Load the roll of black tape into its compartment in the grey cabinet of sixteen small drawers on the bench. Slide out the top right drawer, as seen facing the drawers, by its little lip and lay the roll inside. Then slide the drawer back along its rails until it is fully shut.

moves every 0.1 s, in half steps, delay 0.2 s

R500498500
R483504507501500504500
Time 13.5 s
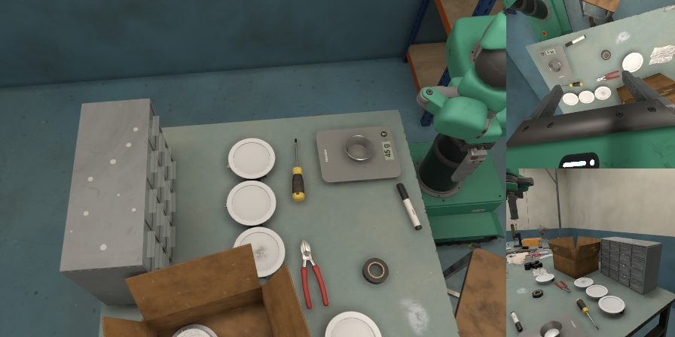C561 R582679356500600501506501400110e617620403

R457512518500500508495
R431522527497500513500
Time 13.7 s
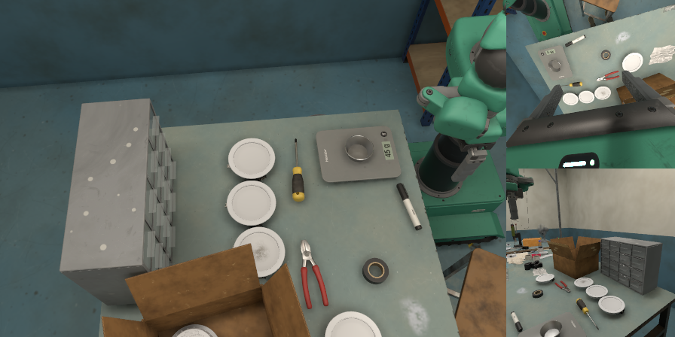C561 R581679356500600501506501400110e617620403

R409528533497500519496
R399534540497500521500
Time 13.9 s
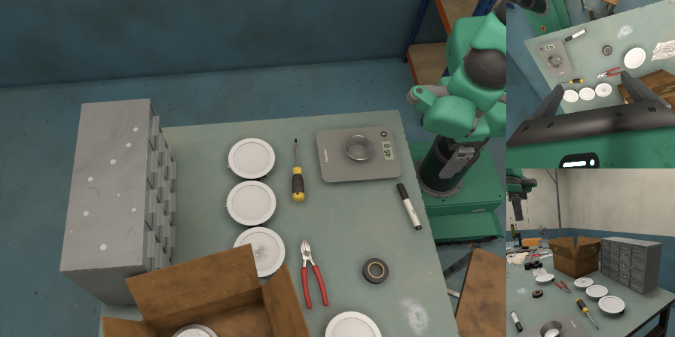C561 R576681359497600501506501400105e616620404

R395534541498500523497
R393532541498500523500
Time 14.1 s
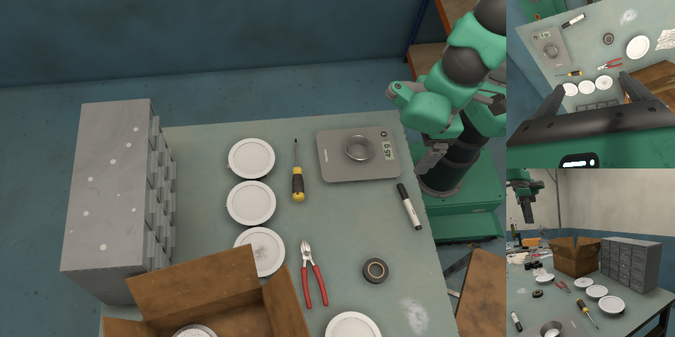C561 R565685363490599500506501400101e614621405

R393532541498500525496
R393530541498500525500
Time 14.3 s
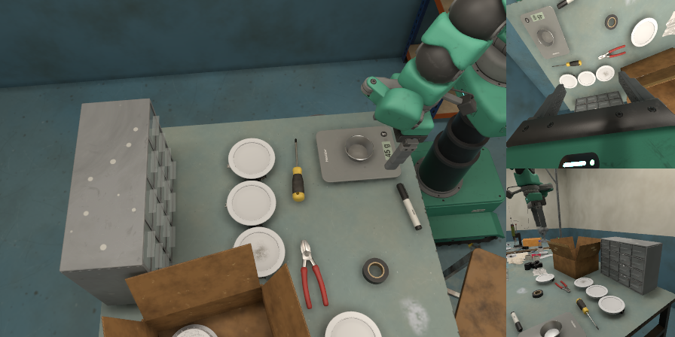C561 R554689367482598499506501400098e611622407

R397530540498500525497
R395532541498500523500
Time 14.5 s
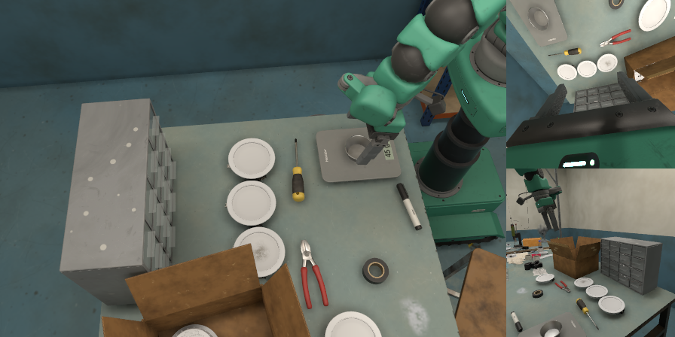C561 R543692372474597499506501400094e607624409

R394532539498500523497
R394532539498500525500
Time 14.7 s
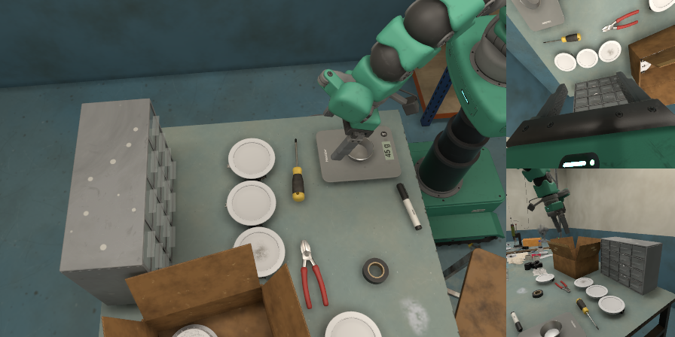C561 R531696376467594499506501400091e604627411

R395532541498500525496
R395530541496500524500
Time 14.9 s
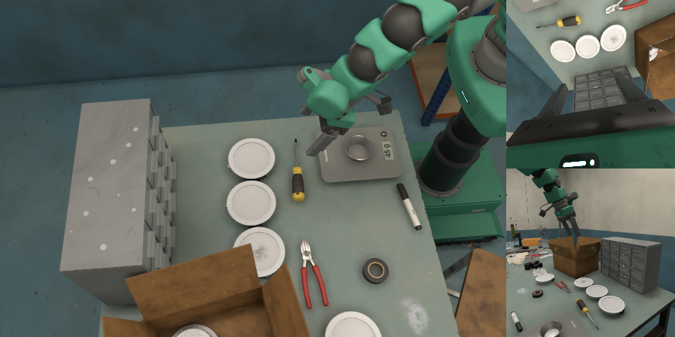C561 R520700380460592498506501400088e599630413

R395530541496500524497
R397530540498500525500
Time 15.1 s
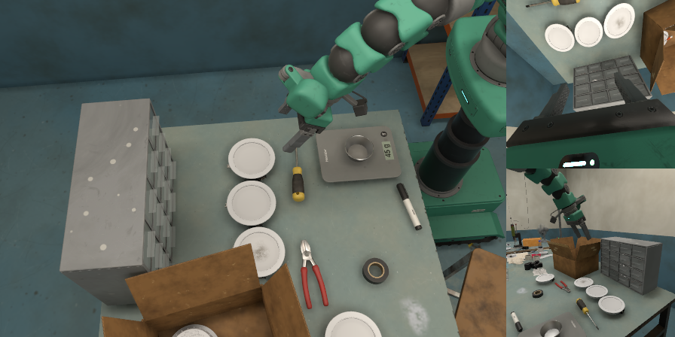C561 R509703385452588498506501400084e593633414

R397532540498500525496
R395532541498500525500
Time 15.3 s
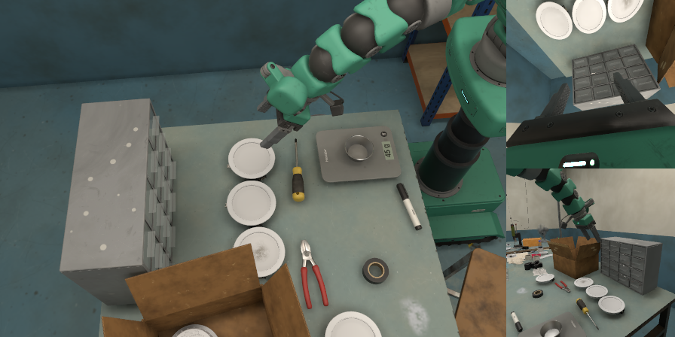C561 R498707389446584497506500400081e588637417

R395530543498500523497
R397530540498500523500
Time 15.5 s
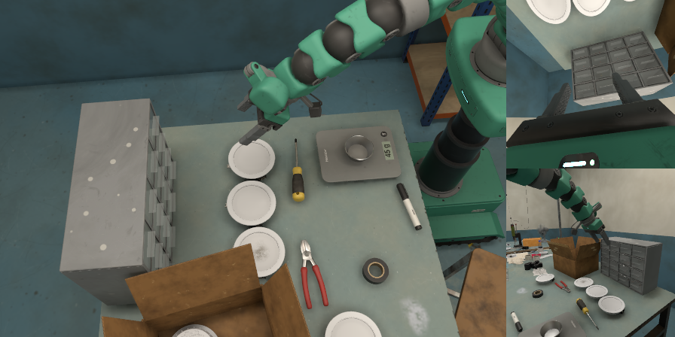C561 R486711393439579497505501400077e582643419

R399530540496500524500
R412522534498498523500
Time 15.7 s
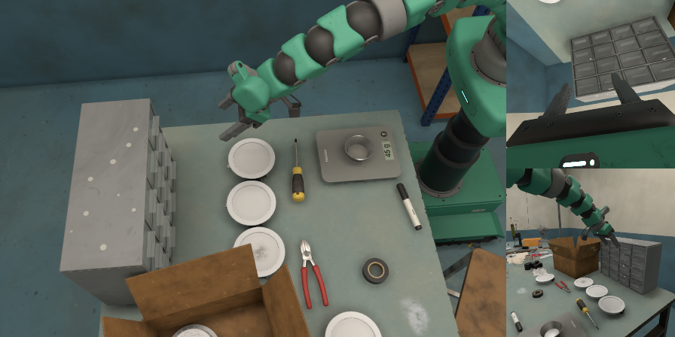C561 R475715398433574497505501400074e575648421

R429520527499498519500
R455510518497500513500
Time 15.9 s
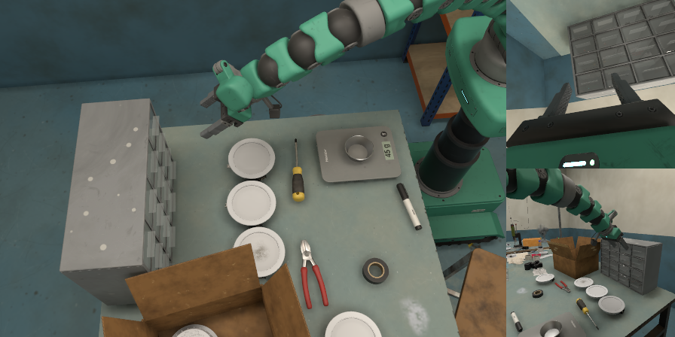C561 R465718402428569497505500400074e568655425

R478502510498500507497
R492498502
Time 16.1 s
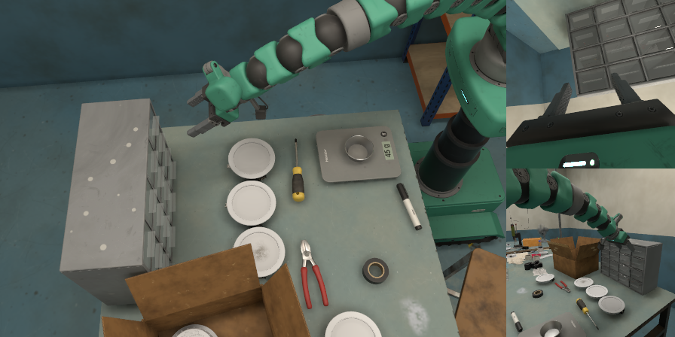C561 R458720405424565496506501400074e563661427

R499496498501500502500
R502496499
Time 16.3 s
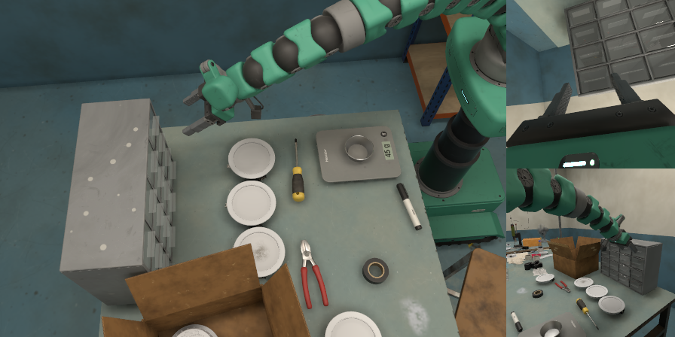C561 R456720405423564496506500400074e562663429

hold
hold
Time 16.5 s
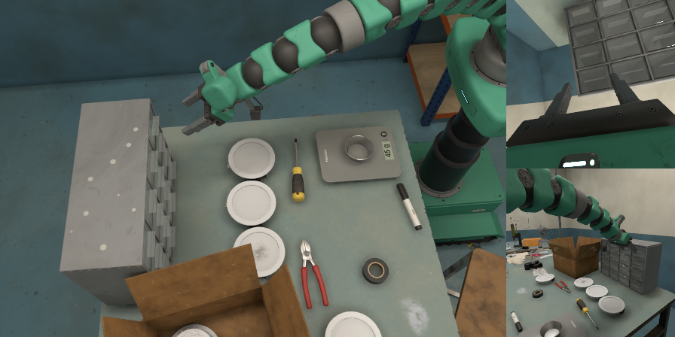C561 R456720405423563496506500400071e561663428

hold
hold
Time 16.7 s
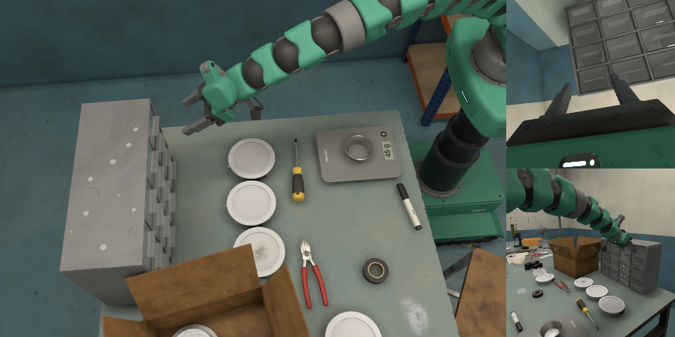C561 R456720405422563496505500400071e562663428

hold
R502494499
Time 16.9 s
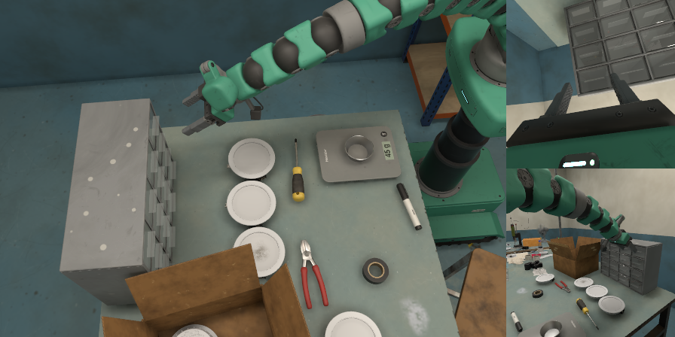C561 R456720405422563496505500400071e562663428

hold
hold
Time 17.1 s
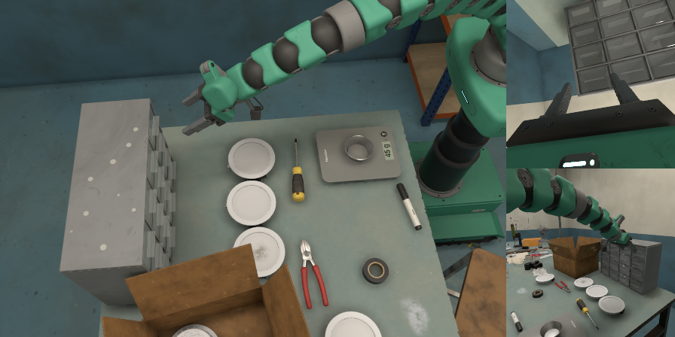C561 R456720405422563496505500400071e562663428

R502496501
hold
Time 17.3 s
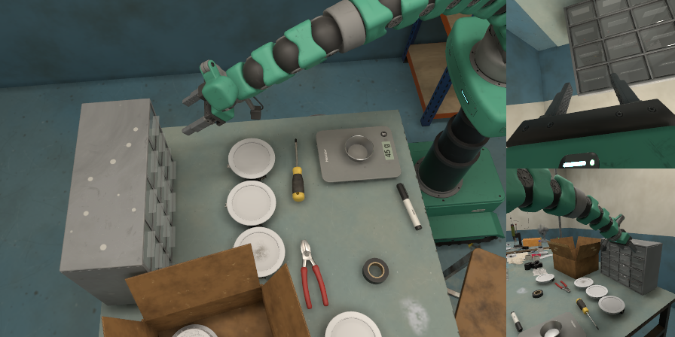C561 R456720405422563496505500400071e562663428

R502496499
R489504499499500502500
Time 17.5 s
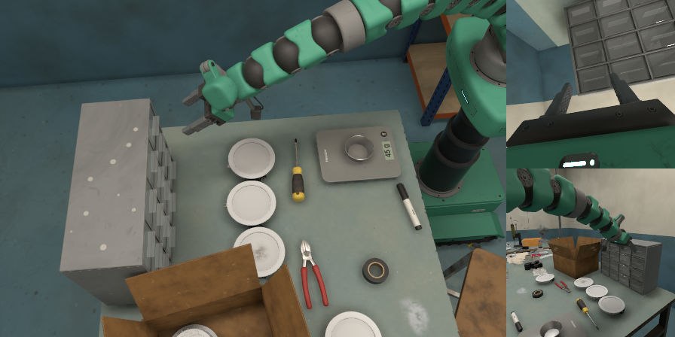C561 R456720405422563496505500400071e562663428

R470512498499500504500
R449522497500500506500
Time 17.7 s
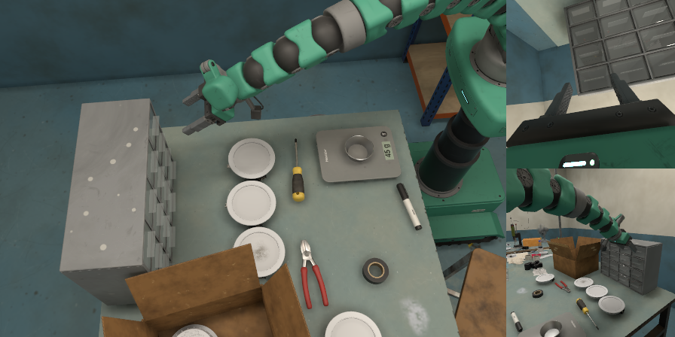C561 R456720405422563496505500400071e562663428

R438524494500500508500
R443520495500500506500
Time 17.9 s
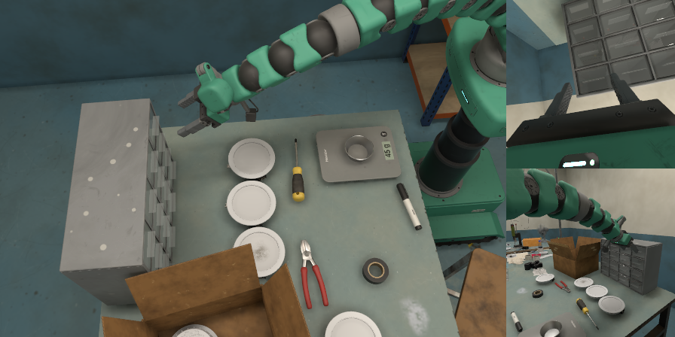C561 R451722405421562496505500400071e559666429

R454512498
R471500500
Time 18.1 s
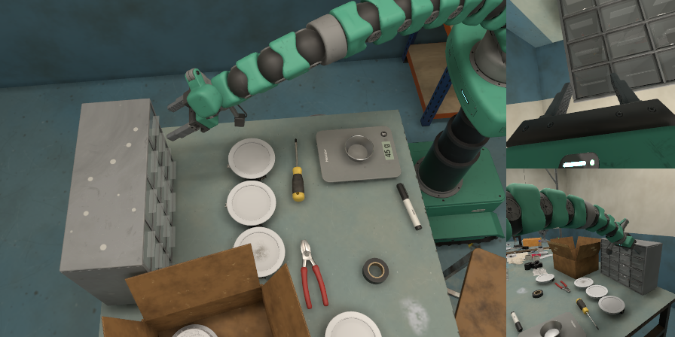C561 R444725404420560496505500400071e554674430

R485502500
hold
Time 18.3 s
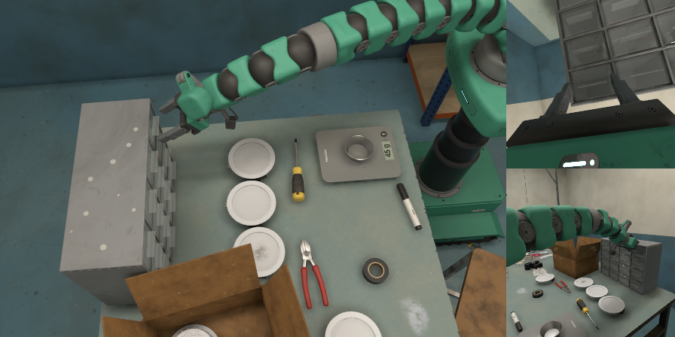C561 R440727404420560496505500400071e549682430

hold
hold
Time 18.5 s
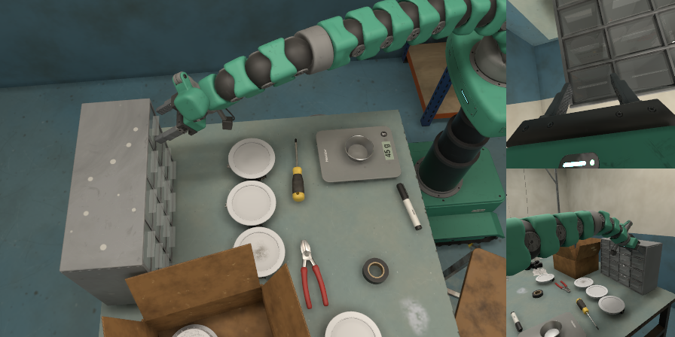C561 R439726404420559496506500400071e548686430

R502496501501500502478
hold
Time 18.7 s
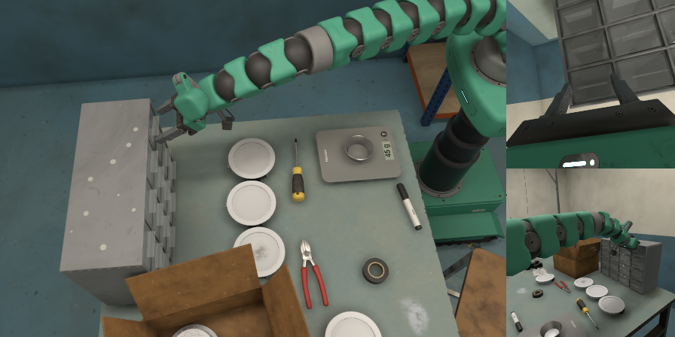C561 R439726404419559496506500400071e548686430

R502498499
hold
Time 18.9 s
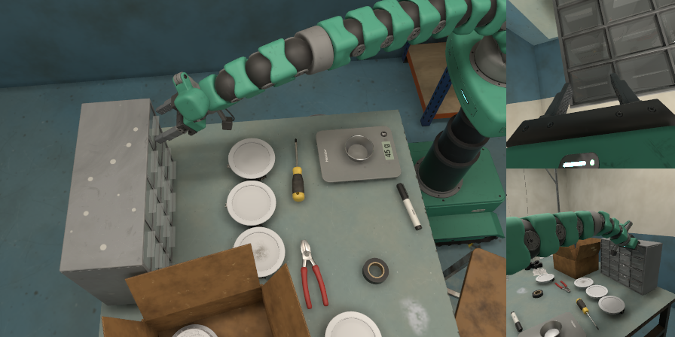C561 R439726404419559496505500400071e548686430

hold
hold
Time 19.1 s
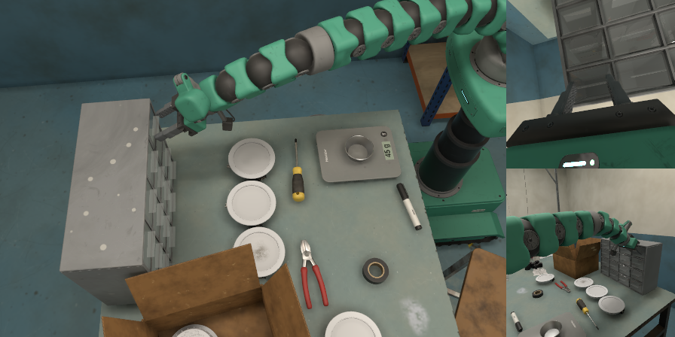C561 R439726403419558495506500400055e548685430

R505498503499500498492
R526498503e518468506
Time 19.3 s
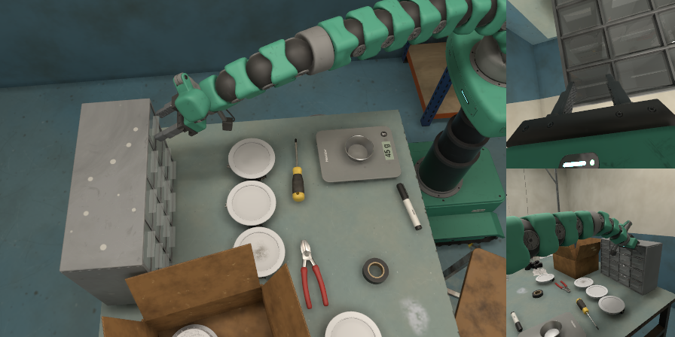C561 R439726403419558495506500400055e548685430

R549498504e539444506
R569496502e555440504
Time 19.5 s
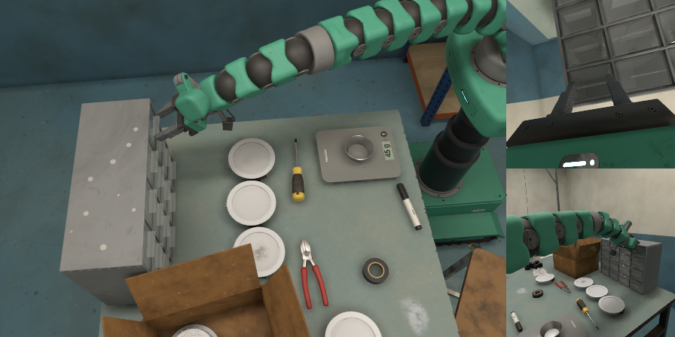C561 R439726404419559495506500400055e548685430

R577498502e566440493
R582498503
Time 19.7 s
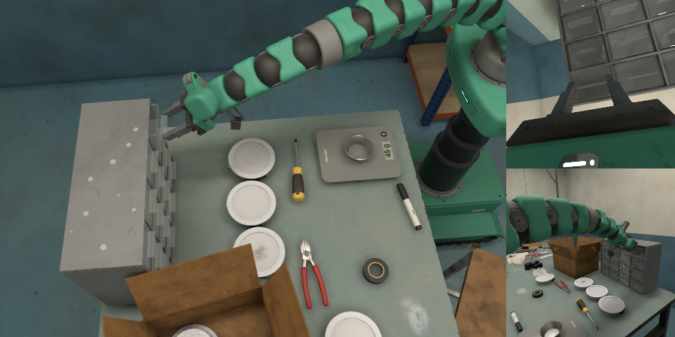C561 R445726404419558495506500400055e552679431

R579498502
R570500500
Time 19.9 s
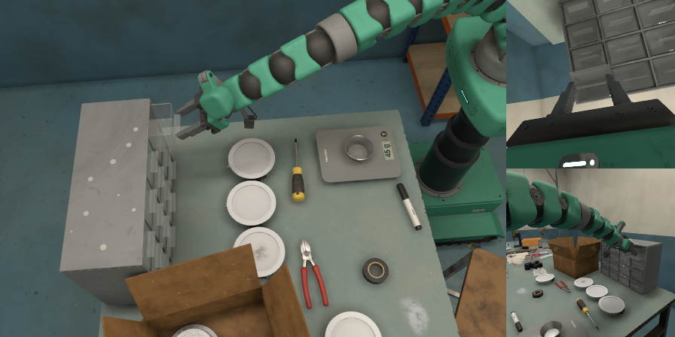C561 R454726405419558494507500400055e559673431

R560500500
R541500499
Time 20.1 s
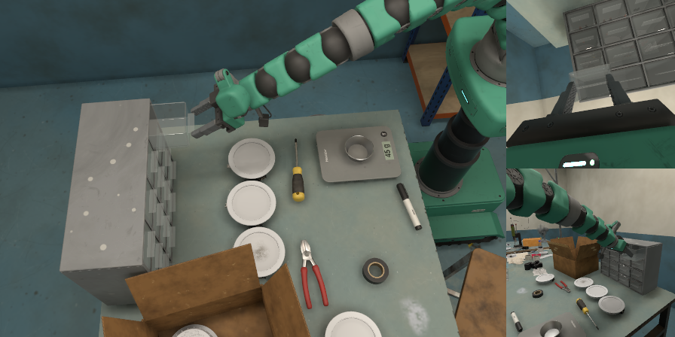C561 R462726406419558494507500400055e566666428

R522500498
R510500497
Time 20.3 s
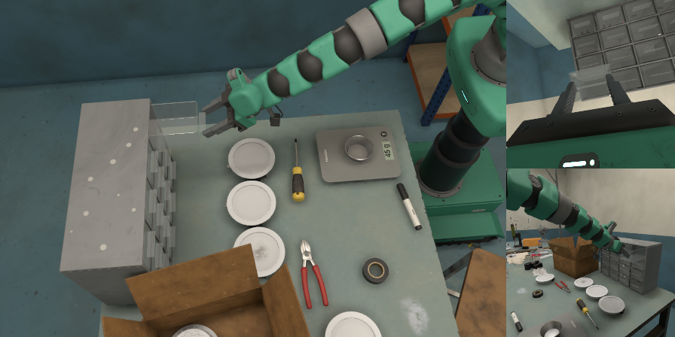C561 R467726406419558494507500400055e572663425

hold
hold
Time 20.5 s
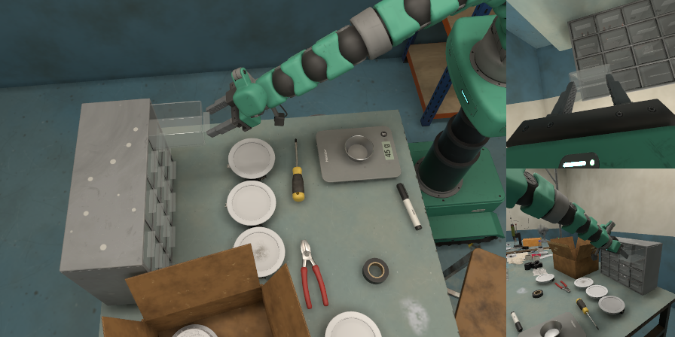C561 R469726406419558494507500400055e574661424

R502498499500500500500
hold
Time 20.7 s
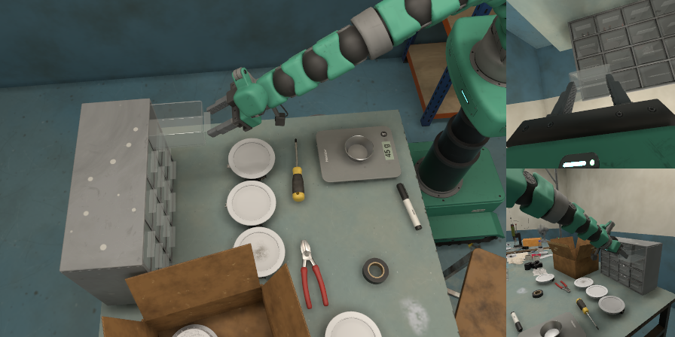C561 R469726406419558495506500400055e575661424

hold
hold
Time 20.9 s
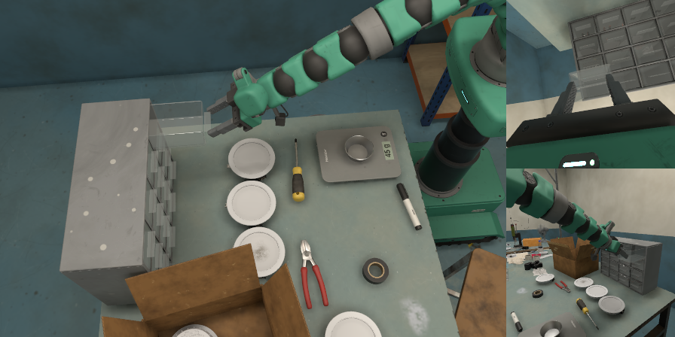C561 R469726406419558495506500400055e575661424

hold
R500498500500500500515
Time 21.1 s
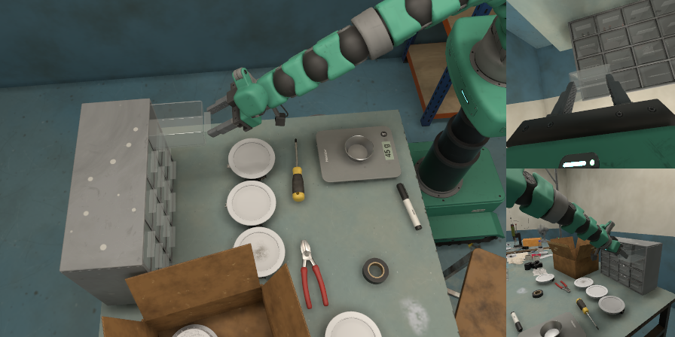C561 R469726406419558495506500400055e575661424

hold
hold
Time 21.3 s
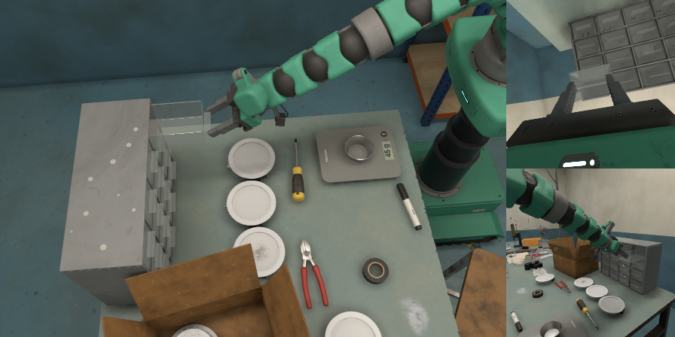C561 R469726406419558495506500400055e575661424

hold
R514496498
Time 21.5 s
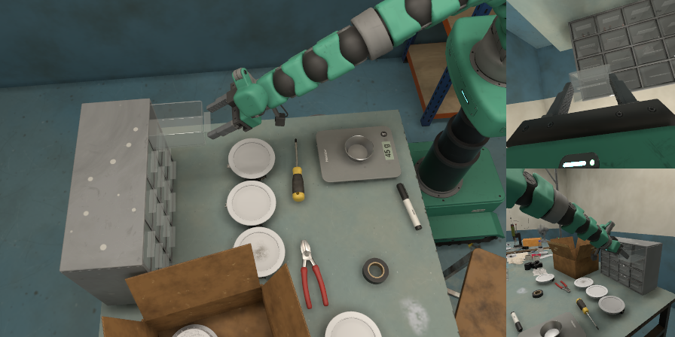C561 R469726406419558495506500400070e575661424

R539498498
R567502494501500498500
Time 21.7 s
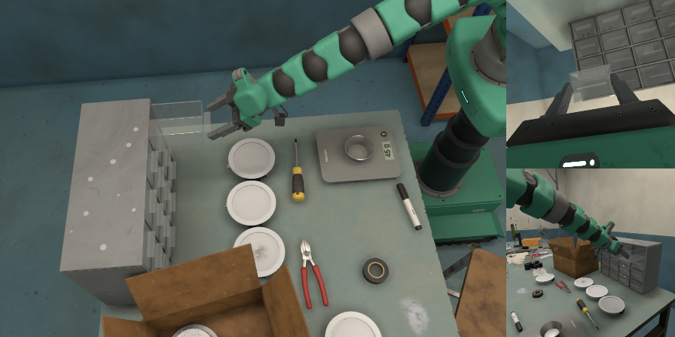C561 R469726406419558495506500400070e575661424

R587506485501496498500
R593512467503492495494
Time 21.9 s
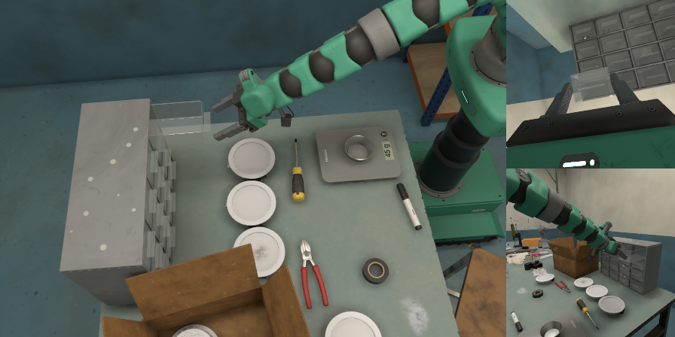C561 R474727406419559495506500400070e578660422

R590524451504486493500
R585530438504484491490
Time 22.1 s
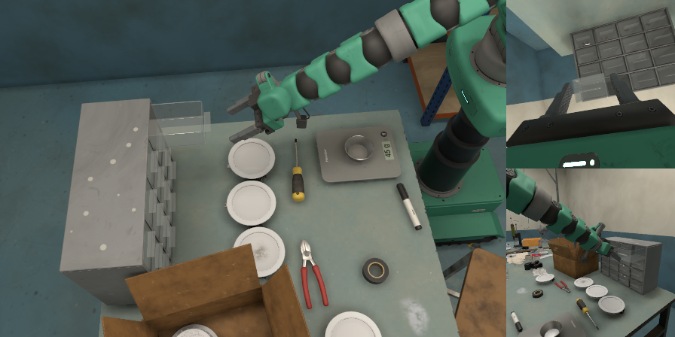C561 R484728404420559493508500400070e585657418

R586534434506482490500
R585532430504482491496
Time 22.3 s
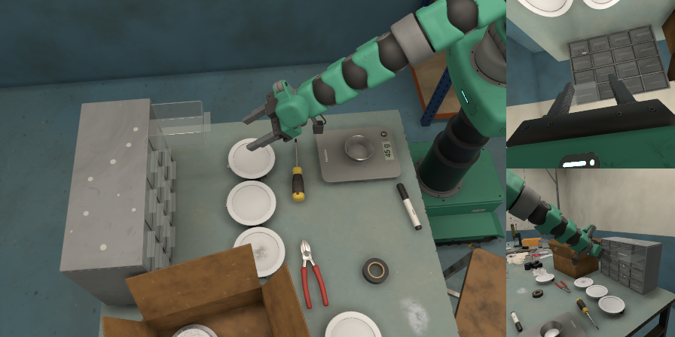C561 R493731398422561490514501401060e592655414

R585534432503482489500
R585534432503480489496
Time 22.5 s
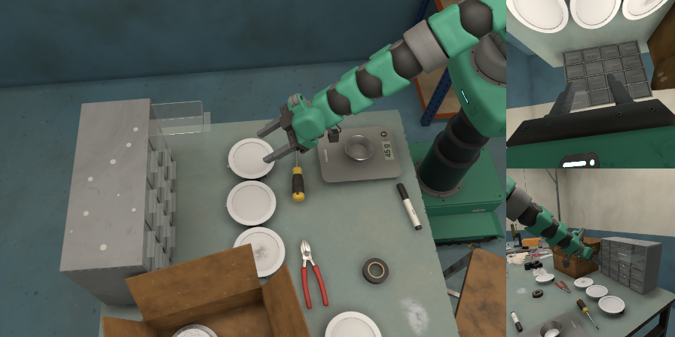C561 R502734391424564486520502402056e597654410

R585532430504480491500
R585534432504482491497
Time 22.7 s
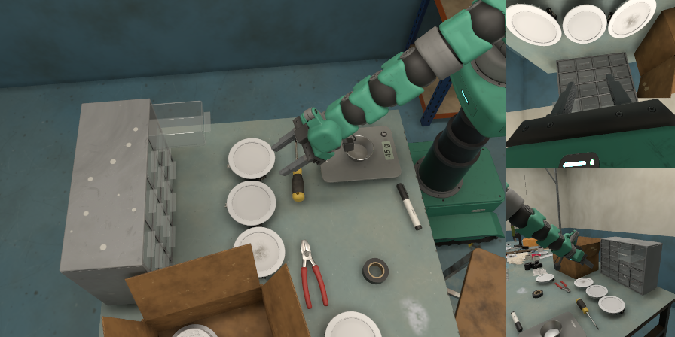C561 R511738384427566481527502404052e601654407

R585532432504480491500
R583530432504480491496
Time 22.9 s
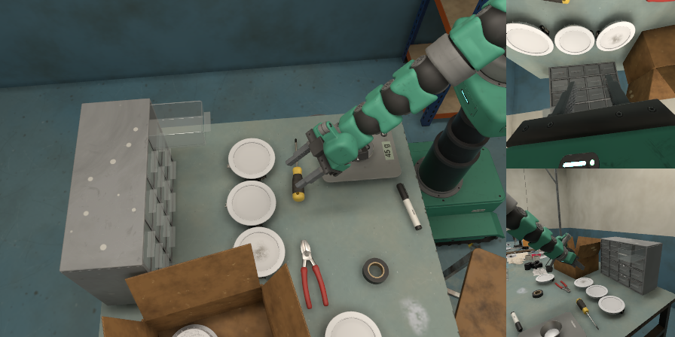C561 R519742376431569478533503406049e605654404

R585532430504480491500
R585532430504480491496
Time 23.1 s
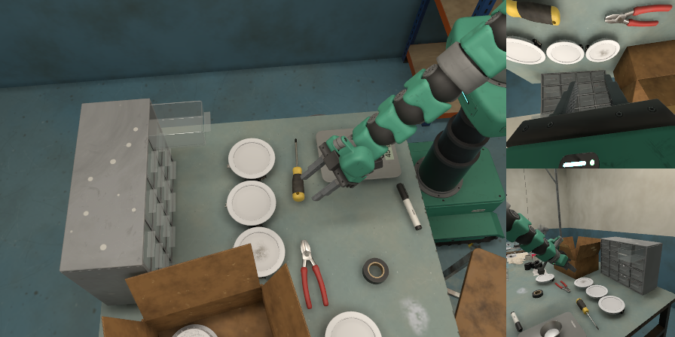C561 R528746370435571474540503408045e609655400

R586532434503480489500
R586534434503480489496
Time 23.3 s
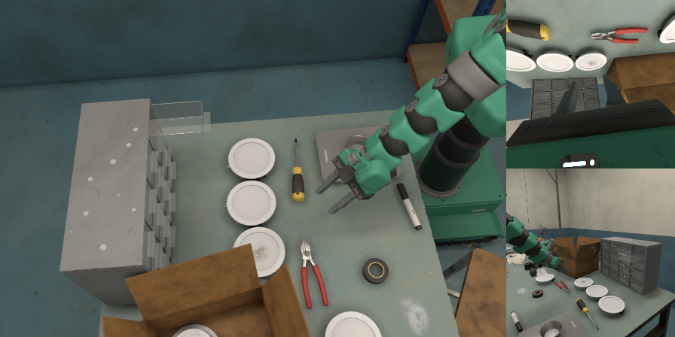C561 R537750362439573471546503411041e613655397

R586534434504482491500
R588534433504480491496
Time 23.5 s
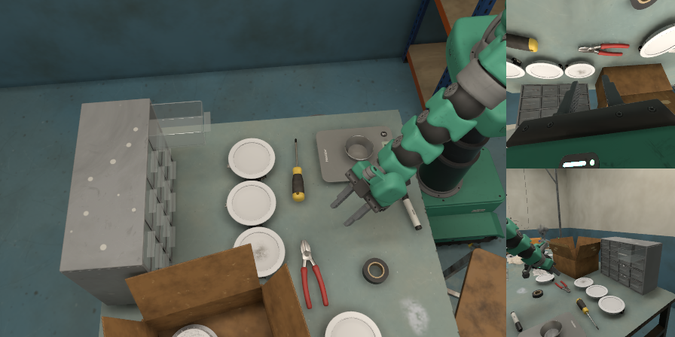C561 R546753355443576468552503415037e616656394

R586536434504480491500
R580540437504482491500
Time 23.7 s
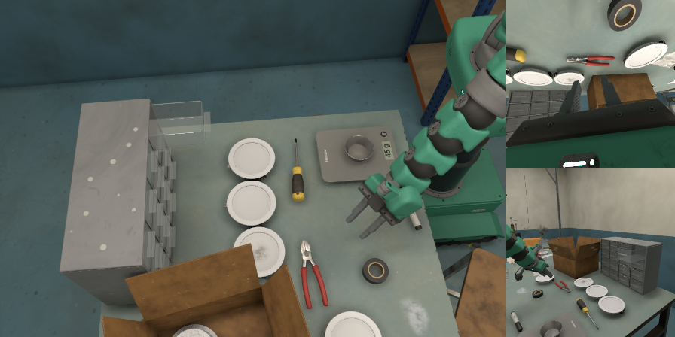C561 R555757348448578465558502418033e620657390

R578550442502486491500
R566552453500490494500
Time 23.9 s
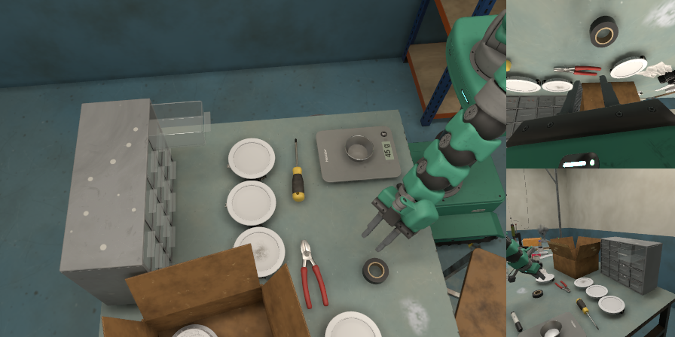C561 R563761341453580463563502423033e622659387

R549550466
R530538480499496498497
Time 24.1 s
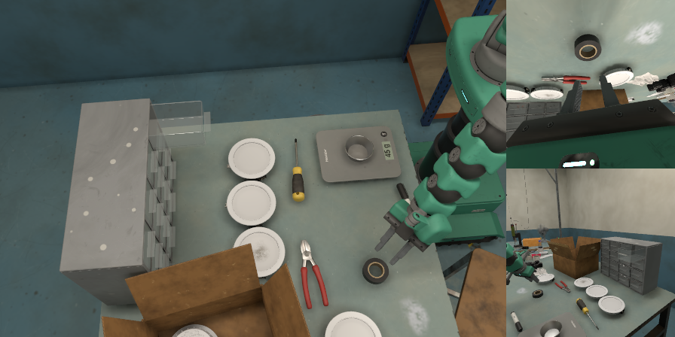C561 R571767335456581462567501426033e625662382

R514518490499498498497
R505504497
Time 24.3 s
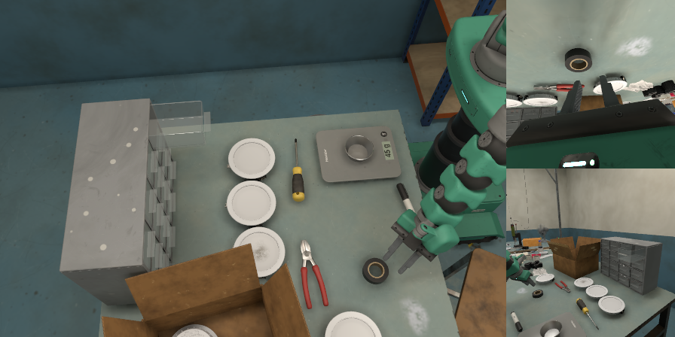C561 R575772332457582461568501426033e629667378

R501498498
hold
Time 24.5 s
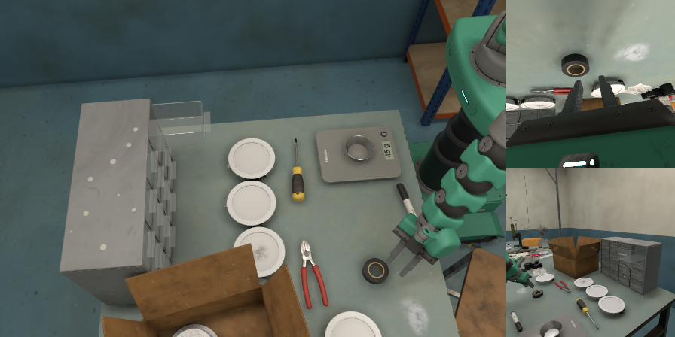C561 R576774332458582461568500427030e630669377

R500496500
hold
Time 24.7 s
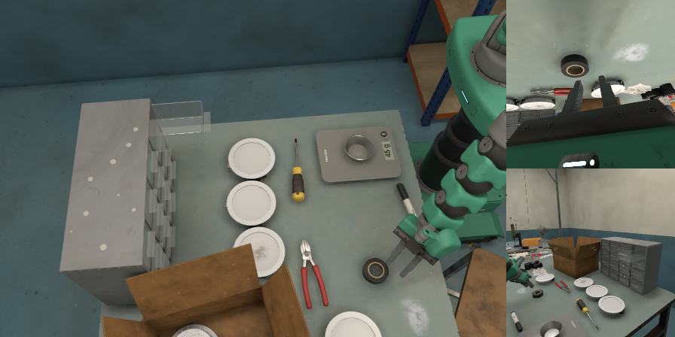C561 R577774331458582461568500427030e630669377

hold
hold
hold
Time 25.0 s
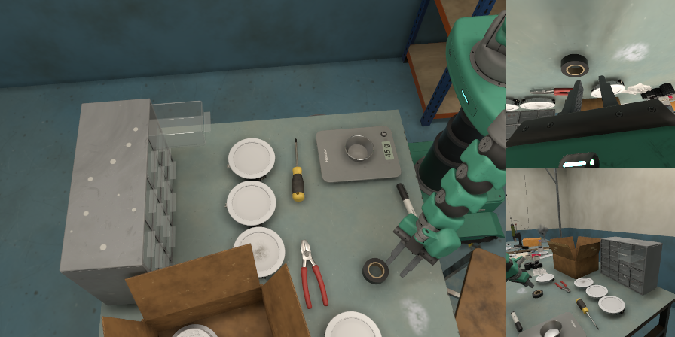C561 R577774331458582461568500427030e629669377

hold
R500498500
R498498501
hold
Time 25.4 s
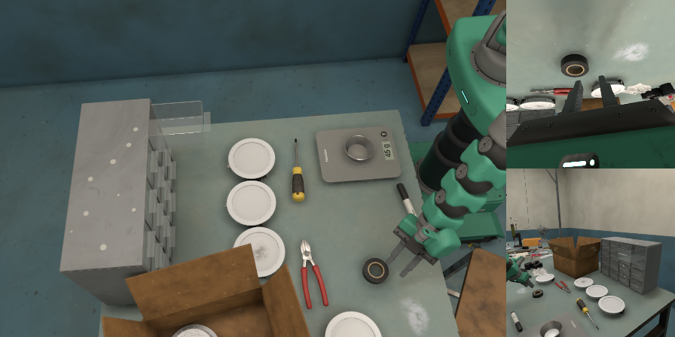C561 R577774331458582461568500427030e629669377

hold
hold
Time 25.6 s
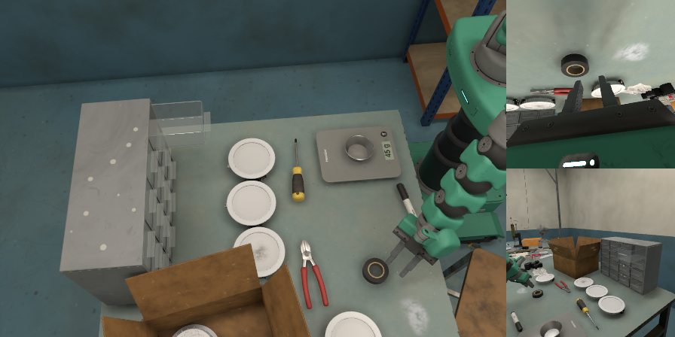C561 R576774331458582461568500427030e629669377

R492516500
R481534499
R476548496
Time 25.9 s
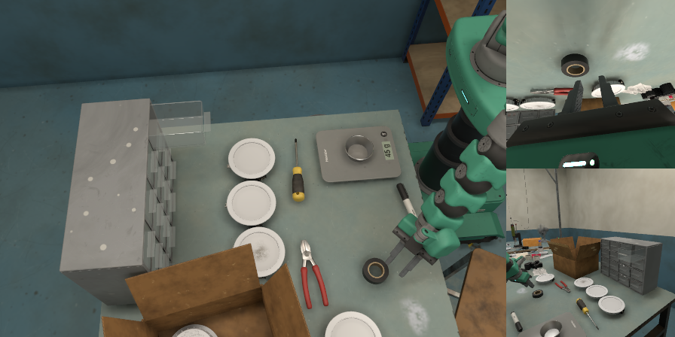C561 R576774331458582461568500427030e629669377

R481550497
R486542495
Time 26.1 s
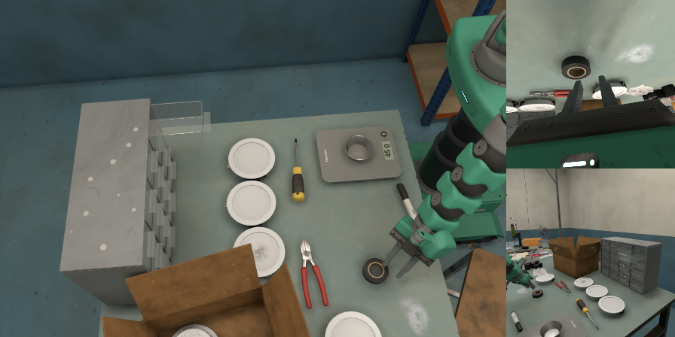C561 R574778331458582461568500427030e627672376

R491528498
R498518499
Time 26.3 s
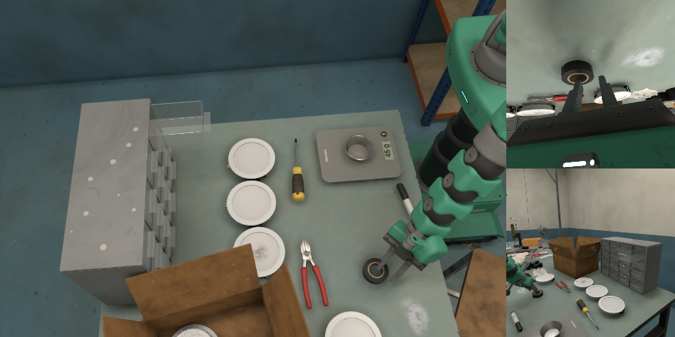C561 R572783330458582461568500427030e625678374

hold
R500500500
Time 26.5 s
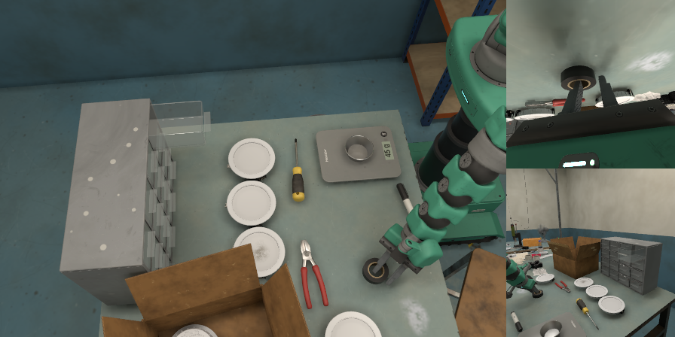C561 R571787330458582461568500427030e624681374

hold
R500498500500500500482
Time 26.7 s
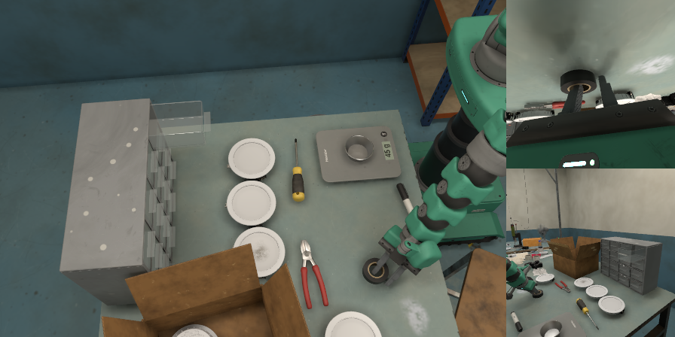C561 R571788330458582461568500427030e624682373

hold
hold
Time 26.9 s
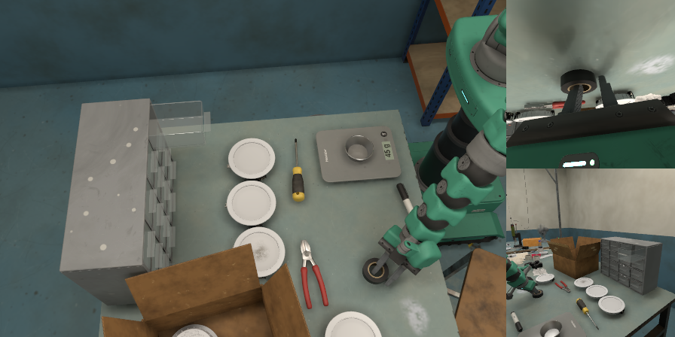C561 R570788330458582461568500427030e624682373

hold
hold
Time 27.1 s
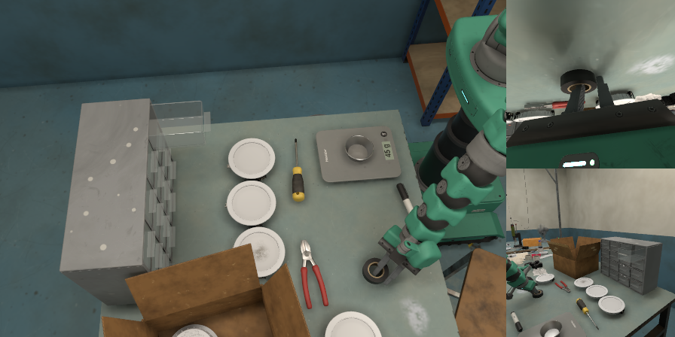C561 R570788330458582461568500427018e624682373

R500498500500500500495
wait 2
R500494500
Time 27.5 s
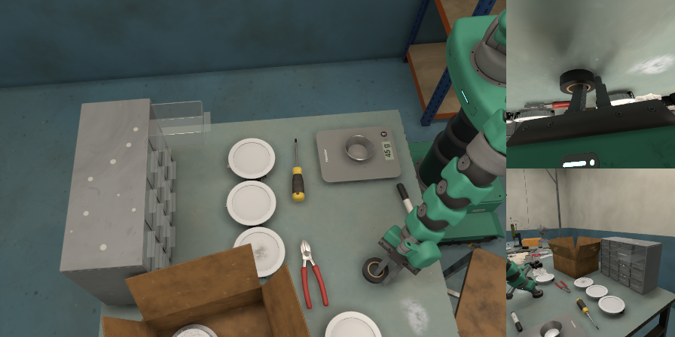C561 R570788330458582461568500427017e623682373

R500484500e504490501
R502468499e504474499
R502454499e502456499
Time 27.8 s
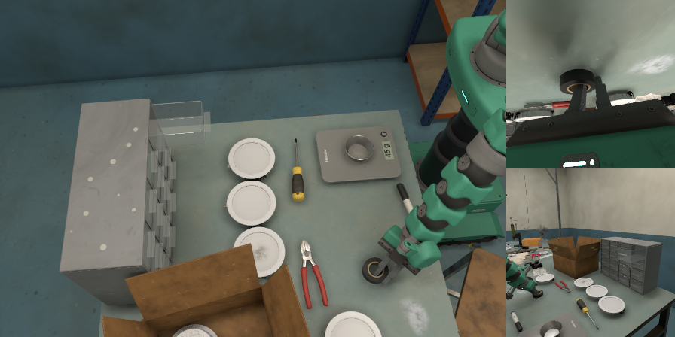C561 R570788330458582461568500427017e623682373

R502444499e498446501
R500436500e499440502
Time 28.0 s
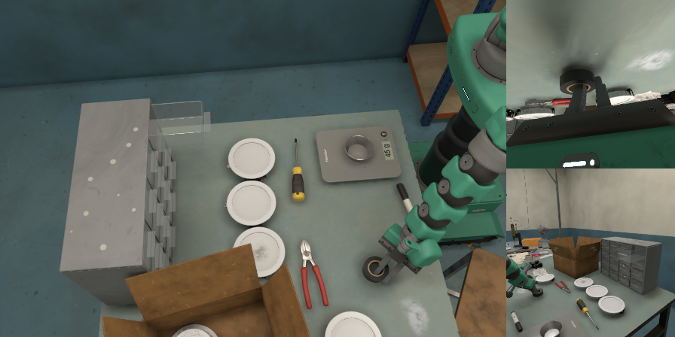C561 R570785330458582461568500427017e624679373

R502440499e501444502
R501448502e501452502
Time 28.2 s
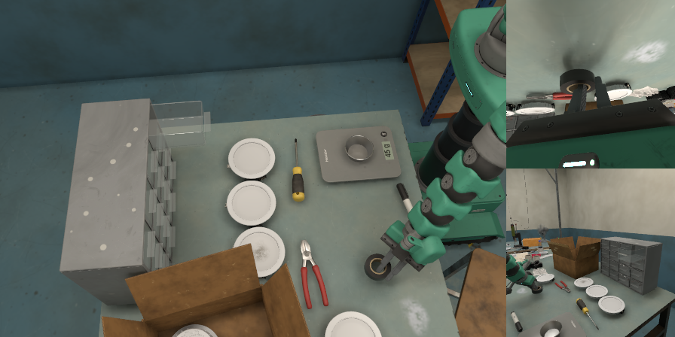C561 R570779330458582461568500427017e624673373

R501452502e500456500
R500456500e500460500
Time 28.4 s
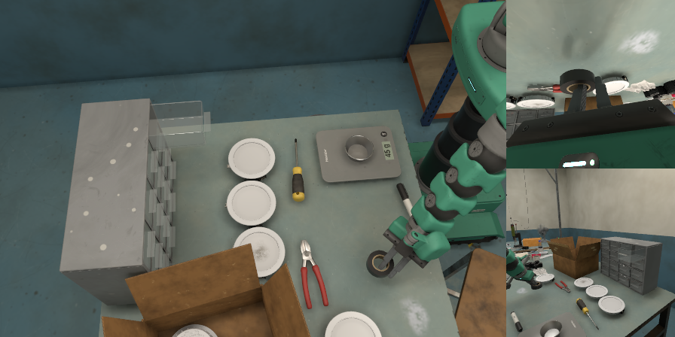C561 R571772330458582461568500427017e624667374

R500466500e499470498
R500482500
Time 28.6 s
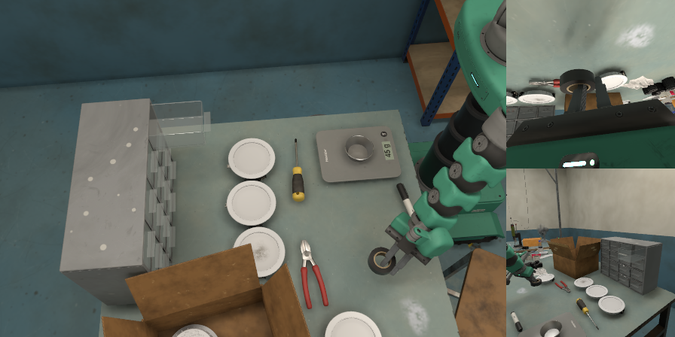C561 R570767330458582461568500427017e624662374

hold
hold
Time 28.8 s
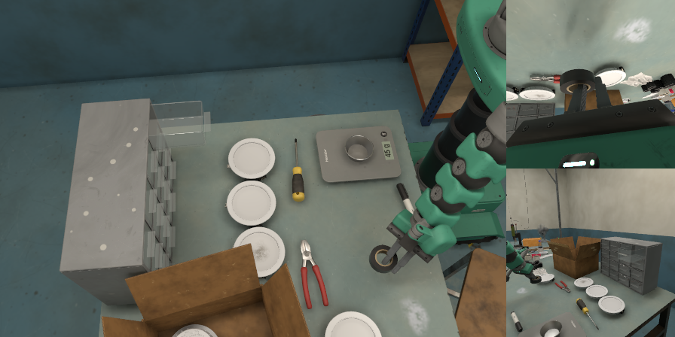C561 R570764330458582461568500427017e624658373

hold
hold
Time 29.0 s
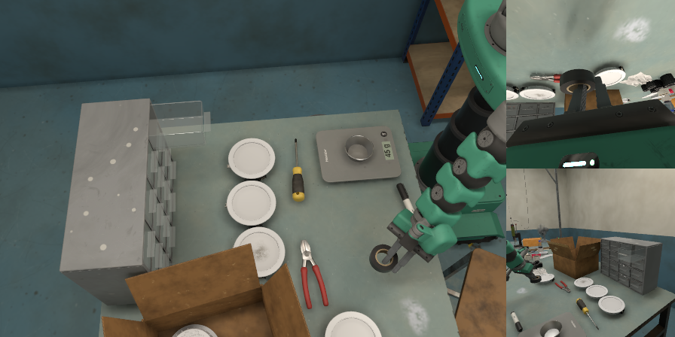C561 R570764330458582461568500427017e624658373

R484484517500502500500
R462470535500506500500
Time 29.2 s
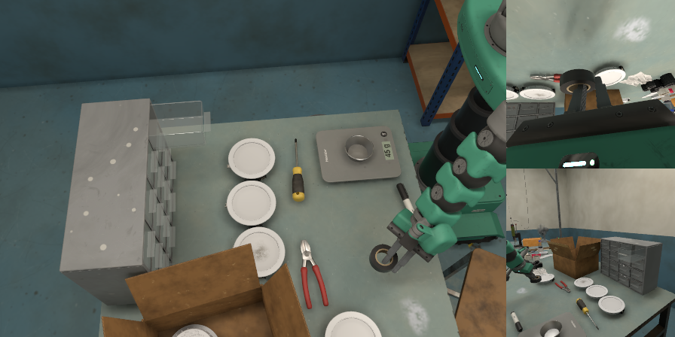C561 R570763330458582461568500427017e624658373

R444460552500510500500
R434454561501510502500
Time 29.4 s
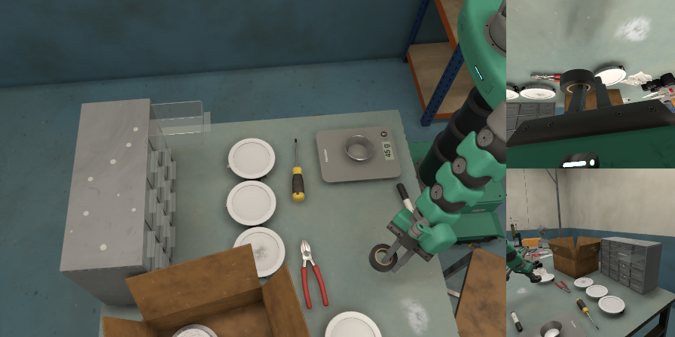C561 R569762331458582461568500426017e623657374

R427448567501512502500
R424446566501512502500
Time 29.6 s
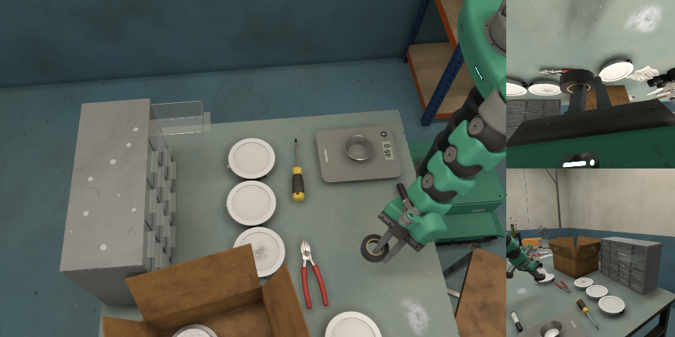C561 R563758336457582462565500424017e619653378

R426448565500512500500
R427450567500512500500
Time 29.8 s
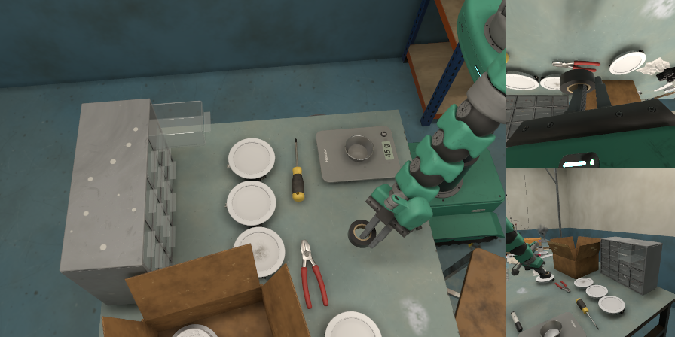C561 R556753343455582464562500422017e613648383

R426448565501514502500
R426446563501514502500
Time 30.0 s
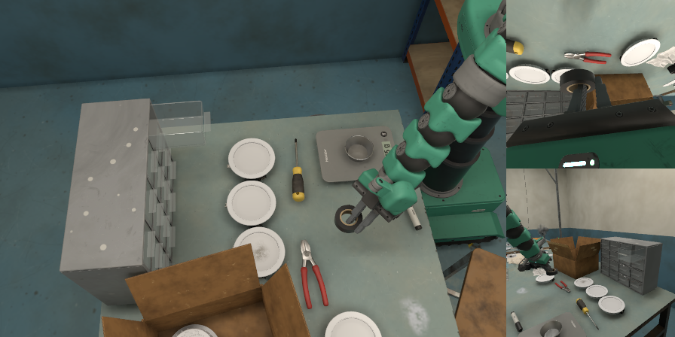C561 R548748350454582466559499419017e606643389

R426446565501512502500
R427448569502512501500
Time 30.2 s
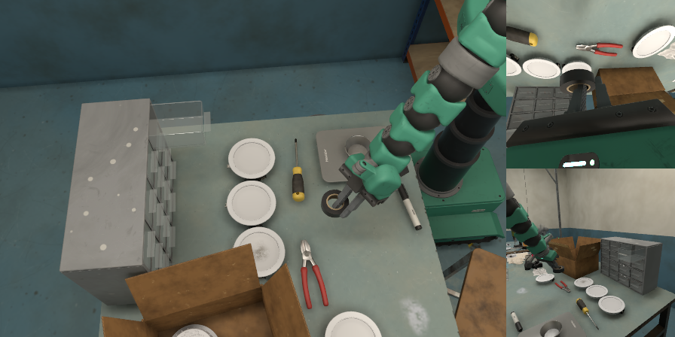C561 R541743358452582468555499417017e600639396

R429448567502512501500
R429448567500512500500
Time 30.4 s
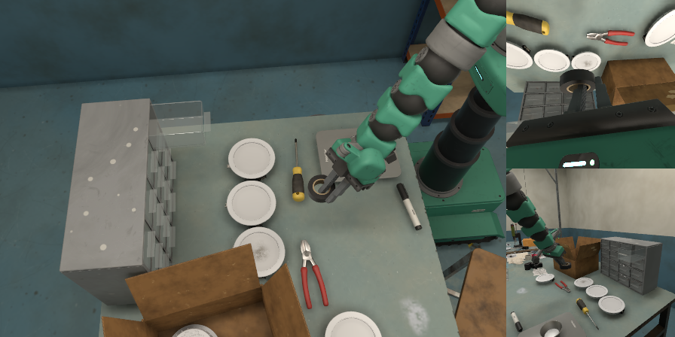C561 R533738364451582470552499414017e595635403

R429450567500514500500
R427448567501514502500
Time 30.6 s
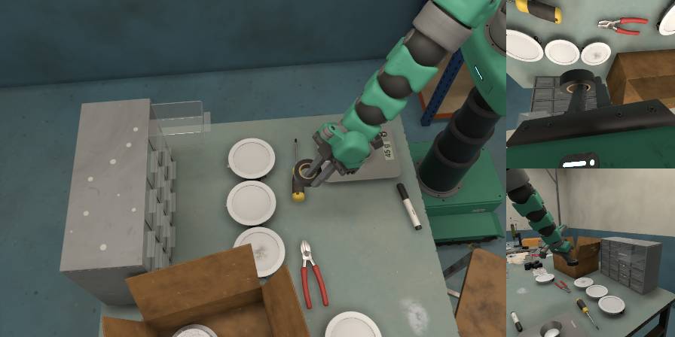C561 R525732372450582472548500412017e590631411

R426450563502512501500
R421452561501510502500
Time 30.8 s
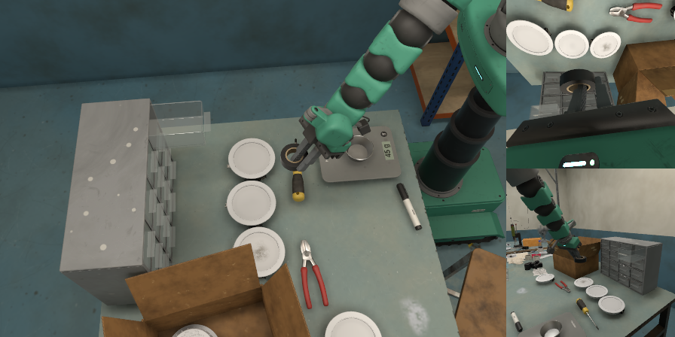C561 R517727379449582474544499410017e585629418

R415456554501510502500
R414462548501510502500
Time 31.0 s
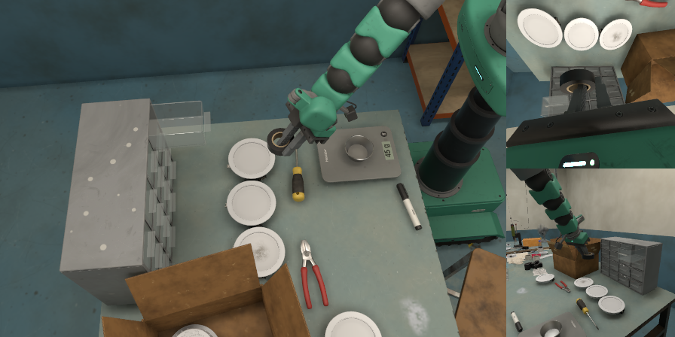C561 R510722386448582477540499408017e581627425

R406468542501510504500
R402472535503510503500
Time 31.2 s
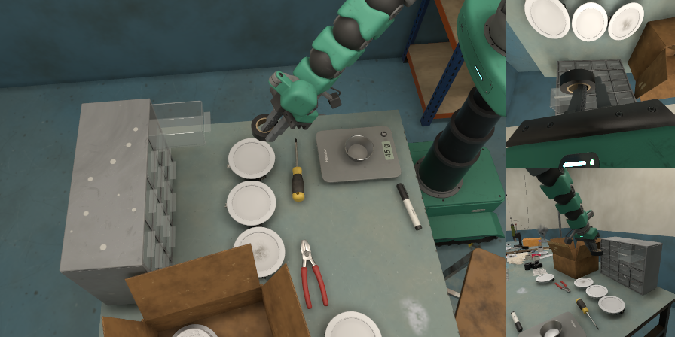C561 R501718392447582478537499407017e577627431

R397478526e450536482
R397486517501504504500e442544476
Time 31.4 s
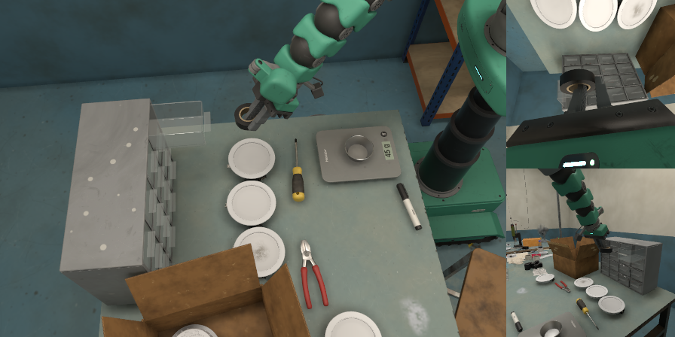C561 R491715397447582480534499406017e572630434

R403492508e438554477
R410494497499502502500e440562483
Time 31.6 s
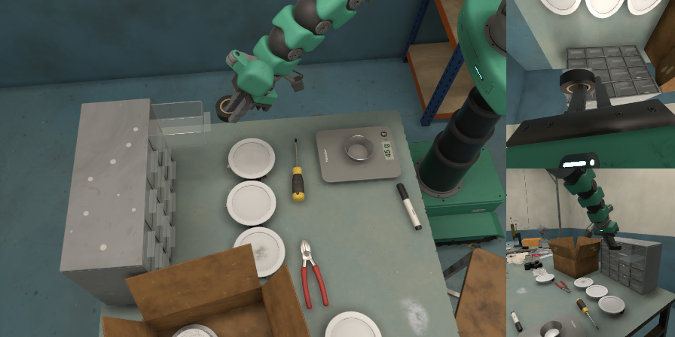C561 R480713400446582482531500405017e566634433

R423502492e442570485
R437504488e452572490
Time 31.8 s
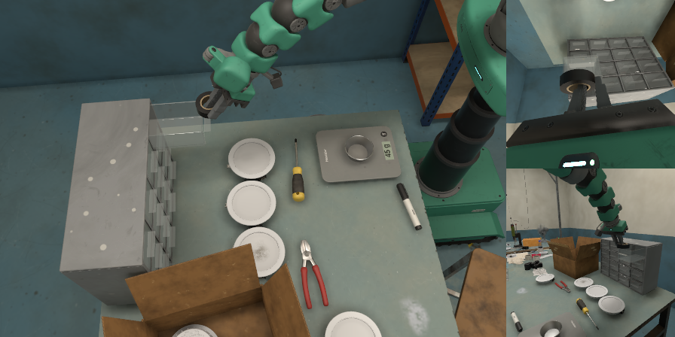C561 R469712402446582483530500405017e560639431

R459500486e467556494
R479498491
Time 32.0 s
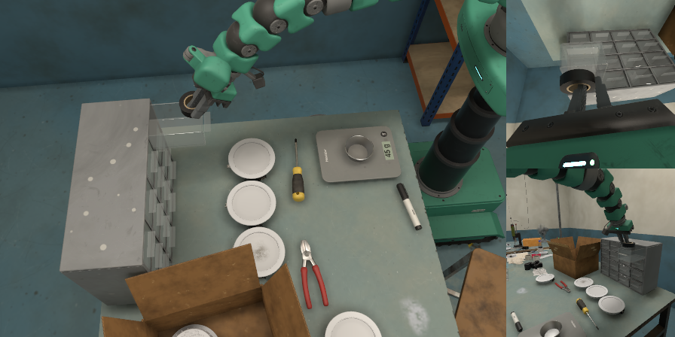C561 R460712403446583484529500404017e553647429

hold
hold
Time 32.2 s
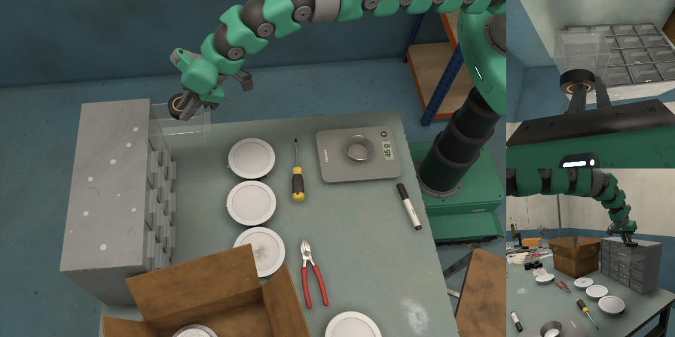C561 R455713402446582484529500404017e549653429

hold
hold
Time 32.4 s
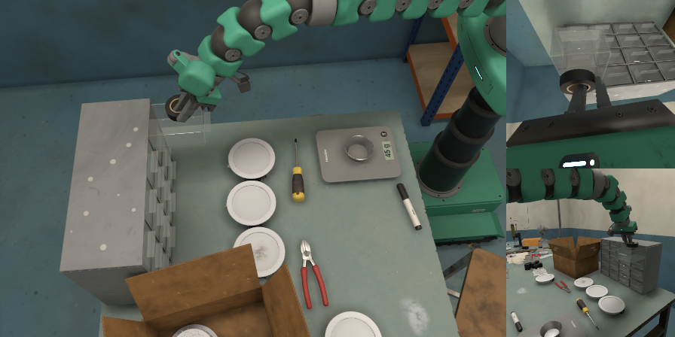C561 R454713401445582483529500404017e548655428

hold
hold
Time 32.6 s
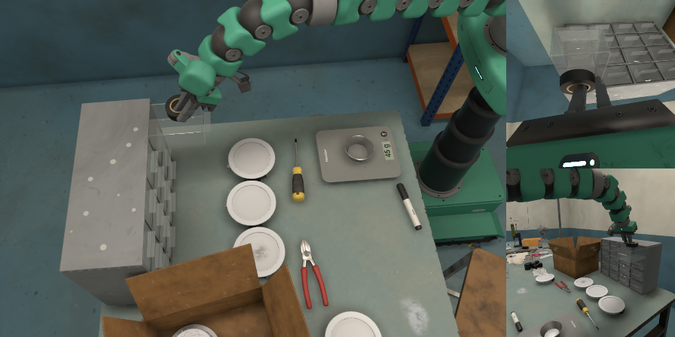C561 R454713401445582483529500404017e548655429

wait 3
R499518496
R495542495500498500500
R491558496
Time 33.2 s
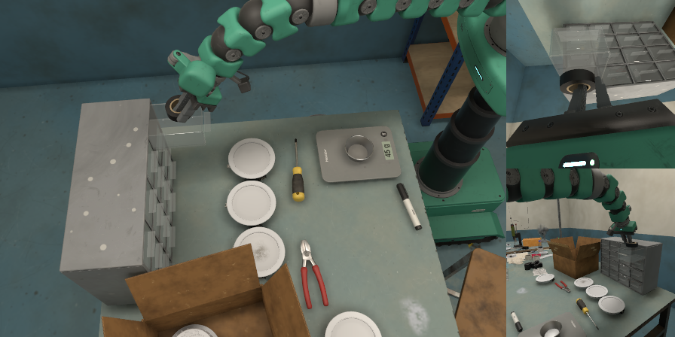C561 R454713401445582483530500404017e548655428

R492558500
R496554501
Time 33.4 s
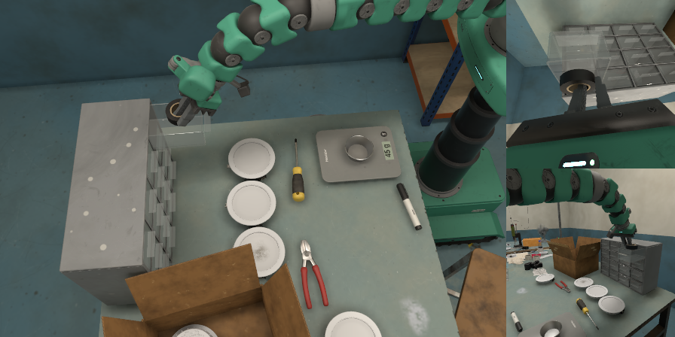C561 R453717400445582483530500405017e547658428

R498542501
R500522500
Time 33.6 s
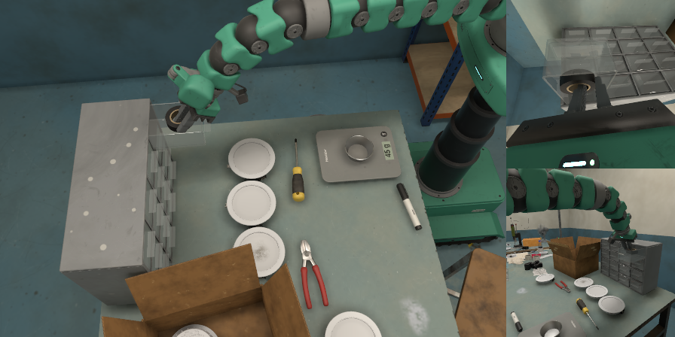C561 R452724400446582482530500405017e546663428

R500508500501500502500
hold
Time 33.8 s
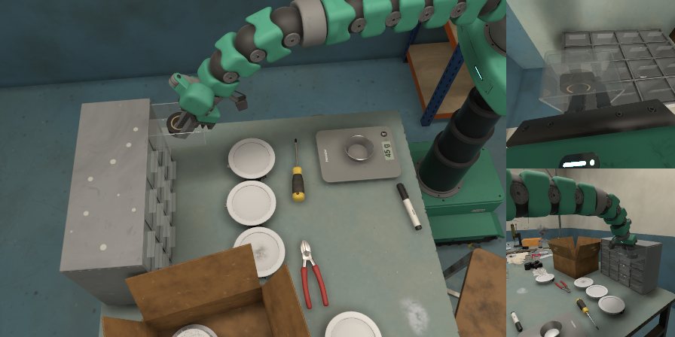C561 R452729400446582482530500405017e545666428

hold
R502500499500500500510
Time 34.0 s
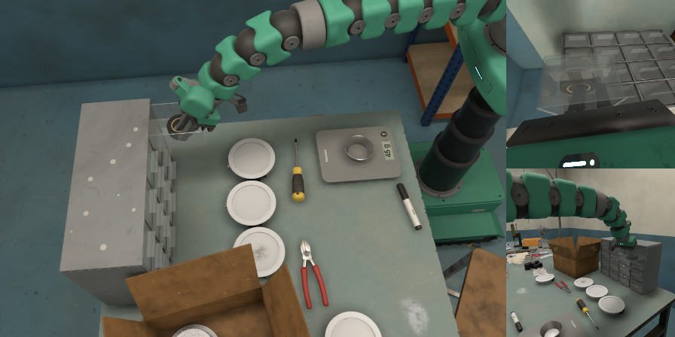C561 R452731400445582483530500405017e545667428

R502500499500500500507
hold
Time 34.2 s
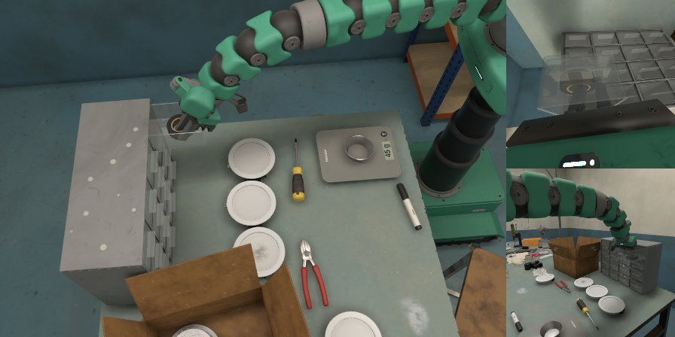C561 R452731400445582483530500405017e545667428

hold
R502490501
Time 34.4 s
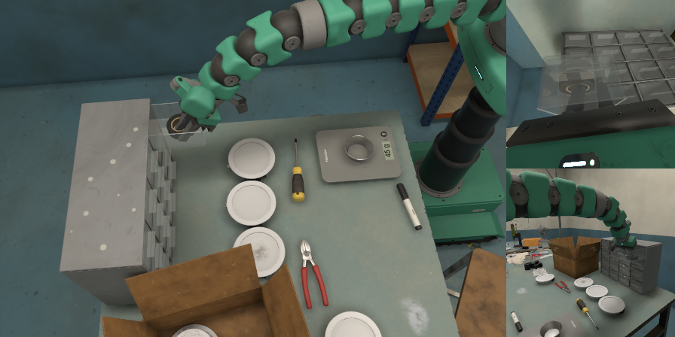C561 R452731400445582483530500405025e545667428

R509468502
R516444504500502500500
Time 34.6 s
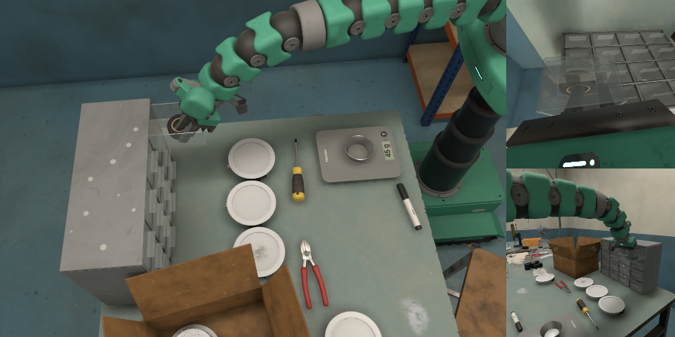C561 R452731400445582483530500405024e545667428

R529422507499506502500e531424498
R540420512499508502500
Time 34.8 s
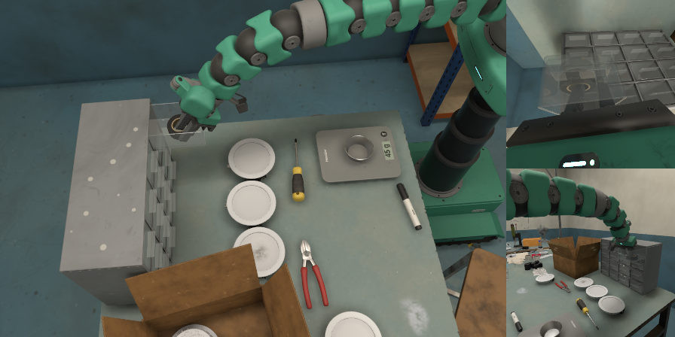C561 R452729400445582483530500405024e546665428

R551438511499510504500
R555468512499514504500
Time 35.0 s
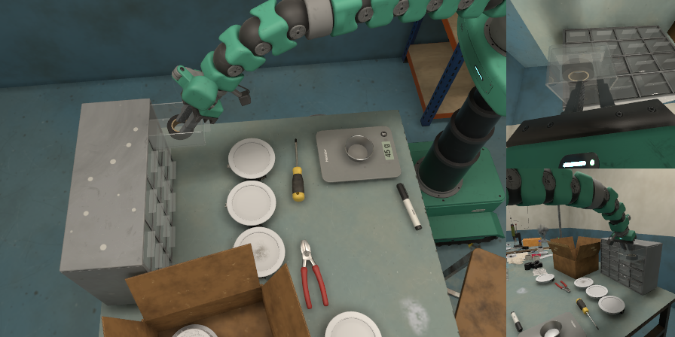C561 R455722401444581483528500404024e549657428

R558486509499514504500
R560504509500514506500
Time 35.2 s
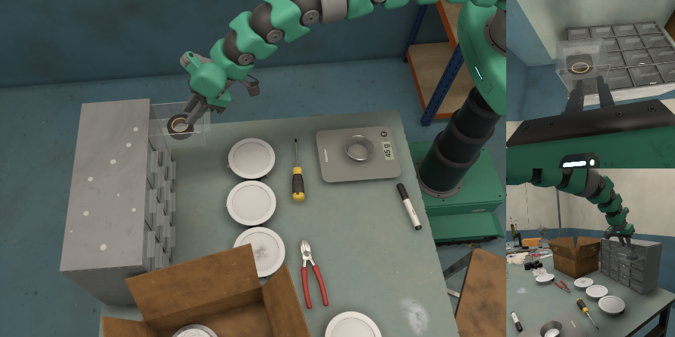C561 R460714403442580485525500403024e554647429

R557528512500518508500
R544550509500518506500
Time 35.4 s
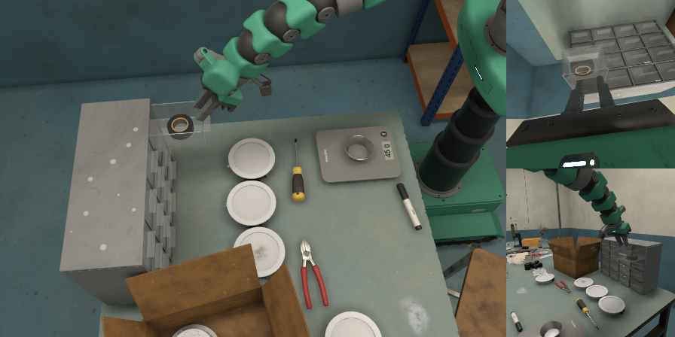C561 R466713403439579487520500402024e559640430

R520550505498514507500
R504542501
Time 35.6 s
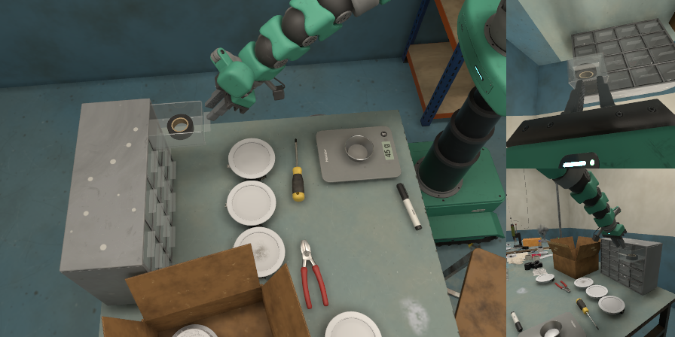C561 R472716405436576492514501401024e564637428

R500526500498504501500
R500506500
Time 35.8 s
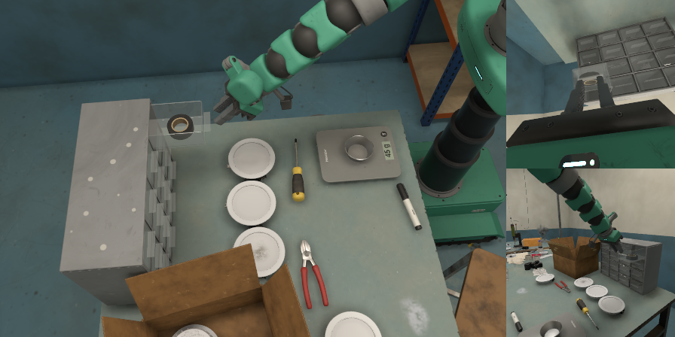C561 R474721406433574495508501400024e566639426

hold
hold
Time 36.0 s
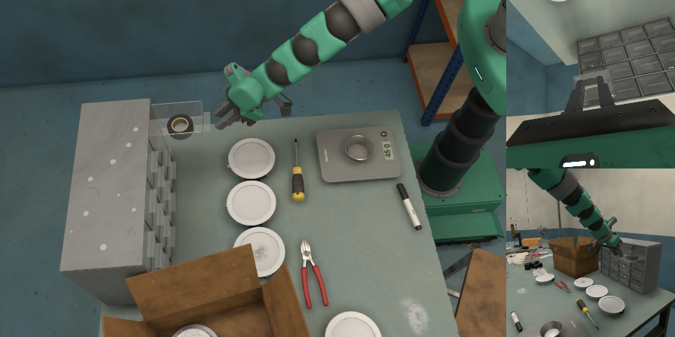C561 R474725406433574496506500400024e565642425

hold
hold
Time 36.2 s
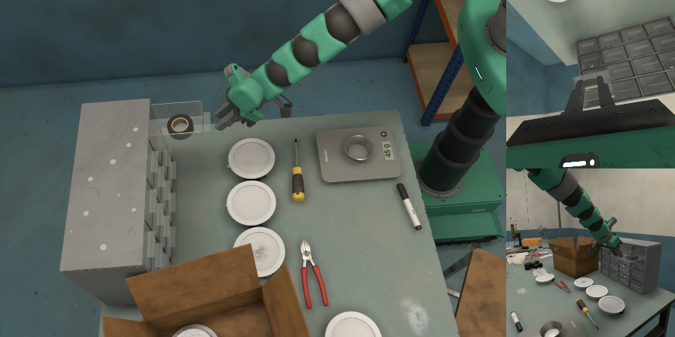C561 R474725406433574496506500400024e565642425

R486496502
R469498502
R455500502501500504500
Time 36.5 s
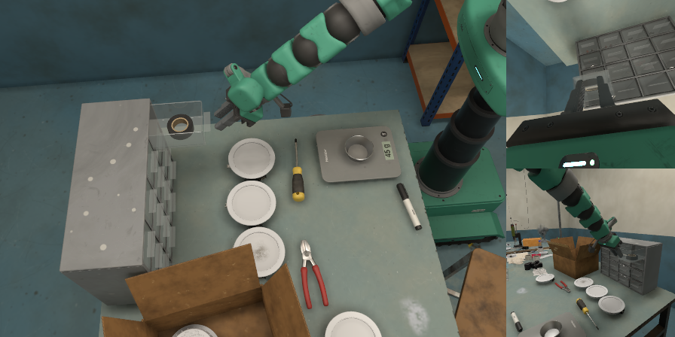C561 R474725406433574496506500400024e565642425

R446498498500500508500
R431498496499500513500
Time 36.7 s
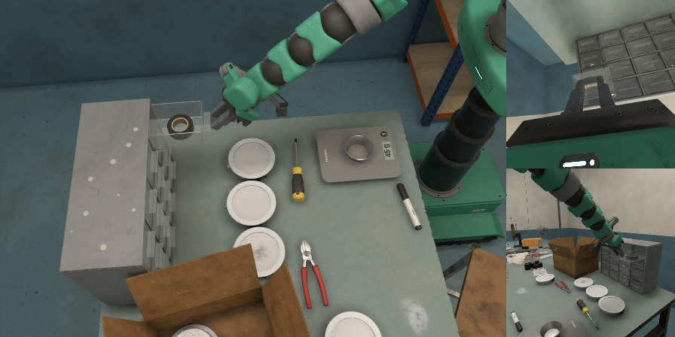C561 R471725406433574496506500400024e563643425

R420498497500500515500
R418498495498500515500
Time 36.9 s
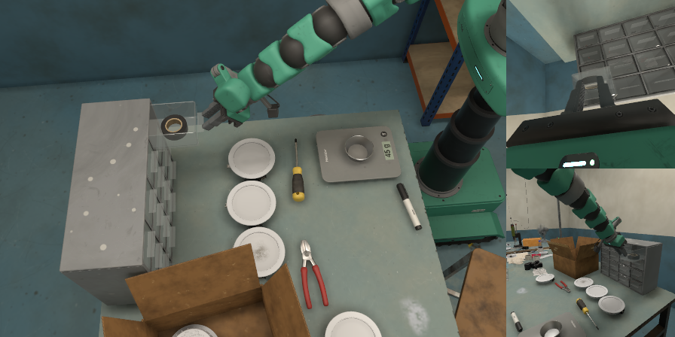C561 R465725405431573496506500400024e559647425

R427500497499500513500
R443500497500500508500
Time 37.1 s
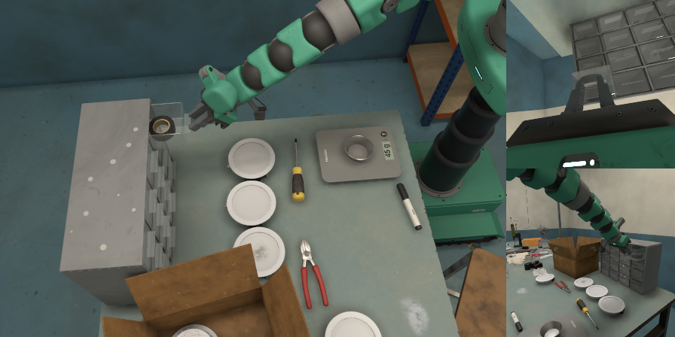C561 R457725405428569496506500400024e555653426

R458500497500500506500
R468500498
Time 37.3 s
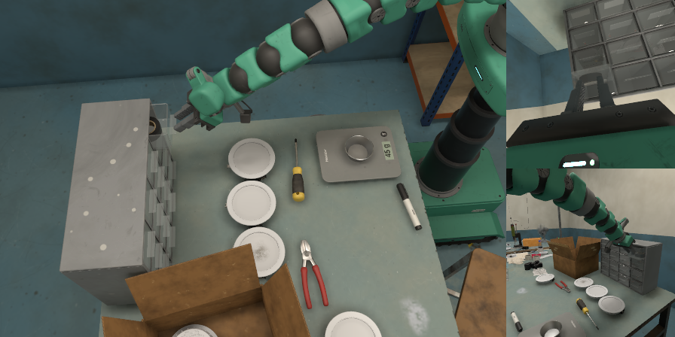C561 R449725405425566496506500400024e551659426

R477500500
R485498500
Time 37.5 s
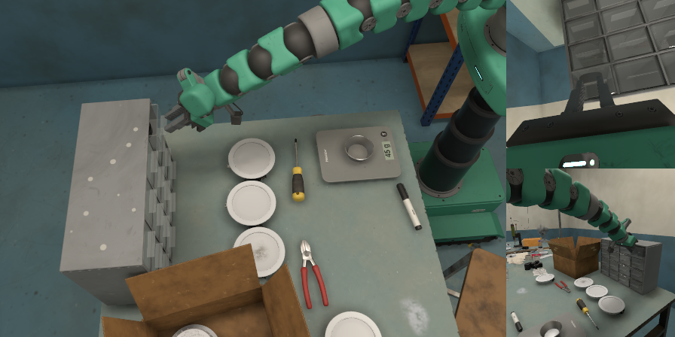C561 R444725404424565496506500400024e548664426

R498498499
hold
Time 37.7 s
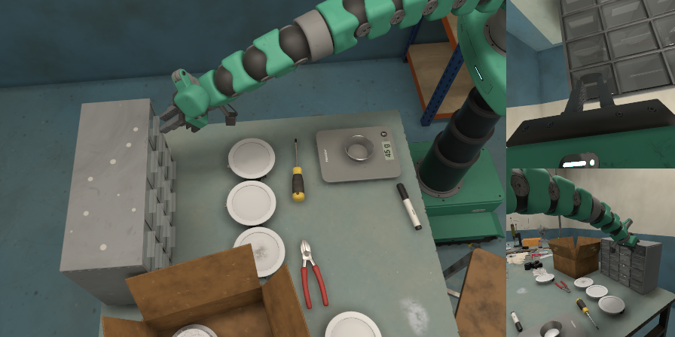C561 R441725404424564496506500400024e547668426

hold
R523490502500500500507
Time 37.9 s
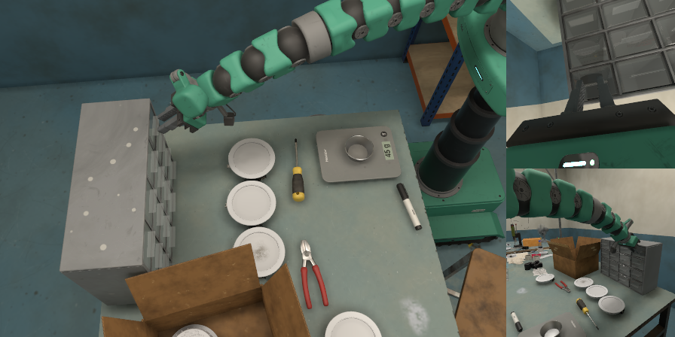C561 R441726404424564496506500400024e546668426

R549482504500500500540
R574470505500500500540
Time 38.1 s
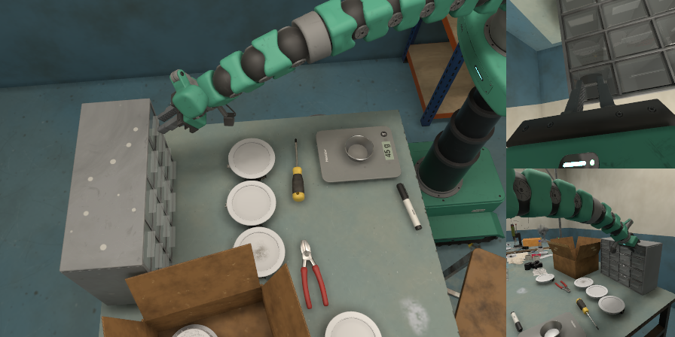C561 R441726404423564496506500400024e546668426

R580462503500500500540
R571464504499500498540
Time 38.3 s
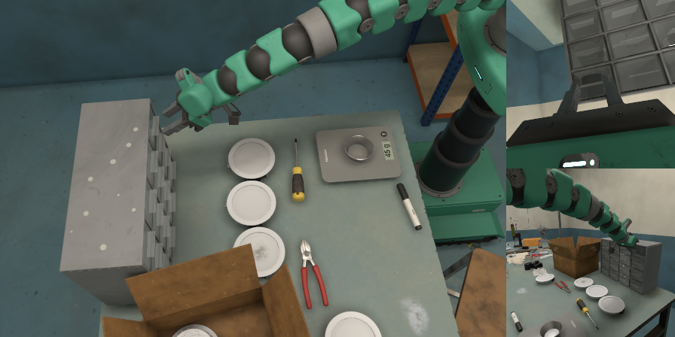C561 R445724405423564496506500400056e550662426

R557470503499500498515
R535486505
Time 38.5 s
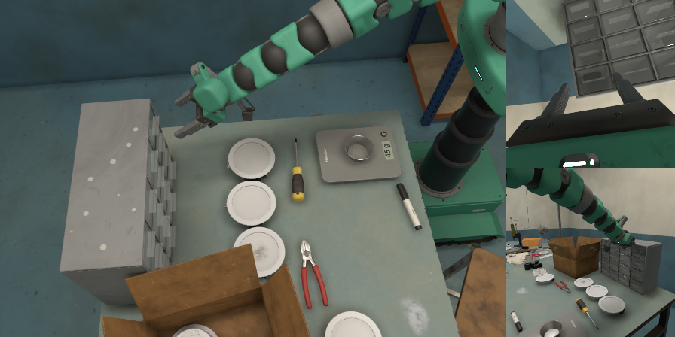C561 R453721405423563495506500400095e556652426

R517488502
hold
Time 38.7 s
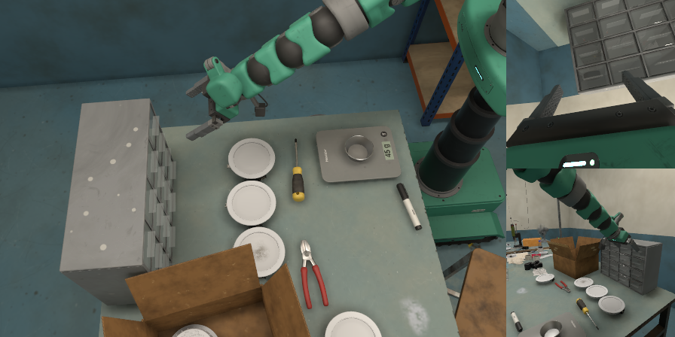C561 R460718405423563495506500400110e560646426

hold
hold
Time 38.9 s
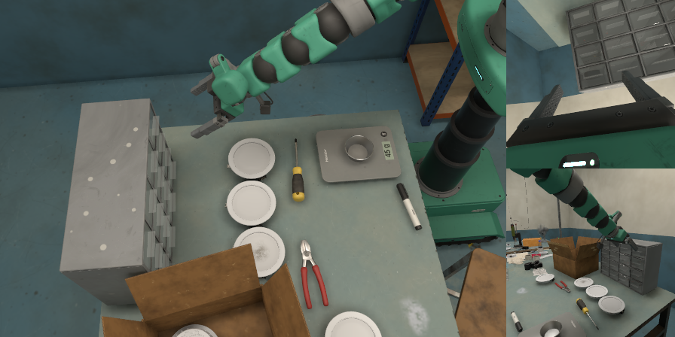C561 R461717406423564495506500400110e562644426

hold
hold
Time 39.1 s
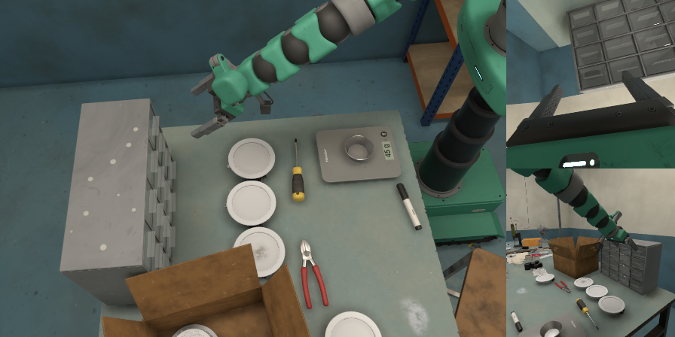C561 R462717405423564495506500400110e562644426

hold
hold
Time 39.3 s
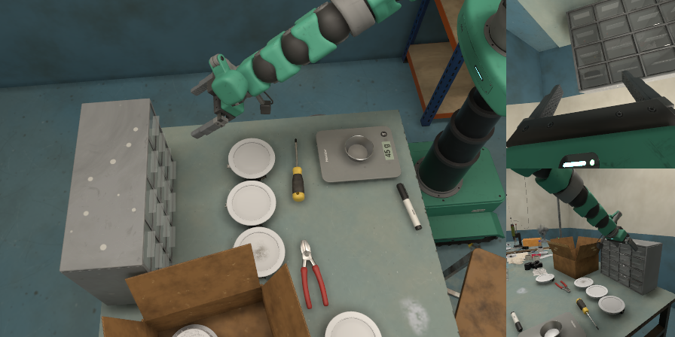C561 R462717405423564495506500400110e562644426

hold
hold
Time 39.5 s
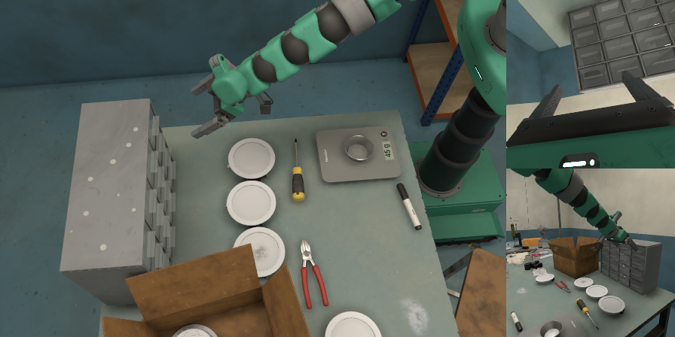C561 R462717405423564495506500400110e562644426

hold
hold
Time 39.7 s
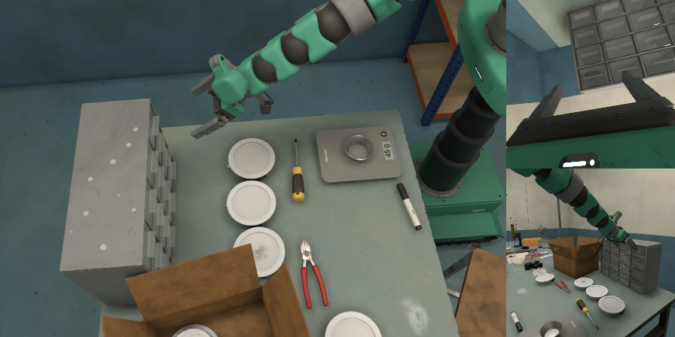C561 R462717405423564495506500400110e562644426

hold
hold
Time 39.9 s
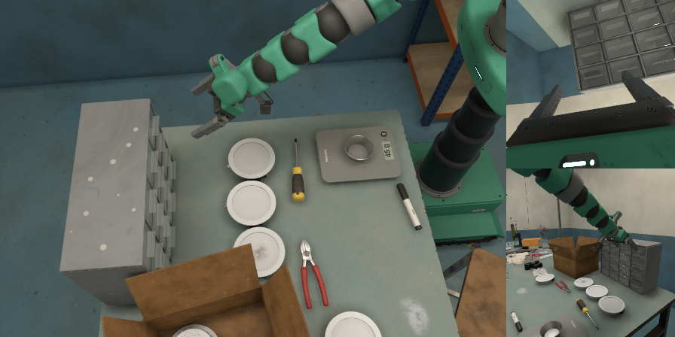C561 R462717405423564495506500400110e562644426

done
